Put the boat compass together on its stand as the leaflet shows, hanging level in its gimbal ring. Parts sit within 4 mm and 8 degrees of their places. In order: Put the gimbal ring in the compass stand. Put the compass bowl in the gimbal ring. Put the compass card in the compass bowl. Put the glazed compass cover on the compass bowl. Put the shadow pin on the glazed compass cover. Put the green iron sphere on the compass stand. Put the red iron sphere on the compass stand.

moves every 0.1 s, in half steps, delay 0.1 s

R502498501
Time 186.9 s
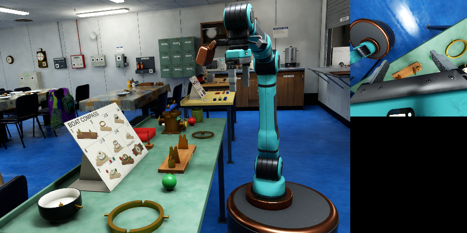C512 R553531485500600500444500417110

B499503500
B496511500
B491523500
B487535500
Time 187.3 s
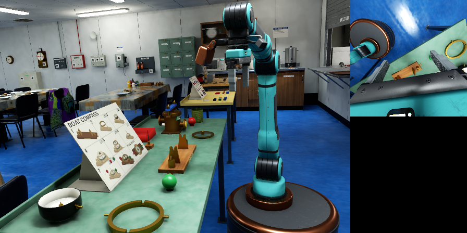C512 R552531481500600500444500417110

B483544500
B481552501
B478558501
B477563500
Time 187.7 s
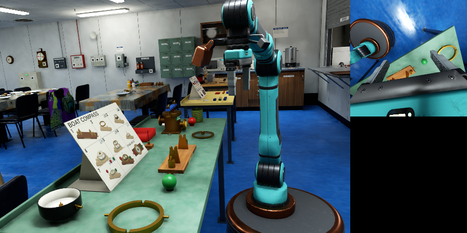C512 R548531462500600500444500417110

B476564500
B476563501
B477560501
B480555500
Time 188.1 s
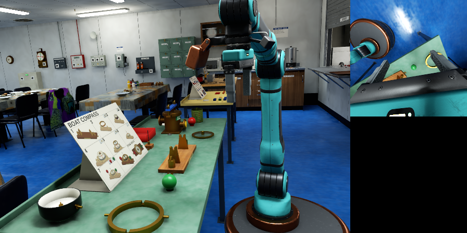C512 R542531435500600500444500417110

B483547500
B486537500
B490527500
B494516500
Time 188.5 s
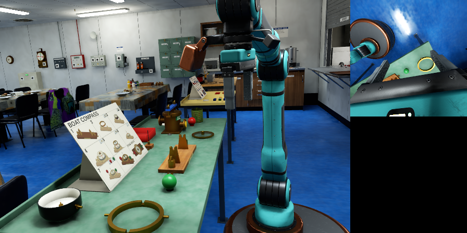C512 R537531415500600500444500417110

hold
hold
hold
hold
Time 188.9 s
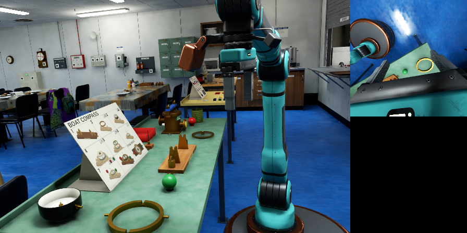C512 R537530413500600500444500417110

hold
hold
hold
R493480508
R475468518500500500493
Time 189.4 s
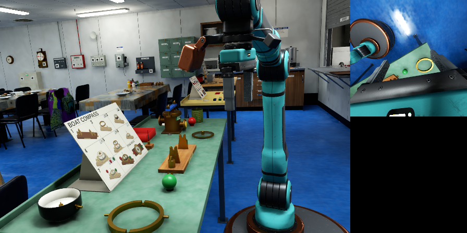C512 R536531413500600500444500417110

R441484539
R410514558500500500472
R387550571
R378572578499500502476
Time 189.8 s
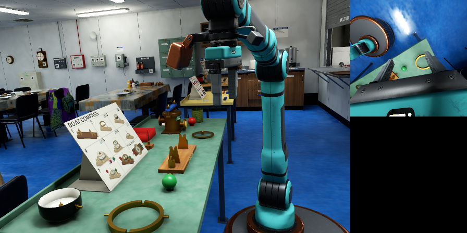C512 R527530419501600500444500417081

R377586580
R378592578501500503483
R380596579
R381598577501500503497
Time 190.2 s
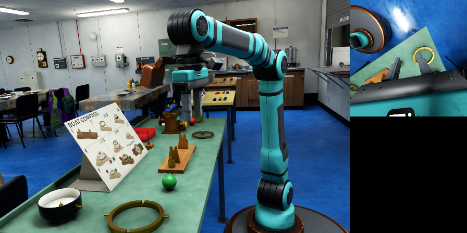C512 R504545432501600500445500417043

R383602576
R386604575
R393614569
R401622564
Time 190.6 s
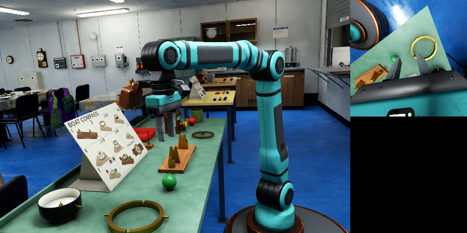C512 R488560443501600500445500417040

R422630550
R444634538
R467630523
R484622513
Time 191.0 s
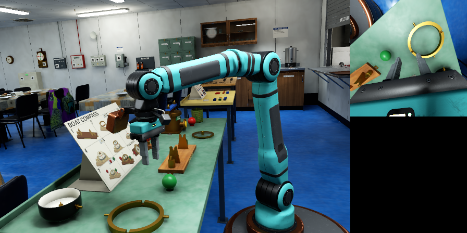C512 R475583451500600500445500417040

R495604507
R500588504
R502568501
R502552501
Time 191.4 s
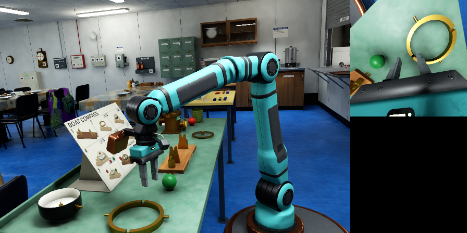C512 R474598451500600500445500417040

R502534501
R502522501
hold
hold
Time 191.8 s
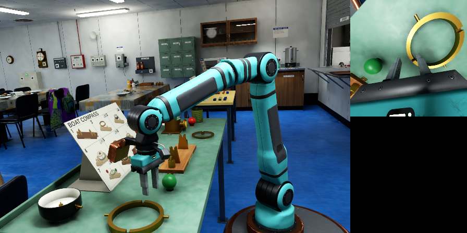C512 R473604451500600500445500417040

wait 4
R504496500
hold
hold
R504516500
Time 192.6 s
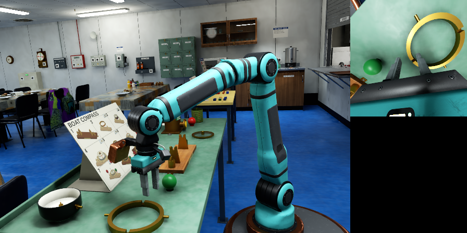C512 R474604451500600500445500417040

R504536500
R504552500
R502552501
R502544501
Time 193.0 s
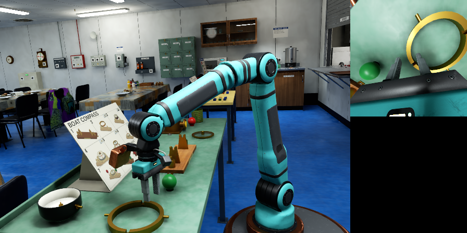C512 R474610451500600500445500417040

R502534501
R502522501
R502512501
R502506501
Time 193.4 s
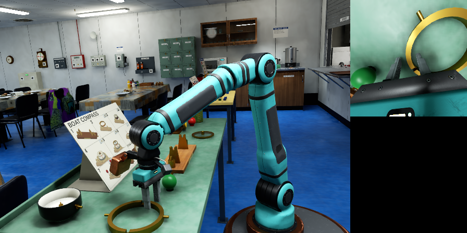C512 R474616451500600500445500417040

hold
hold
R504498501500498500460
hold
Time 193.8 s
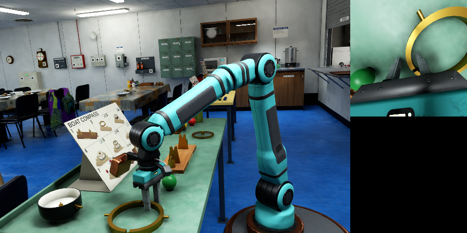C512 R474616451500600500445500417040

hold
R502496501500500500500
hold
R503496499
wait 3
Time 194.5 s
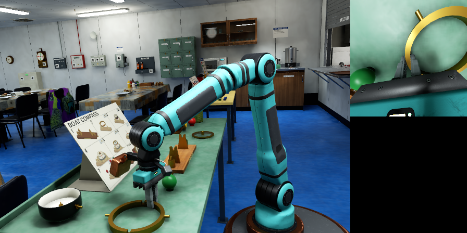C512 R474616451500600500445500417012

R502470501
R502440505500498500500
R504402527499490502500
R507382559497478501500
R511388597497464501500
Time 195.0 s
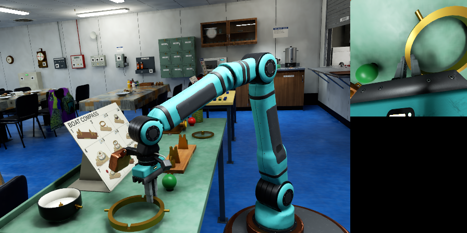C512 R474610452500600501446501416012

R513406628499454502500
R515430650499446502500
R517444662500442500500
R515454666500438500500
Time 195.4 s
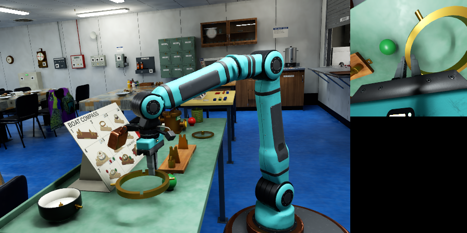C512 R475594470500600500467500406012

R516462668500438500500
R516468668499438502500
R517472671499438502500
R517476671501438503500
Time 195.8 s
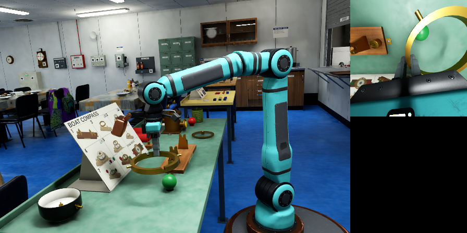C512 R477588496500600500501500400012

R517480673502436501500
R517486673502436501500
R516490670500438500500
R516494664500440500500
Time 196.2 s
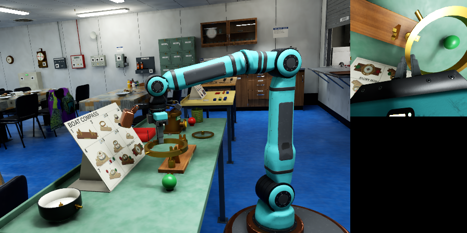C512 R480585527500600500540500408012

R516500653500444500500
R513502639500450500500
R511504623500456500500
R510508603501464498500
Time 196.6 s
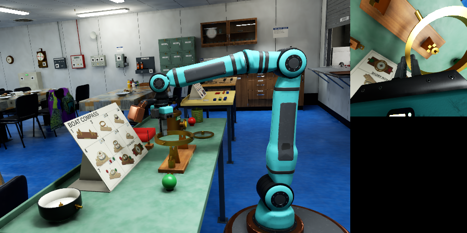C512 R481585548499600500564500423012

R509512585501470498500
R506518561501478498500
R504522538500486500500
R503520520
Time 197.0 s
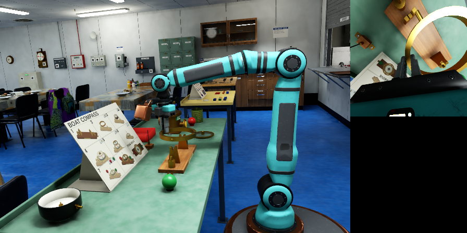C512 R483587563500600500577500436012

R503514508
hold
R502500501
R502498501499500497500
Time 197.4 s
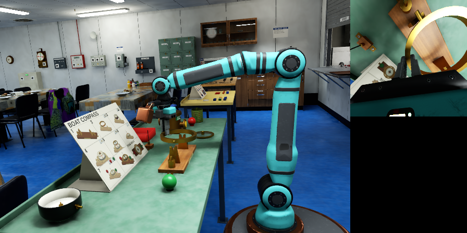C512 R483590566499600500579501438012

hold
hold
hold
R501510498499502497500
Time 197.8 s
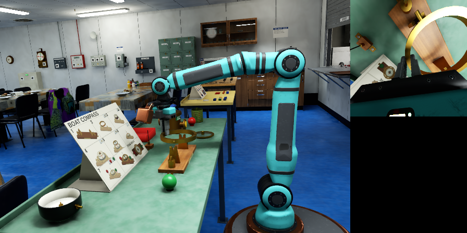C512 R483590566500600500579500438012

R501524496498504495500
R500532496
R501530498
R503526499
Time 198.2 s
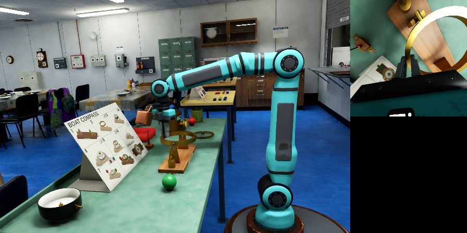C512 R482593565501600500578499437012

R503522499498502499500
R503518499
R502512501
hold
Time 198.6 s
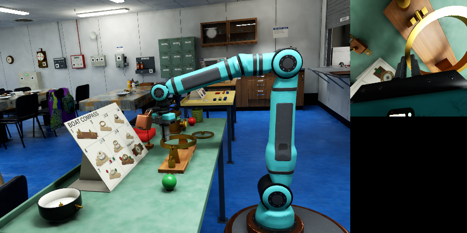C512 R482598565502600499577498436012

hold
hold
R503498499500500500518
hold
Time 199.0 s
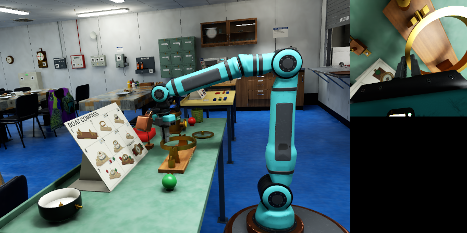C512 R482599565502600499577498436012

hold
hold
hold
hold
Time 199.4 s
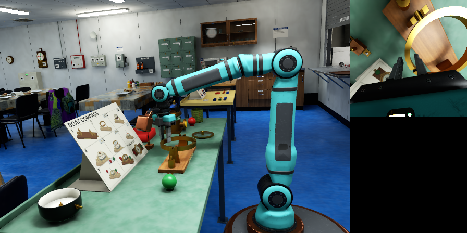C512 R482599565502600499577498436030

R501474498
R497450490
R482434454
R463438416
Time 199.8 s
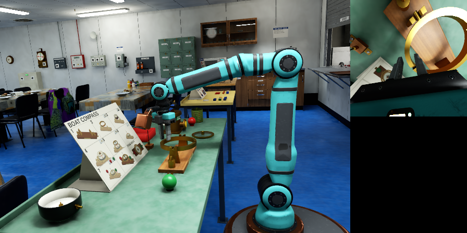C512 R482595564502600499577498436030

R445454379
R435468362500500500503
R431478351
R428486348499502502500
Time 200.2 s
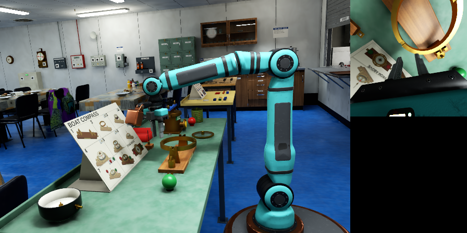C512 R472587544502600500577499436033

R426492347
R425496349499502502503
R424496351
R422498350497502501500
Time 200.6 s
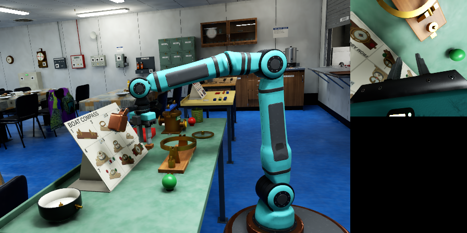C512 R461586523501600500576499435036

R420500351497502501500
R417502352497502501503
R415502353499502502500
R411504356
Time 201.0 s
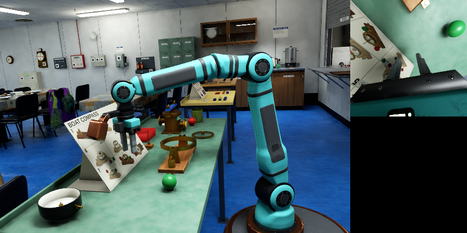C512 R448587499501600500576499435039

R408504359
R404506364
R398508368499502502500
R395508376
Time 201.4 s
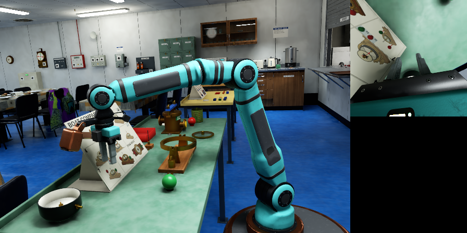C512 R434587477501600501575500434039

R395508386
R398508401
R404510416497502501500
R414510431
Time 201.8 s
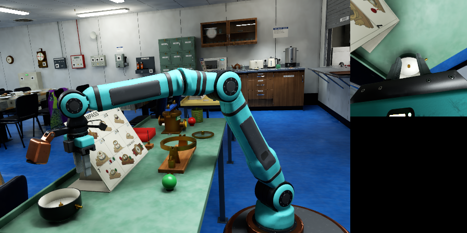C512 R417589459500600501575500434039

R425512446
R437514458499500502500
R456518471
R473520482
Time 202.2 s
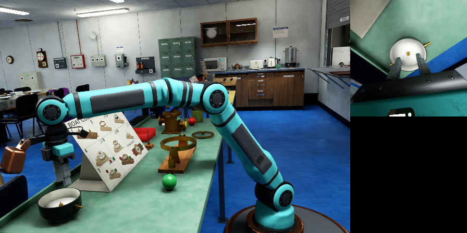C512 R404591450500600500574500433039

R489516491
R497510497
hold
R502502501
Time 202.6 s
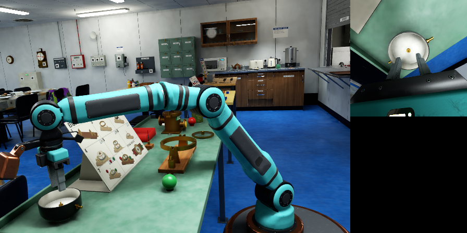C512 R402595448500600500574500433039

hold
hold
hold
R502520501
R502546501
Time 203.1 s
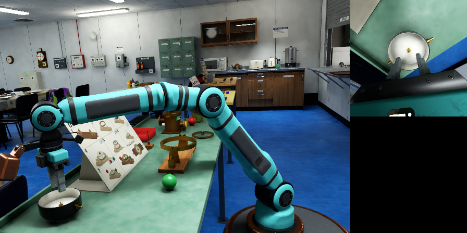C512 R402595448500600500574500433039

R502564501
R502566501
R504554501
R504542501
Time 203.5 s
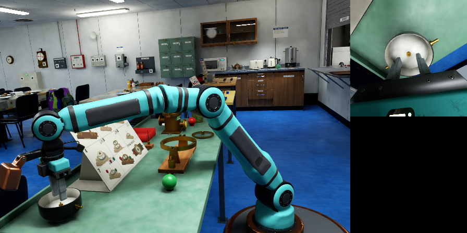C512 R402605448500600500574500433039

R502528501
R502516501
R502506501
hold
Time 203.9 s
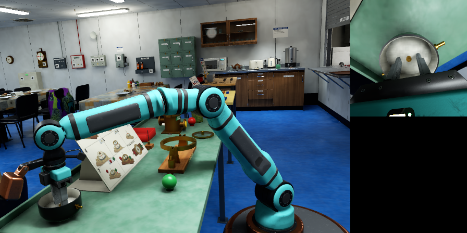C512 R402610449500600500574500433039

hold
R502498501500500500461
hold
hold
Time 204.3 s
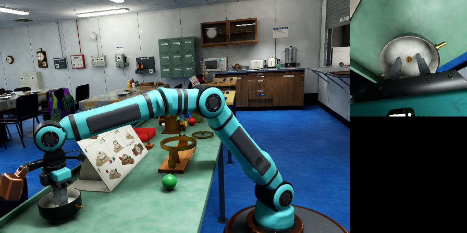C512 R402610449500600500574500433031

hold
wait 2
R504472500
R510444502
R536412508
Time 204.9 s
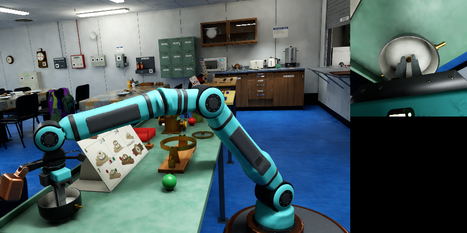C512 R402610449500600500574500433014

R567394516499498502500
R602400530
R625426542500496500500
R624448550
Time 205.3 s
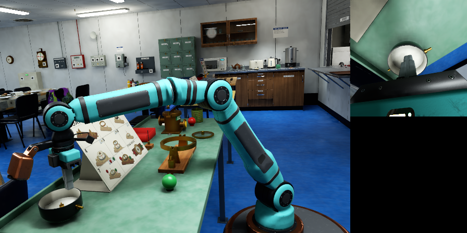C512 R412595451499600500575500434000

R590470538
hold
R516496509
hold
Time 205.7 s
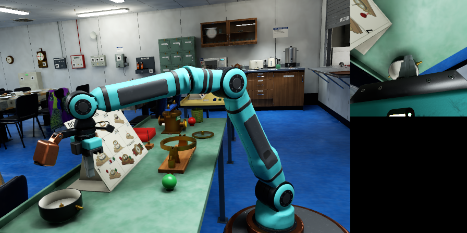C512 R425590457500600500576500435000

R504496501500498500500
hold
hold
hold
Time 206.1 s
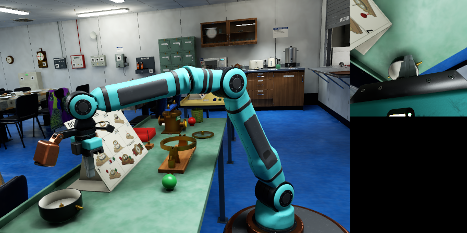C512 R425590457500600500576500435000

R493480497
R480466490500500500528
R449472477500502500500
R424492465500502500540
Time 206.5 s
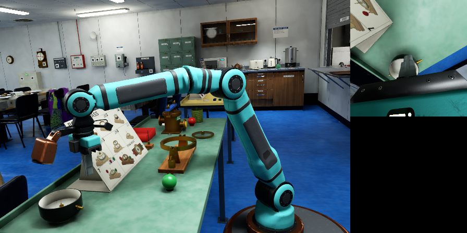C512 R424587456500600500576500435008

R409514459500504500500
R411522460
R425524466
R440524473500502500500
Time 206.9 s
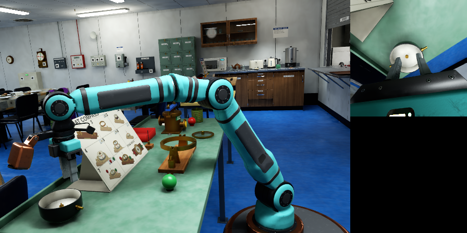C512 R410589450500600500575500434040

R462526482
R478526491
R493520497
R498514499
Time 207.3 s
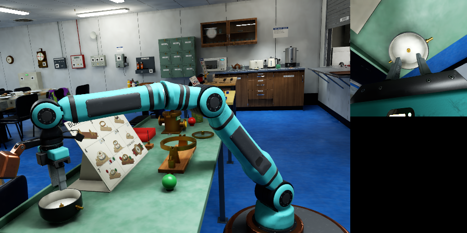C512 R403593447500600500575500433040

hold
R503502499
hold
hold
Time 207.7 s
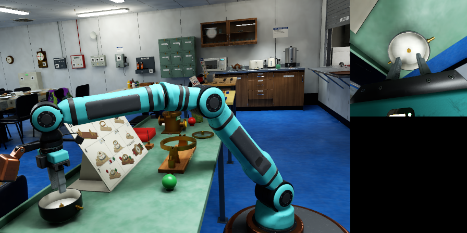C512 R403595447500600500575500433040

hold
R502522501
R504546501
R504564501
R504566501
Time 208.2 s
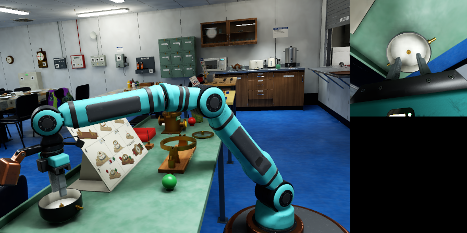C512 R403599447500600500575500433040

R502554501
R502542501
R502528501
R503518499
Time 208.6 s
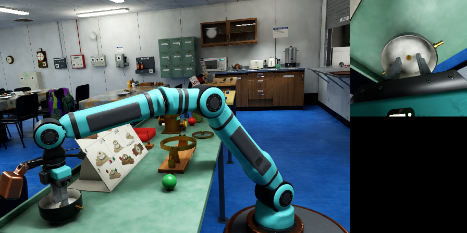C512 R403609447500600500575500433040

hold
hold
hold
R502498501500500500460
hold
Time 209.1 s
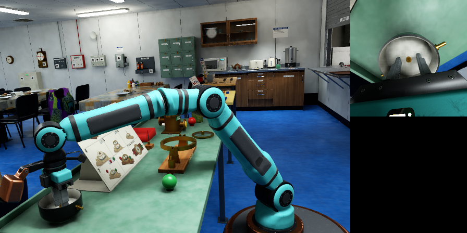C512 R403610447500600500575500433040

hold
hold
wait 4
R504474500
R510448502
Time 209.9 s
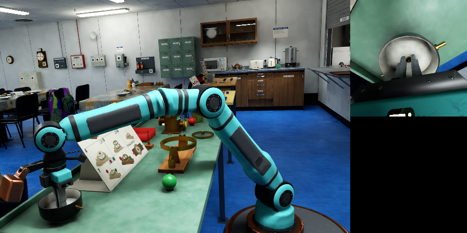C512 R403610447500600500575500433014

R537416509
R570396519499498502500
R603400533499496502500
R626416546
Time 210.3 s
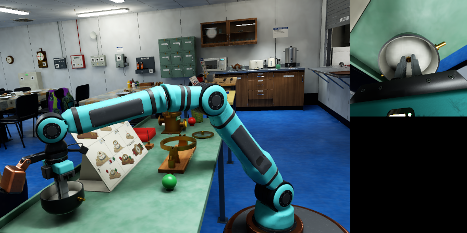C512 R407602448501600500575500434014

R635438561500496500500
R636450574500496500500
R630456589500494500500
R626460600500494500500
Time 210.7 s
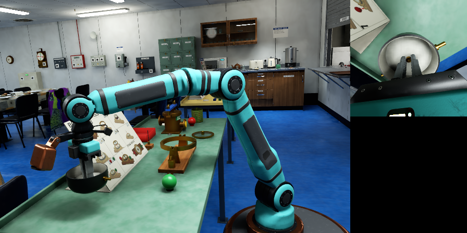C512 R426591456500600500576500435014

R617462610500494500500
R613464617500494500500
R604466622
R599466628500496500500
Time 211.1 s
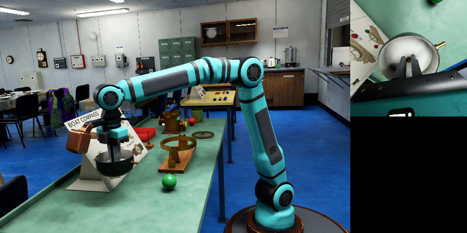C512 R445586473500600500578500438014

R593468632500494500500
R590470635
R587474637503494499500
R585476638503494499500
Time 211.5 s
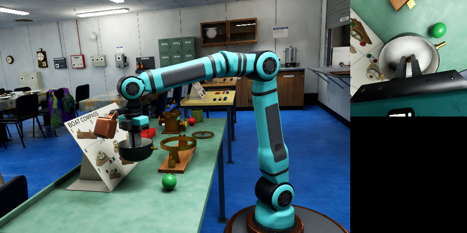C512 R460582494500600499580500440014

R584480639
R584482639500494500500
R586486640
R585490638500494500500
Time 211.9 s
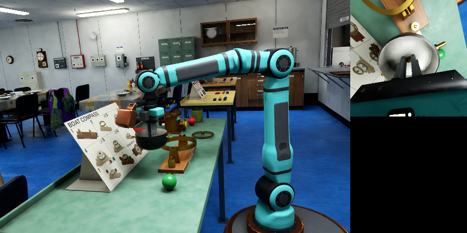C512 R473580516500600500582500443014

R583494632
R580498623502494501500
R573500609
R565504595502496501500
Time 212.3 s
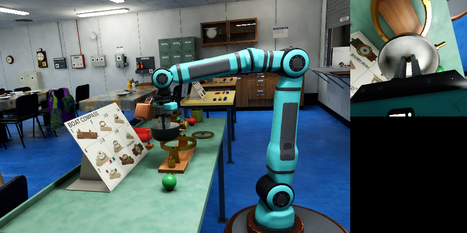C512 R486580537500600499584500445014

R555508578
R544514563501498498500
R530518542
R517520526
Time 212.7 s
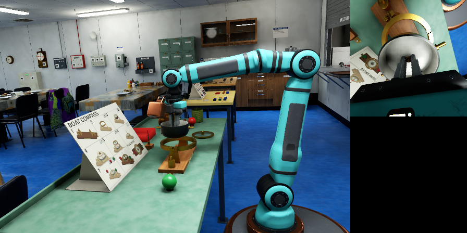C512 R495582550499600500585500447014

R508516512
R504510506
hold
R502498501
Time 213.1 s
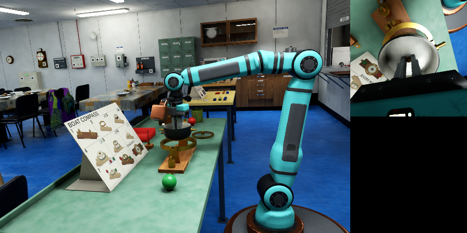C512 R497585553500600500585500447014

hold
hold
hold
R503512499500498500500
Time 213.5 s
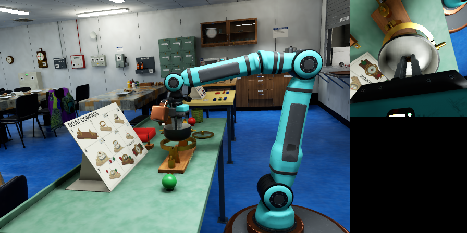C512 R497586554500600500585500447014

R503530499
R503548499
R503552499
R503544499
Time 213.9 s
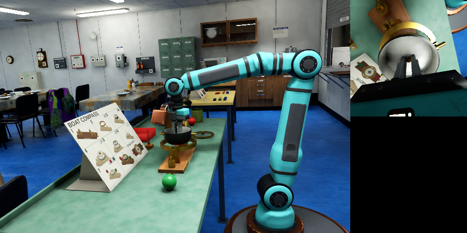C512 R497592554500600500585500448014

R503536499
R503526499
R503520499
R502514501
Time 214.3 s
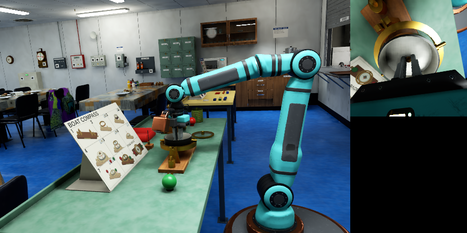C512 R497598553500600500585500448014

R502506501
R502500501
hold
hold
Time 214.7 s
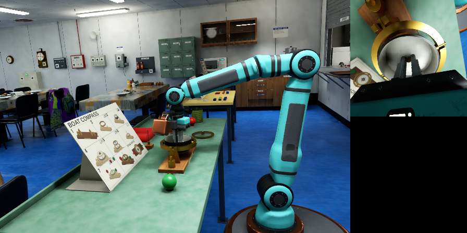C512 R498601553500600500585500448014

hold
R503498499499500502518
hold
hold
R500500500
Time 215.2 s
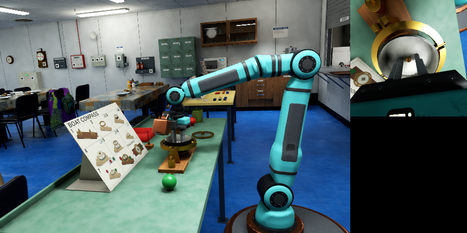C512 R498600553500600500585500448032

hold
hold
hold
hold
R503472499
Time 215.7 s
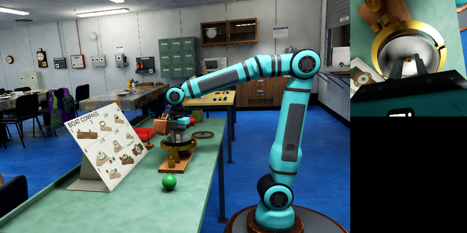C512 R497601553500600500585500448032

R503444503
R501406520500502500500
R500386543501506498500
R497390583501510498500
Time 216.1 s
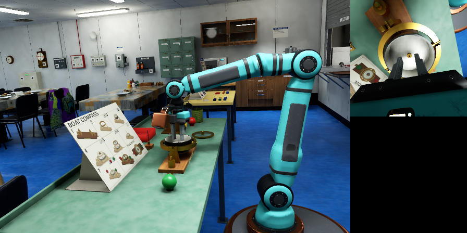C512 R497589556500600499585500447032

R496408617501514498500
R496430645500518500500
R495444657502520501503
R494452664502522501500
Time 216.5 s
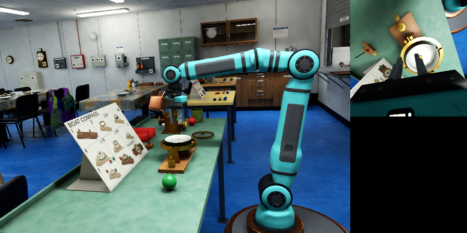C512 R496577573500600499581500441032

R494458666503522499503
R493462667503522499500
R493464667503522499500
R495464668503522499500
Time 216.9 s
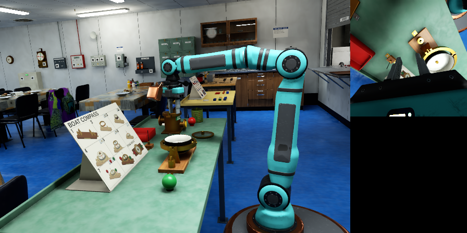C512 R495570599500600499573500432037

R494466670503520499504
R494468670503520499500
R494470670503520499500
R494472670503522499500
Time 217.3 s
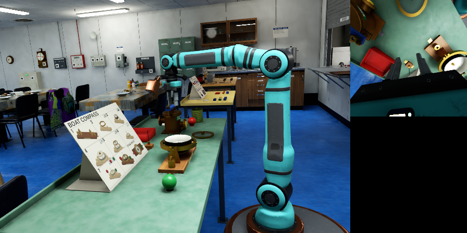C512 R493565625500600499565499424041

R494474670502522501500
R494478670502522501500
R494480666503522499500
R494484659503520499500
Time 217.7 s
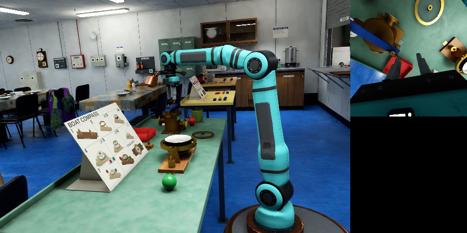C512 R492561652499600499555500417041

R494488649503518499500
R494492631503516499500
R496494617502516501500
R495494597502514501500
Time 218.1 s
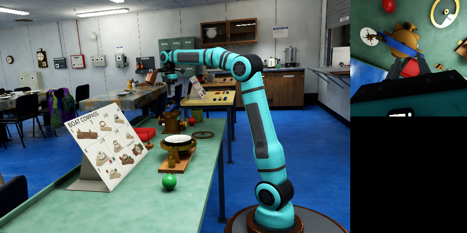C512 R490559675500600500547500411041

R498498579500510500500
R498504558501506498500
R498510536501504498500
R499512519
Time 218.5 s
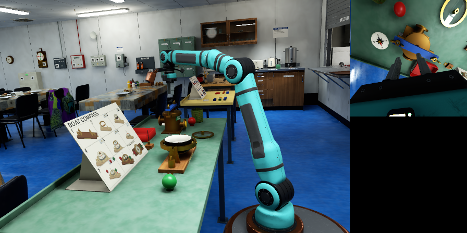C512 R490559688500600499541499409041

R500508506502502501500
hold
hold
hold
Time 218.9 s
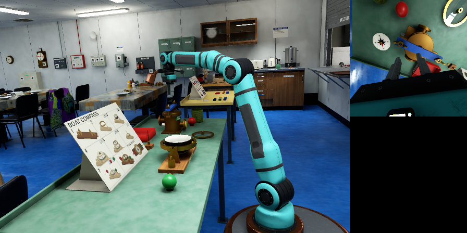C512 R490561690500600500540500409041

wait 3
R500498496
hold
R500498494
hold
R500496496
hold
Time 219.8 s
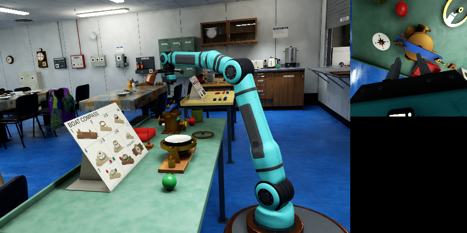C512 R489561689500600500540500409041

hold
R498482510
R494470526
R484476567500502500500
R473498605
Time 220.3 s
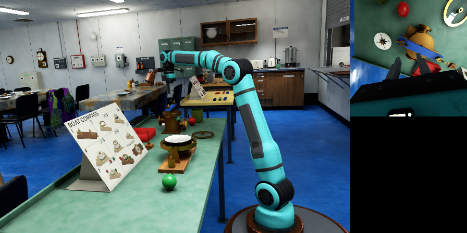C512 R488558693500600500540500408041

R466530633
R465556641500504500500
R468582632
R473602616
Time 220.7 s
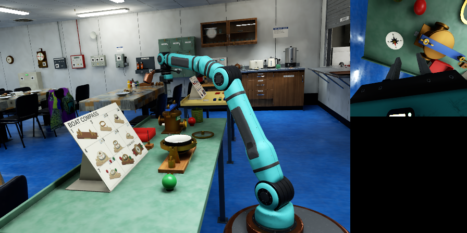C512 R483563712500600499539500408041

R478618592
R483624569
R490620541
R494610521502502501500
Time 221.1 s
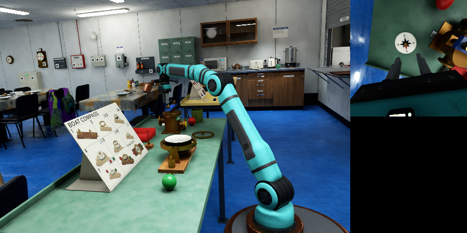C512 R480584728500600499538499408041

R497596507
R499580502
R501562498
R501546498
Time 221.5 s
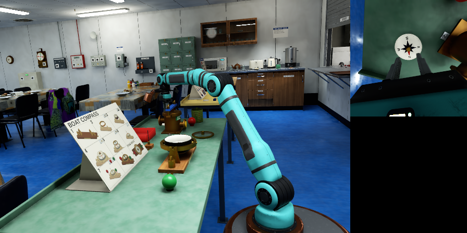C512 R479599729500600500537500407041

R501530496
R501518498
hold
hold
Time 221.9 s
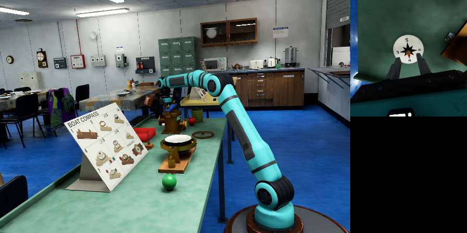C512 R479604729500600500537500407041

hold
hold
R499518497
R499538497
R498552499
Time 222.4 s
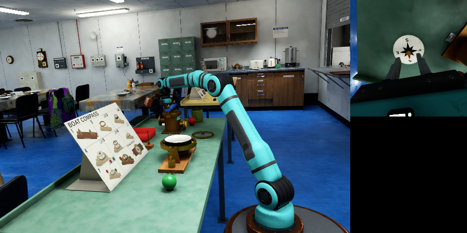C512 R479605729499600500537500407041

R501552498
R501544498
R501534496
R501524498
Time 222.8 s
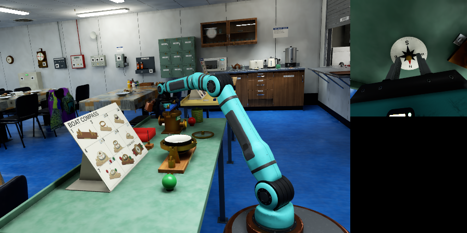C512 R479613729500600500537500407041

R501514498
hold
hold
hold
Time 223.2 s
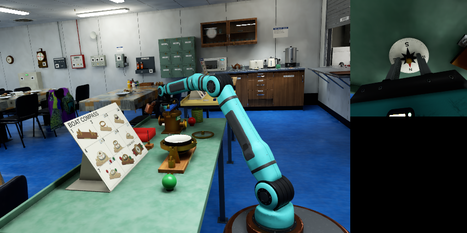C512 R479616729500600500537500407041

R499498497500500500460
hold
hold
hold
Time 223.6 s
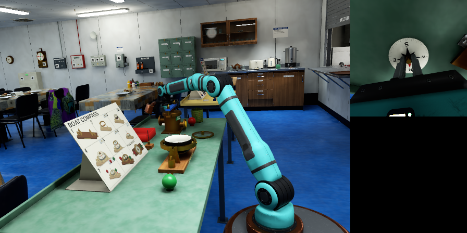C512 R479616729500600500537500407015

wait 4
R500468496
R495442491
R471414471500502500500
R441406448500504500500
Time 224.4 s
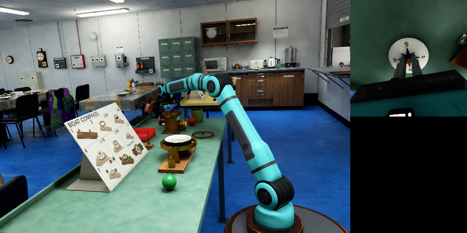C512 R478612729500600500537500407015

R411418421501506498500
R393434401501506498500
R387450385500508500500
R391458374499508502500
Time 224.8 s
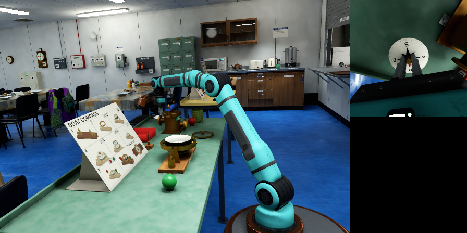C512 R467600719500600500535500406015

R404464364499510502500
R419466353499512502500
R438466343500512500500
R457466338500514500500
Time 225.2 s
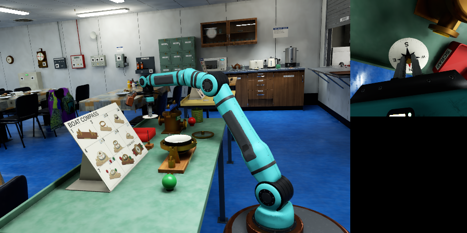C512 R451595699500600500530500405015

R478468334500514500500
R497470331499514502500
R516470332499514502500
R532470334499514502500
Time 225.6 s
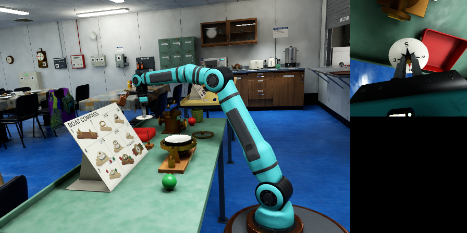C512 R446590673500600501522500403015

R546472337497514501500
R560474341498514499500
R569476345498514499500
R577478346500514500500
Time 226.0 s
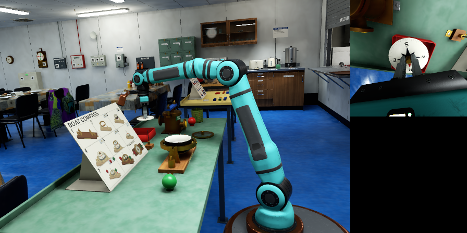C512 R452586647500600500515500401015

R580482349500512500500
R584484351500512500500
R584486351498512499500
R586488351498514499500
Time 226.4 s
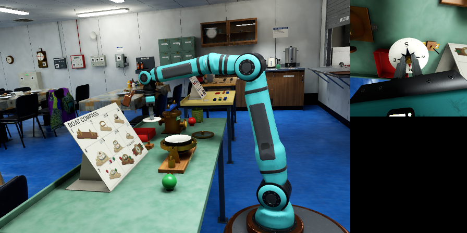C512 R464583623500600501508501400015

R586492351497514501500
R584494351497514501500
R581496347497514501500
R576498348498514499500
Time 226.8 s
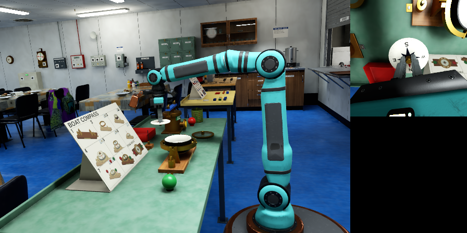C512 R479582596500600500499500400015

R571502350498512499500
R566504356498512499500
R556506367498510499500
R548506381498510499500
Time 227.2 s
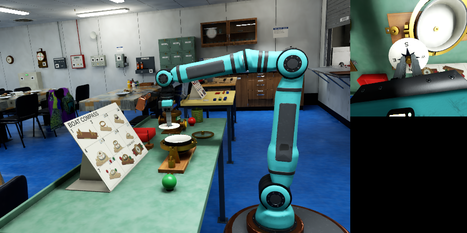C512 R490583573500600501492501400015

R537510398498510499500
R529512417
R518518440499506502500
R511522461
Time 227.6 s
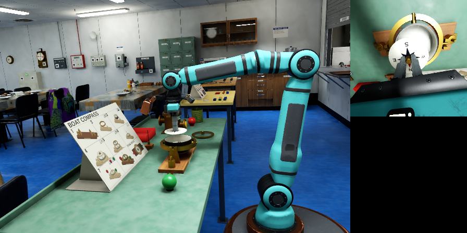C512 R496585558500600500487500401015

R506520479
R504514491
hold
hold
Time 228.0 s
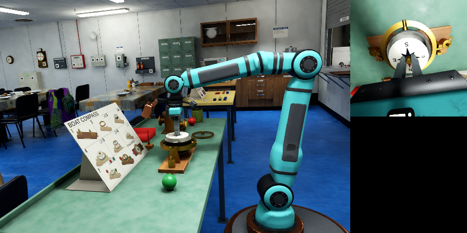C512 R497588553500600500486500401015

hold
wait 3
R503500503
hold
hold
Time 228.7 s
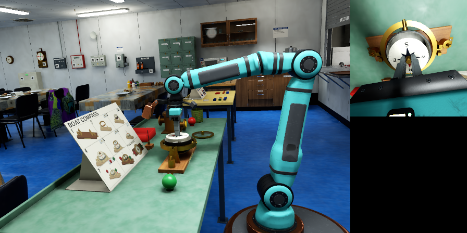C512 R497589553499600500486500401015

hold
hold
R503514499
R505530498
R505538498
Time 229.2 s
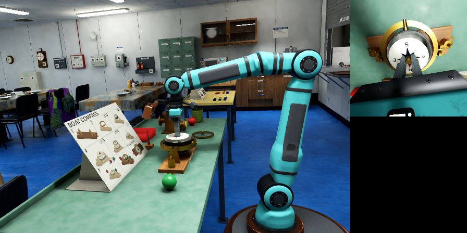C512 R497590554499600500486500401015

R503536499
R503530499
R503524499
R503516499
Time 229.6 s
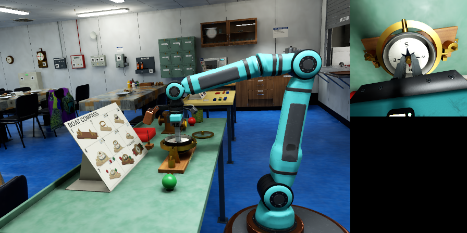C512 R497596553500600500486500401015

R502512501
hold
R502502501
hold
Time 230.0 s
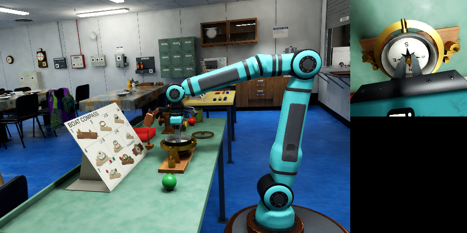C512 R497598553499600500486500401015

hold
R502500501500500500519
hold
hold
hold
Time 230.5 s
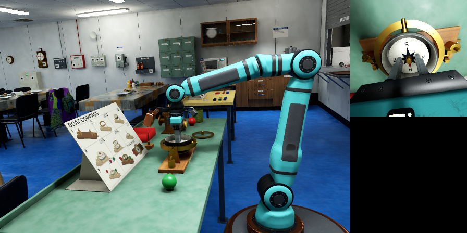C512 R497598554500600500486500401034

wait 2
R503472499
R506444507
R520424541500498500500
R536424581500496500503
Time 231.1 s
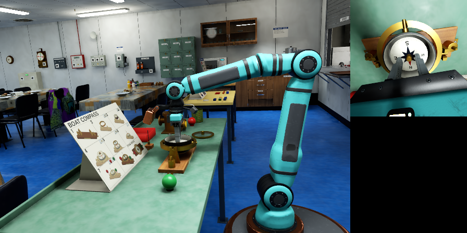C512 R498592555500600500486500401034

R554444623500494500500
R564466646500492500500
R570486658501492498500
R572502663503492499505
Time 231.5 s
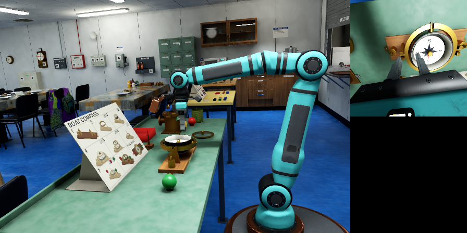C512 R505585573499600499489499401037

R572510663503492499500
R574516664503492499500
R574520664503492499500
R572524663503492499500
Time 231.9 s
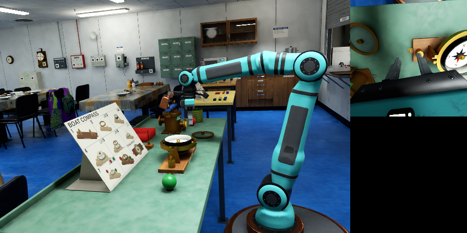C512 R516586598499600499494499400042

R570526658503492499500
R566526647503492499503
R560526634503492499500
R554528617
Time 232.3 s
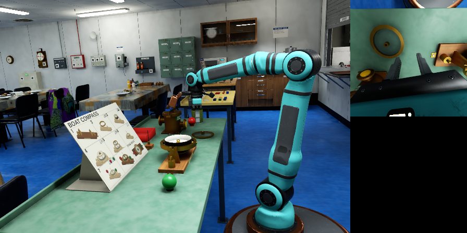C512 R528591625499600499499499400045

R544534593503494499500
R532540571
R521542543
R512540524
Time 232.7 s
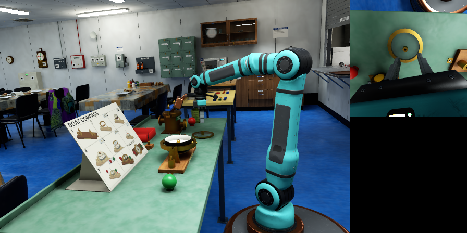C512 R533596638499600499501499400045

R505530509
R502518501
R500508500
hold
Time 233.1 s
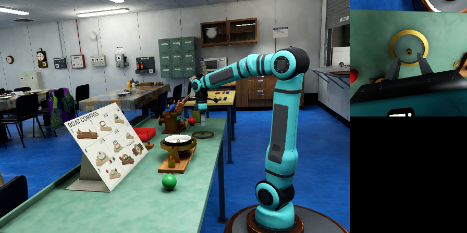C512 R534601640500600500501500400045

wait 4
R501498496
hold
hold
hold
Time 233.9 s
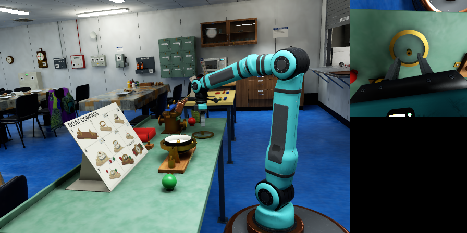C512 R534601640500600500501500400045

R501518496
R501538496
R501552496
R501552498
R501542498
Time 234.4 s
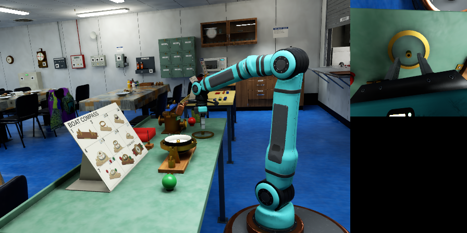C512 R534607639500600500501500400045

R501534498
R501522498
R501514498
R501508498
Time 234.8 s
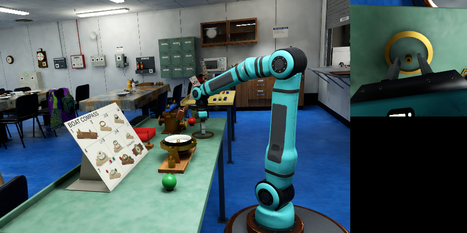C512 R534612639500600500501500400045

hold
hold
R501498498500500500460
R501496498500500500460
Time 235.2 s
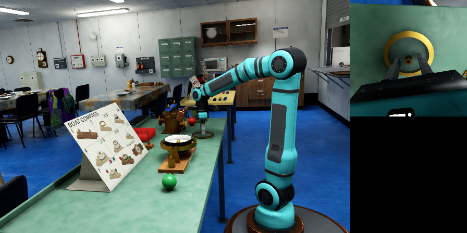C512 R534614639500600500501500400045

R501496498500500500460
hold
hold
hold
R501472498
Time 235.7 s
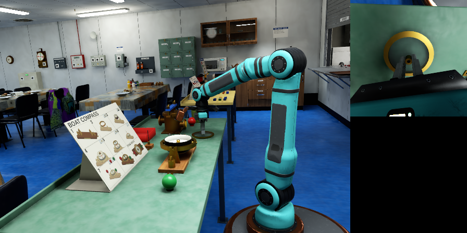C512 R534614639500600499501499400017

R500444496
R493408480
R483388457
R469390423
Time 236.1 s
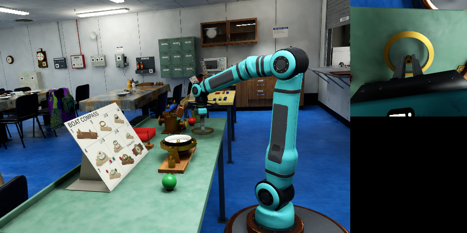C512 R533605638500600500501500400017

R456404394
R448424373500500500500
R441436362
R439446357
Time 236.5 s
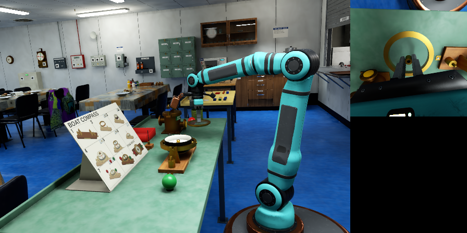C512 R526590622500600500501500400017

R439452352
R439460352
R439464351
R439472352
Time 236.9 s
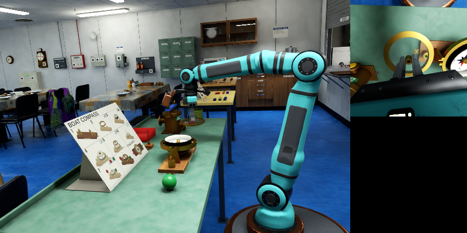C512 R515583596500600501501501400017

R439480352
R439488357
R443496363
R449500376
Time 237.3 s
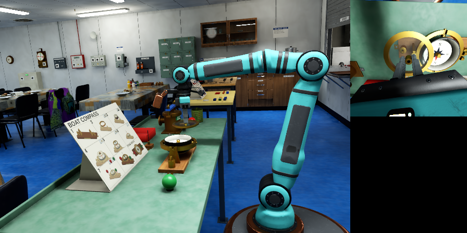C512 R507580576500600501501501400017

R455506391
R463508410
R470512425
R479514446
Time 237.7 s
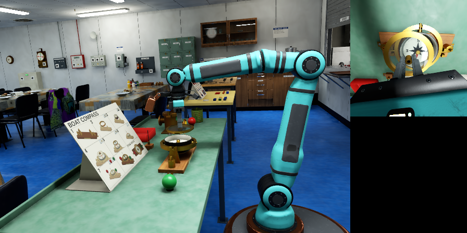C512 R500581559500600500501500400017

R487518462
R493516480
R497512490
hold
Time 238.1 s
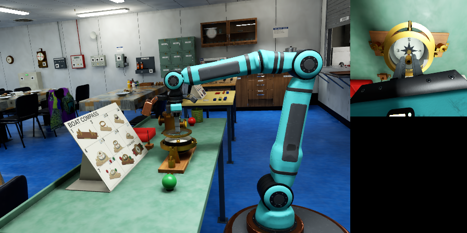C512 R497584553500600500501500400017

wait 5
R502498501
hold
hold
R504508500
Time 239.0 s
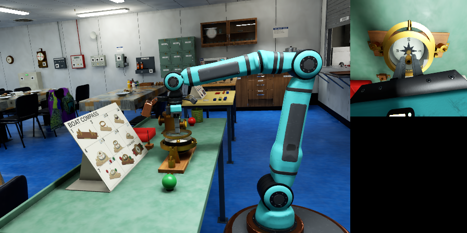C512 R497585553500600500501500400017

R504518500
R504524500
R504522500
R503516499
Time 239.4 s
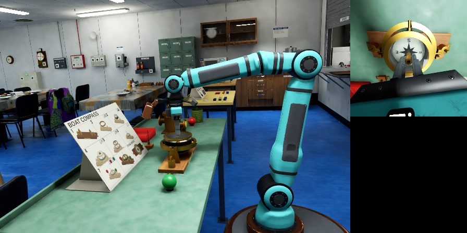C512 R497588553500600500501500400017

R503510499
hold
hold
hold
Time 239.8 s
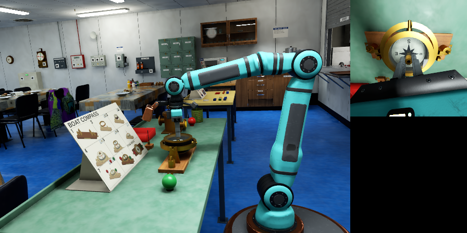C512 R498590553500600500501500400017

R502498501500500500519
hold
hold
hold
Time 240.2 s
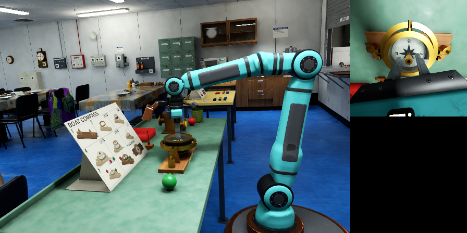C512 R498590554500600500501500400036

R503498499
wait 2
R499472502500502500500
R492446510500510500500
R469432539500538500500
R442438574500570500503
R416460606500600500500
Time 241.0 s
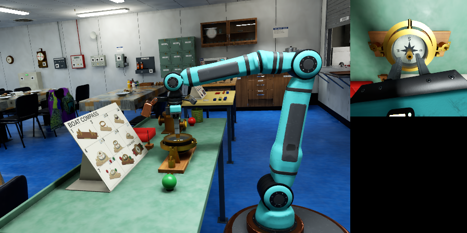C512 R495583556500600500491500400036

R401482624500618500500
R398502629502624501500
R400512626502622501500
R407514618503612499500
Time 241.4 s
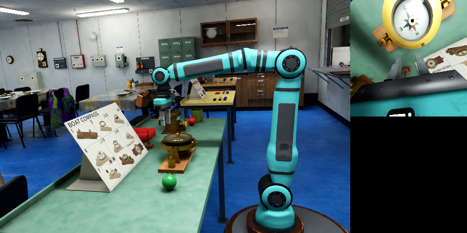C512 R480580575500600499434499425037

R415516608503602499500
R427516596502590501500
R436516584502578501500
R446516569502566501500
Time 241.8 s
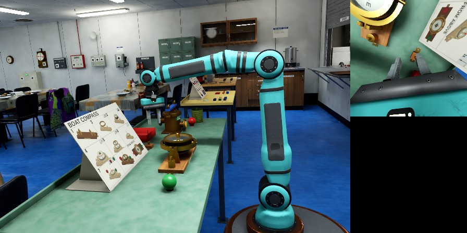C512 R466582592500600499404500472039

R456518556502554501500
R470524537500538500500
R482526523500524500500
R493522512
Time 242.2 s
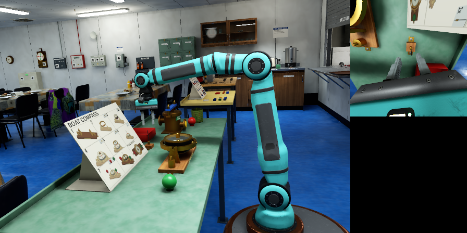C512 R459585600500600500400500498039

R498516506
hold
hold
hold
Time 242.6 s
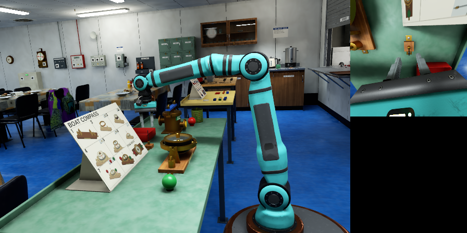C512 R458589602500600500400500504039

hold
R502524501
R500550500
R500576500
R501586498
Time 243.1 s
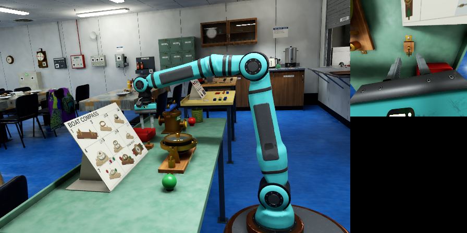C512 R458592602500600500400500504039

R503582499
R503572499
R503558499
R502544501
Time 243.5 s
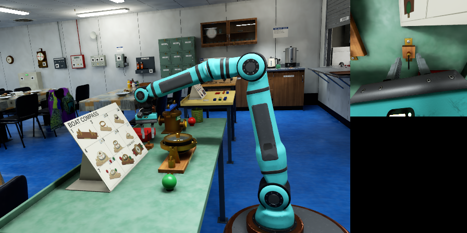C512 R458606602500600500400500503039

R503528499
R502516501
hold
hold
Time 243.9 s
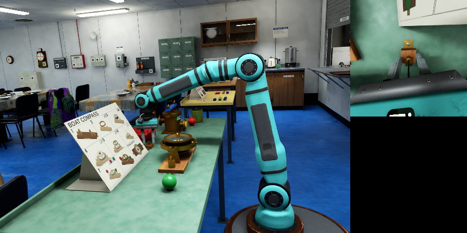C512 R458612602500600500400500504039

hold
R503498499500500500461
hold
hold
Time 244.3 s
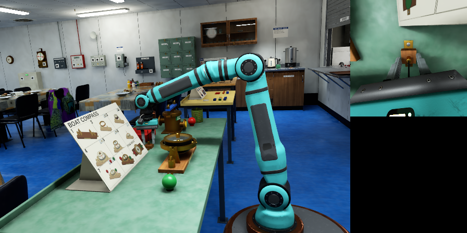C512 R458612602500600500400500504021

hold
hold
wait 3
R502474501
R503446497
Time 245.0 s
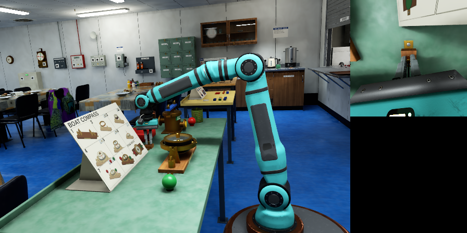C512 R458612602500600500400500504011

R512410487
R525388471
R548386446
R566396421
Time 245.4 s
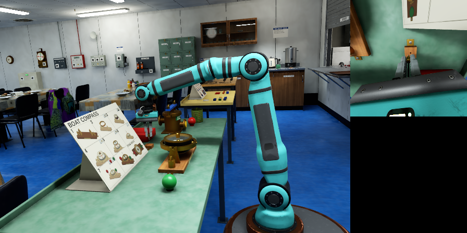C512 R460599599500600500400500504011

R582412404
R588424393
R592434390
R595440387
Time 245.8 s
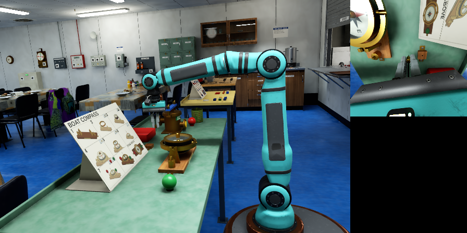C512 R472585584500600500400500504011

R592450390
R588462395
R579474407
R570484416
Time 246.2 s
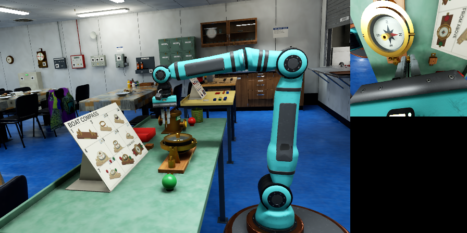C512 R486577567500600500400500504011

R559492429
R550500440
R537506457
R525512471
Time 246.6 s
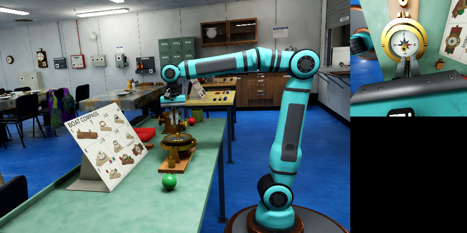C512 R495576556500600500400500504011

R515512484
R507510494
hold
R503502499
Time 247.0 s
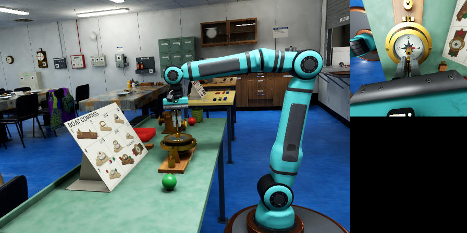C512 R497578554500600500400500503011

hold
hold
hold
R501508498
R501518498
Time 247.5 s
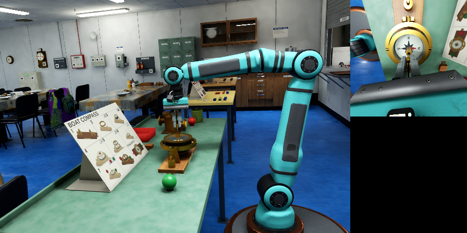C512 R498579553500600500400500503011

R501526498
R502526501
R502522501
R502520501
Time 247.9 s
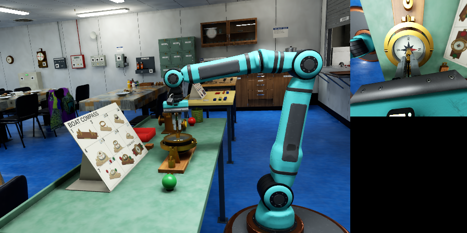C512 R497582553500600500400500503011

R503516499
R503510499
R503504499
hold
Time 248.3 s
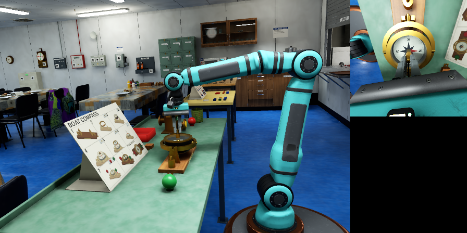C512 R497585553500600500400500504011

hold
hold
R502498501502500501519
hold
hold
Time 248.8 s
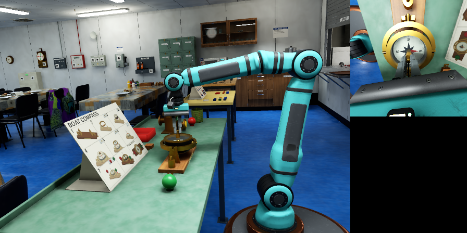C512 R497586553500600500400500504011

hold
hold
hold
hold
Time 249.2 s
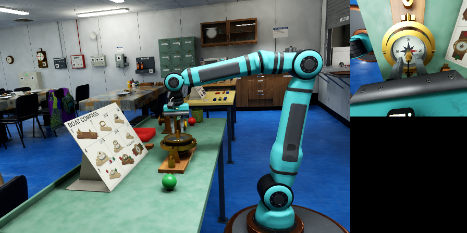C512 R497586554500600500400500504030

hold
R501498498
hold
hold
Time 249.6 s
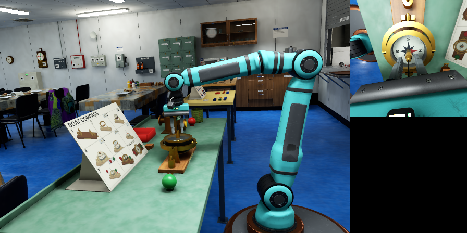C512 R497586554500600500400500504030

hold
hold
hold
R503470499
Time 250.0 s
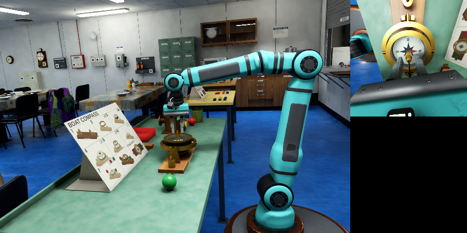C512 R497586553500600500400500504030

R503438499
R503392499
R502370490500498500503
R496396451500496500500
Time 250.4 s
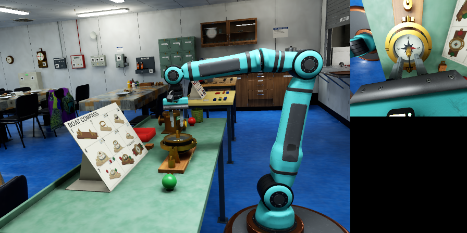C512 R497575553500600500400500504030

R489444405498492499516
R484498364498490499500
R479528343498488499519
R479542332500486500500
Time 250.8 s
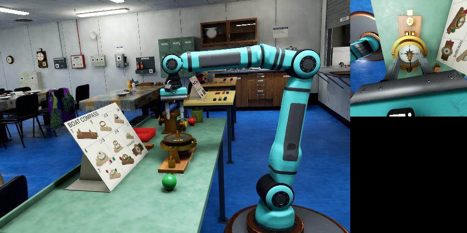C512 R495567536500600501400500499067

R479546328498486499512
R480548326497486501500
R477550327497486501500
R479550332497486501500
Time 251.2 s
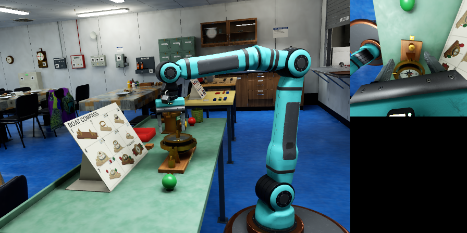C512 R492574513500600501400500492079

R482550342498486499500
R485554360498488499500
R489556383498490499500
R492564417
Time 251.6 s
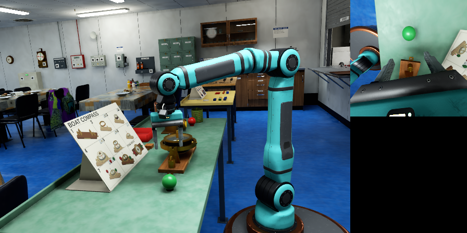C512 R488582488500600501401500485079

R495566448497496501500
R498562473
R500550489
R502534494
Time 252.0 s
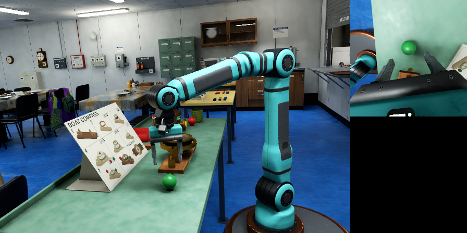C512 R487592480500600500401500483079

R503520499
hold
hold
hold
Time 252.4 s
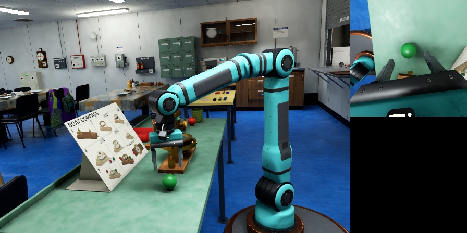C512 R487596479500600500401500483079

hold
R504520500
R504540500
R503558499
R502564501
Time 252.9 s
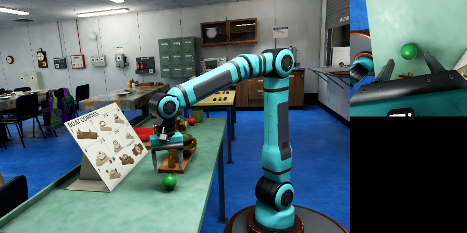C512 R487600479500600500401500483079

R502558501
R504548501
R504538501
R502528501
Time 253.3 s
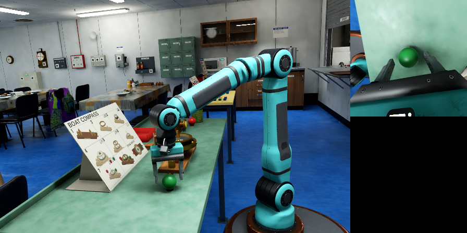C512 R487609479500600500401500483079

R502520501
R502512501
hold
hold
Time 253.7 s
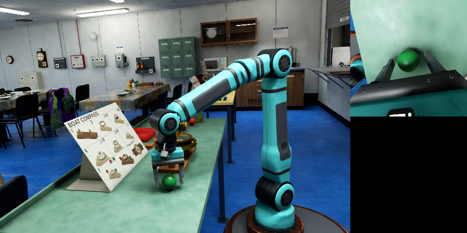C512 R487613479500600500401500483079

hold
R502498501500500500460
R502498501500500500460
R503498499500500500460
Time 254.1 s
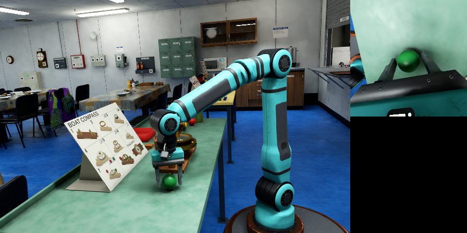C512 R487613479500600500401500483056

R503498499500500500490
R503498499500500500490
R503498499500500500490
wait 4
R502470501
R498440506
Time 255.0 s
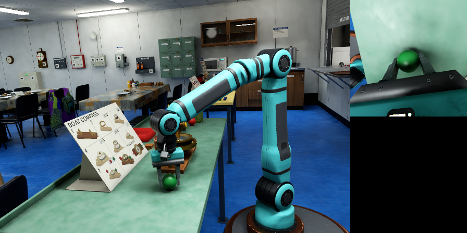C512 R487613479500600500401500483052

R486402524
R470380548
R451384584
R438402611
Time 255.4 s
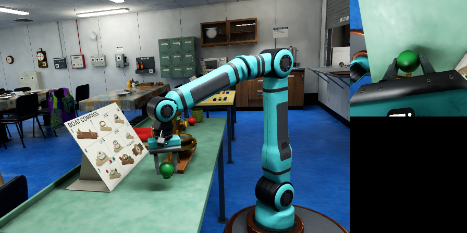C512 R484600483500600500402500483052

R439422635
R447436649
R460442658
R473444664
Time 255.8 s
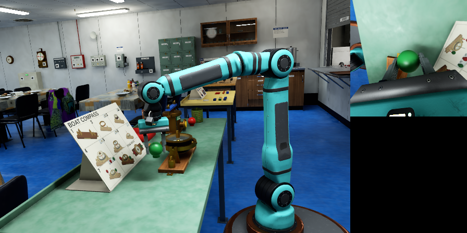C512 R475588504501600499402500483052

R489446666
R502450667
R519452667
R532458668
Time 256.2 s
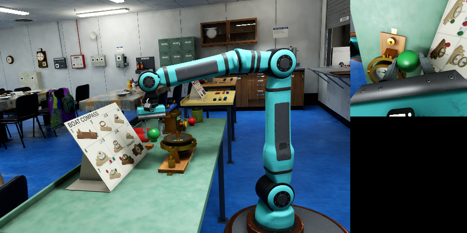C512 R472580530500600499402500483052

R548468666
R560478662
R575490655
R587500647
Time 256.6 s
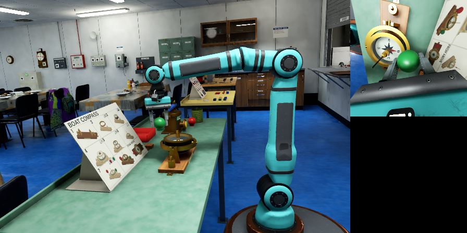C512 R479576556500600499402500483052

R599514635
R606522618
R605532598
R596538577
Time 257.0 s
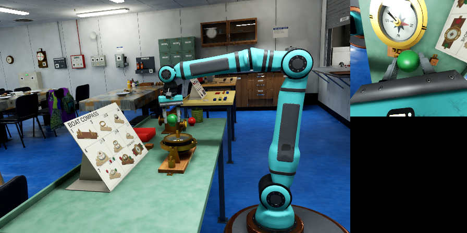C512 R496579578500600499401500483052

R573548555
R549556535
R527554518
R514546508
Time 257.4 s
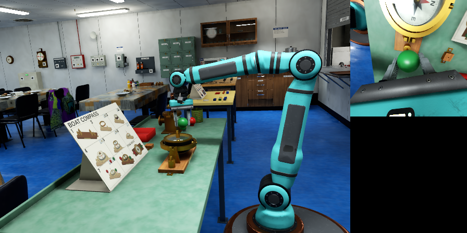C512 R504587586500600500401500483052

R507530503
R504516500
R503506499
hold
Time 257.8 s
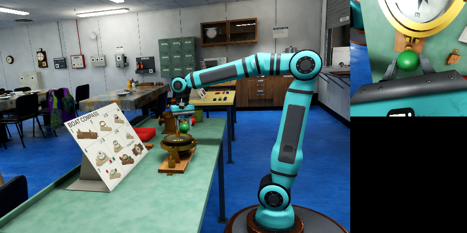C512 R505593586500600500401500483052

hold
hold
hold
R502508501
R500518500
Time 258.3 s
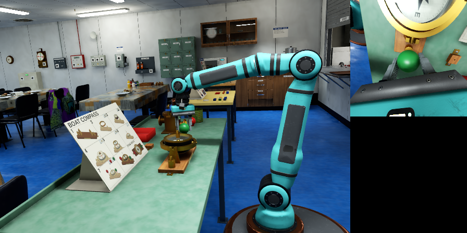C512 R505593586500600500401500483052

R500526500
R501524498
R503520499
R503518499
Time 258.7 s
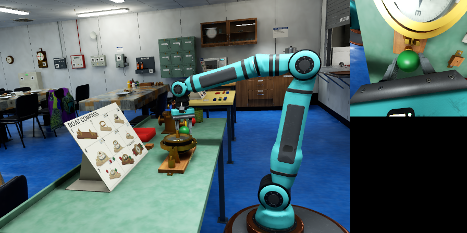C512 R505598586500600500401500483052

R503512499
R503506499
hold
R502498501
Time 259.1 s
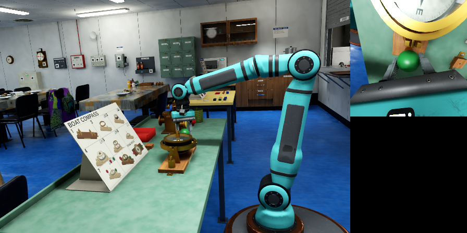C512 R505601586500600500401500483052

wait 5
R501498498
hold
hold
R501500498500500500520
hold
hold
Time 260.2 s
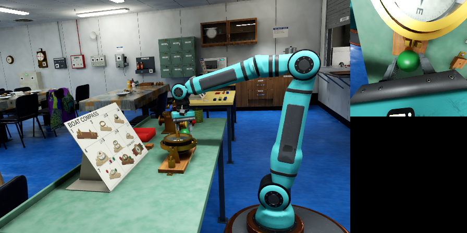C512 R505601586500600500401500483062

hold
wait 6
R503472499
R504444501500498500500
R507410514499488502500
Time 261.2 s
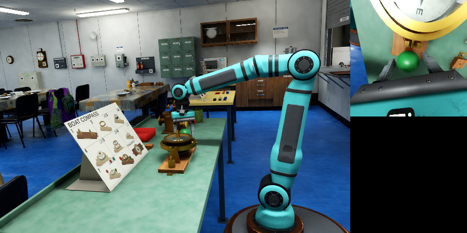C512 R505600586500600500401500483072

R513394531500476500500
R522410563500454500500
R531438590500434500500
R537466612500418500500
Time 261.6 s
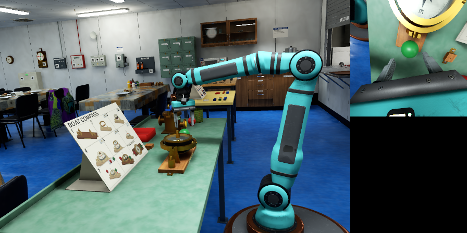C512 R507586590500600500404500472072

R538482621500410500503
R536488625502408501500
R535490628502406501500
R534492630503406499500
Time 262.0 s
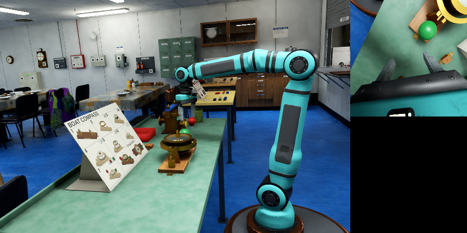C512 R513581611499600499432499427075

R533492632503404499500
R531494631503404499500
R531494633502402501504
R528496634500402500500
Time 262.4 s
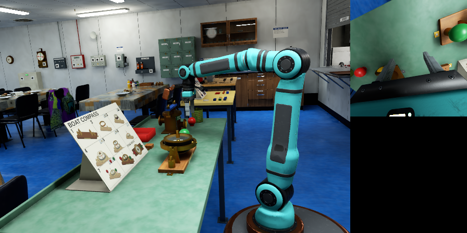C512 R517580629500600500471500404075

R526498638500400500504
R524502639501400498500
R523504641503398499500
R520508644503396499500
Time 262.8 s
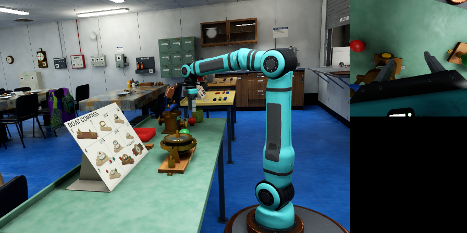C512 R521580651499600499526499403080

R515512644502396501500
R512516643502398501500
R507520639500400500500
R504520629503408499500
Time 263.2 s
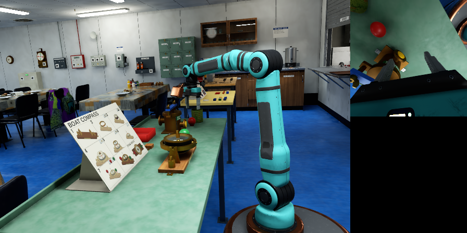C512 R523583677499600499579500438080

R500522617503416499500
R496524600503428499500
R494528584501438498500
R494536564501454498500
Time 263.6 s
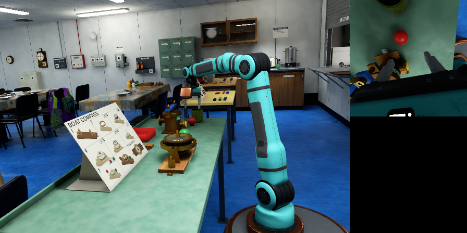C512 R523586694499600500597501475080

R495542545501468498500
R497542525502482501500
R498536510
R499526502
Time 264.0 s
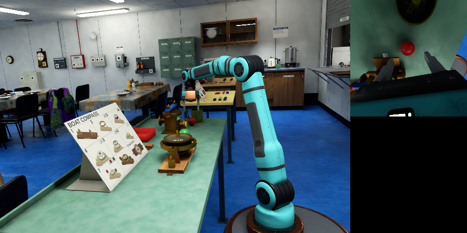C512 R522593703500600500600500498080

R501516498
hold
R501502498
hold
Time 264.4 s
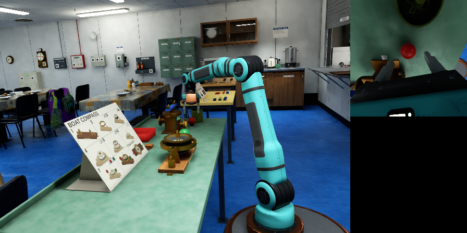C512 R522596704500600500600500498080

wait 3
R500496496
hold
hold
R497516497
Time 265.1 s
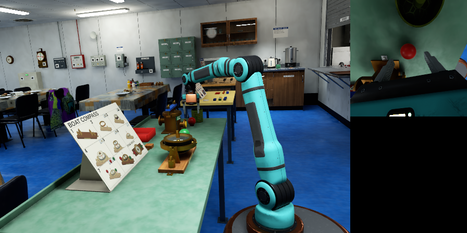C512 R522596703500600500600500498080

R497538497
R497556497
R499560497
R501554498
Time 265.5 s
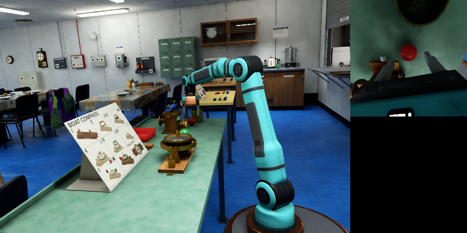C512 R521601703500600500600500498080

R501546496
R501536496
R501528496
R501518498
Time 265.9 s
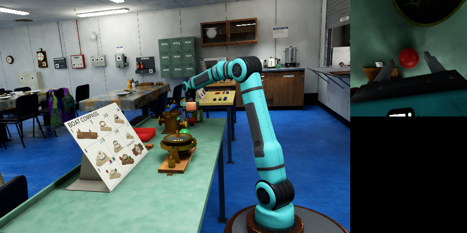C512 R521610703500600500600500498080

R501510498
hold
hold
R499498497500500500460
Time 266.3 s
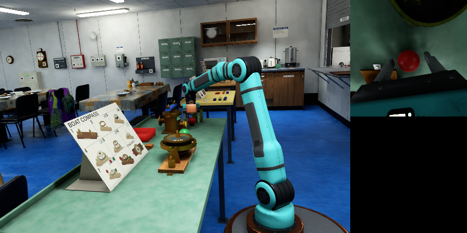C512 R522612703500600500600500498080

R499498497500500500460
R499498497500500500460
R501498498500500500460
R501498498500500500490
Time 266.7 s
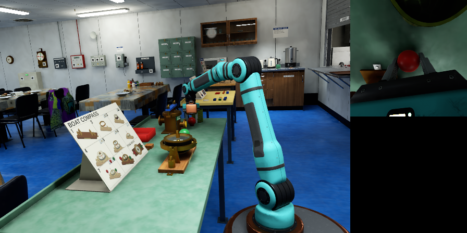C512 R521613703499600500600501498053

R501498498500500500490
R501498498500500500490
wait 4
R501470496
R504442491
R519412464
R536394432
R554404397
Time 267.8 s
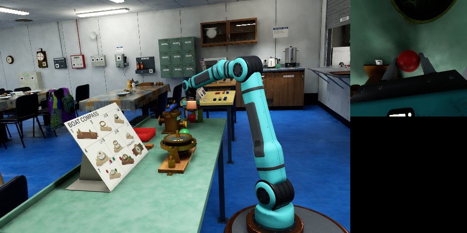C512 R524603699500600500600500498053

R562422372
R563442355
R558454346
R549460341
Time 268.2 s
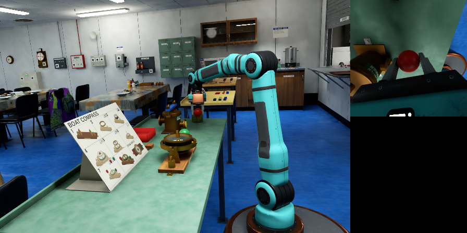C512 R532593682499600500600501498053

R542464336
R533466332
R525468331
R514468331
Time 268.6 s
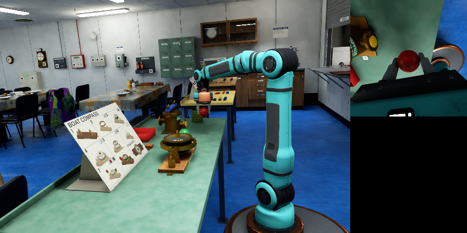C512 R539588653500600500600500498053

R508470331
R500470330
R495470330
R489470330
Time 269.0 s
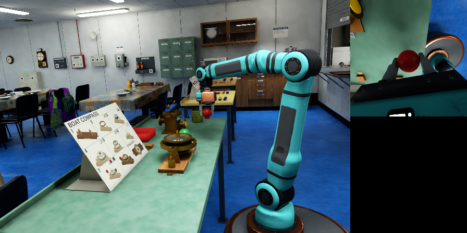C512 R540584626500600501600500498053

R482470331
R475472332
R468472334
R463474341
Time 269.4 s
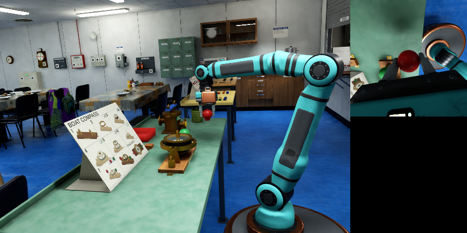C512 R536580600500600501600500498053

R459476345
R454478352
R450480357
R443482358
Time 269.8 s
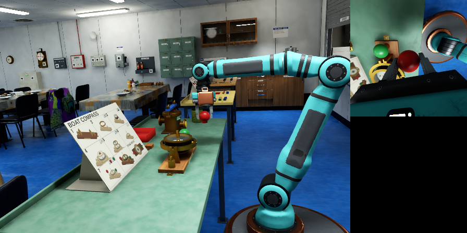C512 R531577579500600501600500498053

R436484360
R428488359
R418490355
R409496356
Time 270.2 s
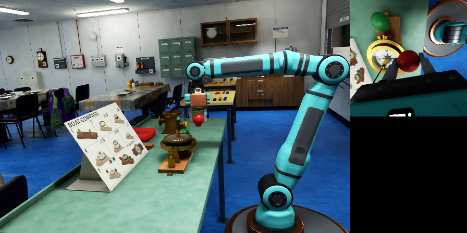C512 R520576557500600501600500498053

R402502359
R396510368
R393518379
R400526395
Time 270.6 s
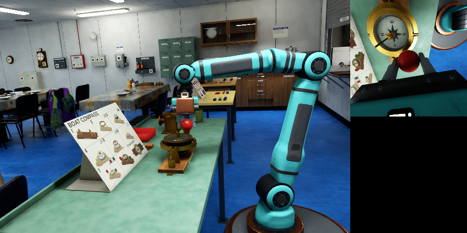C512 R503577534500600501600500498053

R408536411
R431546436
R451556456
R474554474
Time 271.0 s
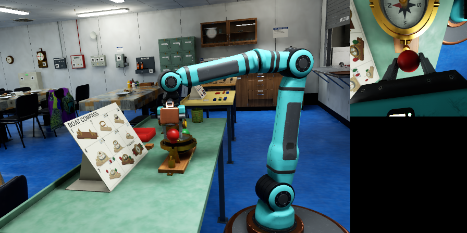C512 R491583522500600500600500498053

R488546487
R496534494
R500520500
R500508500
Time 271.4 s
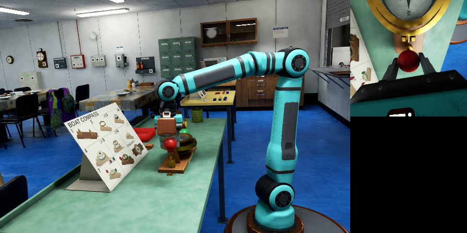C512 R489591520500600500600500498053

R502500501
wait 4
R504494501
R505494504
hold
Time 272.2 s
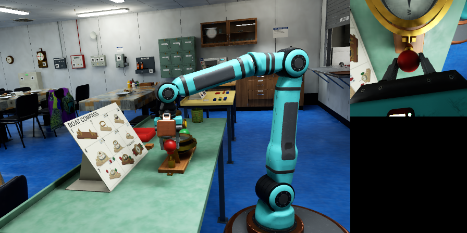C512 R489593520500600500600500498053

hold
hold
R504506501
R504518501
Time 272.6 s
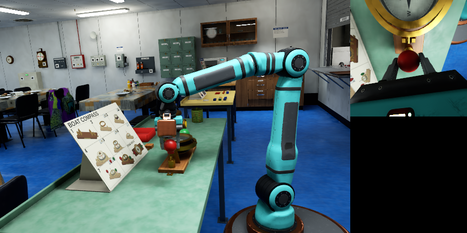C512 R489592521500600500600500498053

R504526501
R504524501
R503520499
R504516500
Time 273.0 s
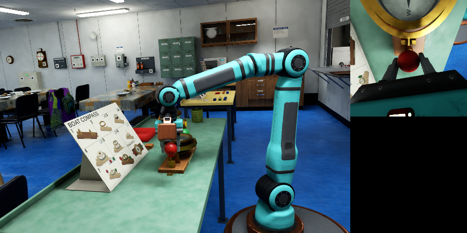C512 R489597521500600500600500498053

R503512499
R502506501
hold
hold
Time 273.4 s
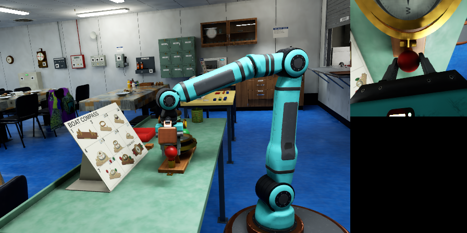C512 R489600521500600500600500498053

hold
R504498501500500500519
hold
hold
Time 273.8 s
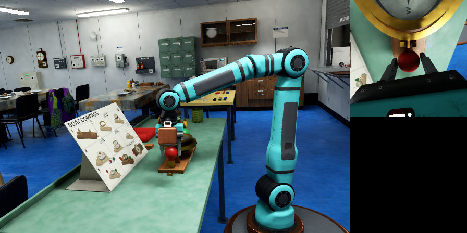C512 R489600521500600500600500498072

hold
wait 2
R503470499
R503436499
R501394496
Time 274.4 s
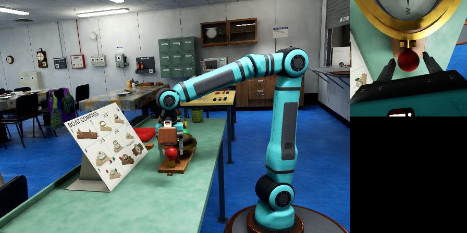C512 R489598521500600500600500498072

R499370491
R497366480
R496378468
R495406465
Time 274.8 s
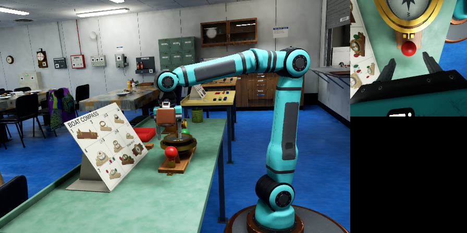C512 R489577518499600500600501498072

R494432467
R496458477
R498476484
R501486492
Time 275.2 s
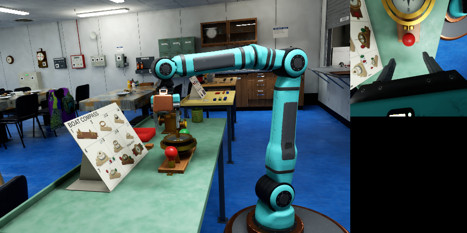C512 R488568514500600500600500498072

hold
R503496499
hold
hold
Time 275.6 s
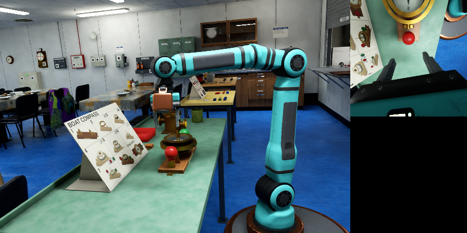C512 R488568513500600500600500498072

hold
hold
hold
hold
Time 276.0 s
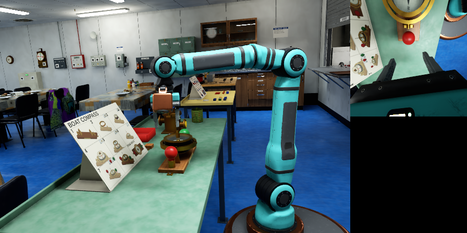C512 R488568513500600500600500498072

hold
hold
hold
hold
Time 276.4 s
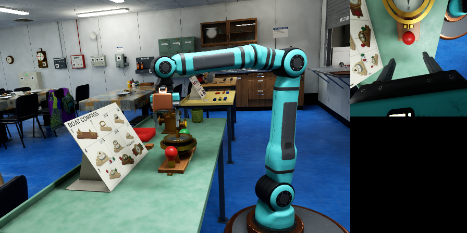C512 R488568513500600500600500498072

done
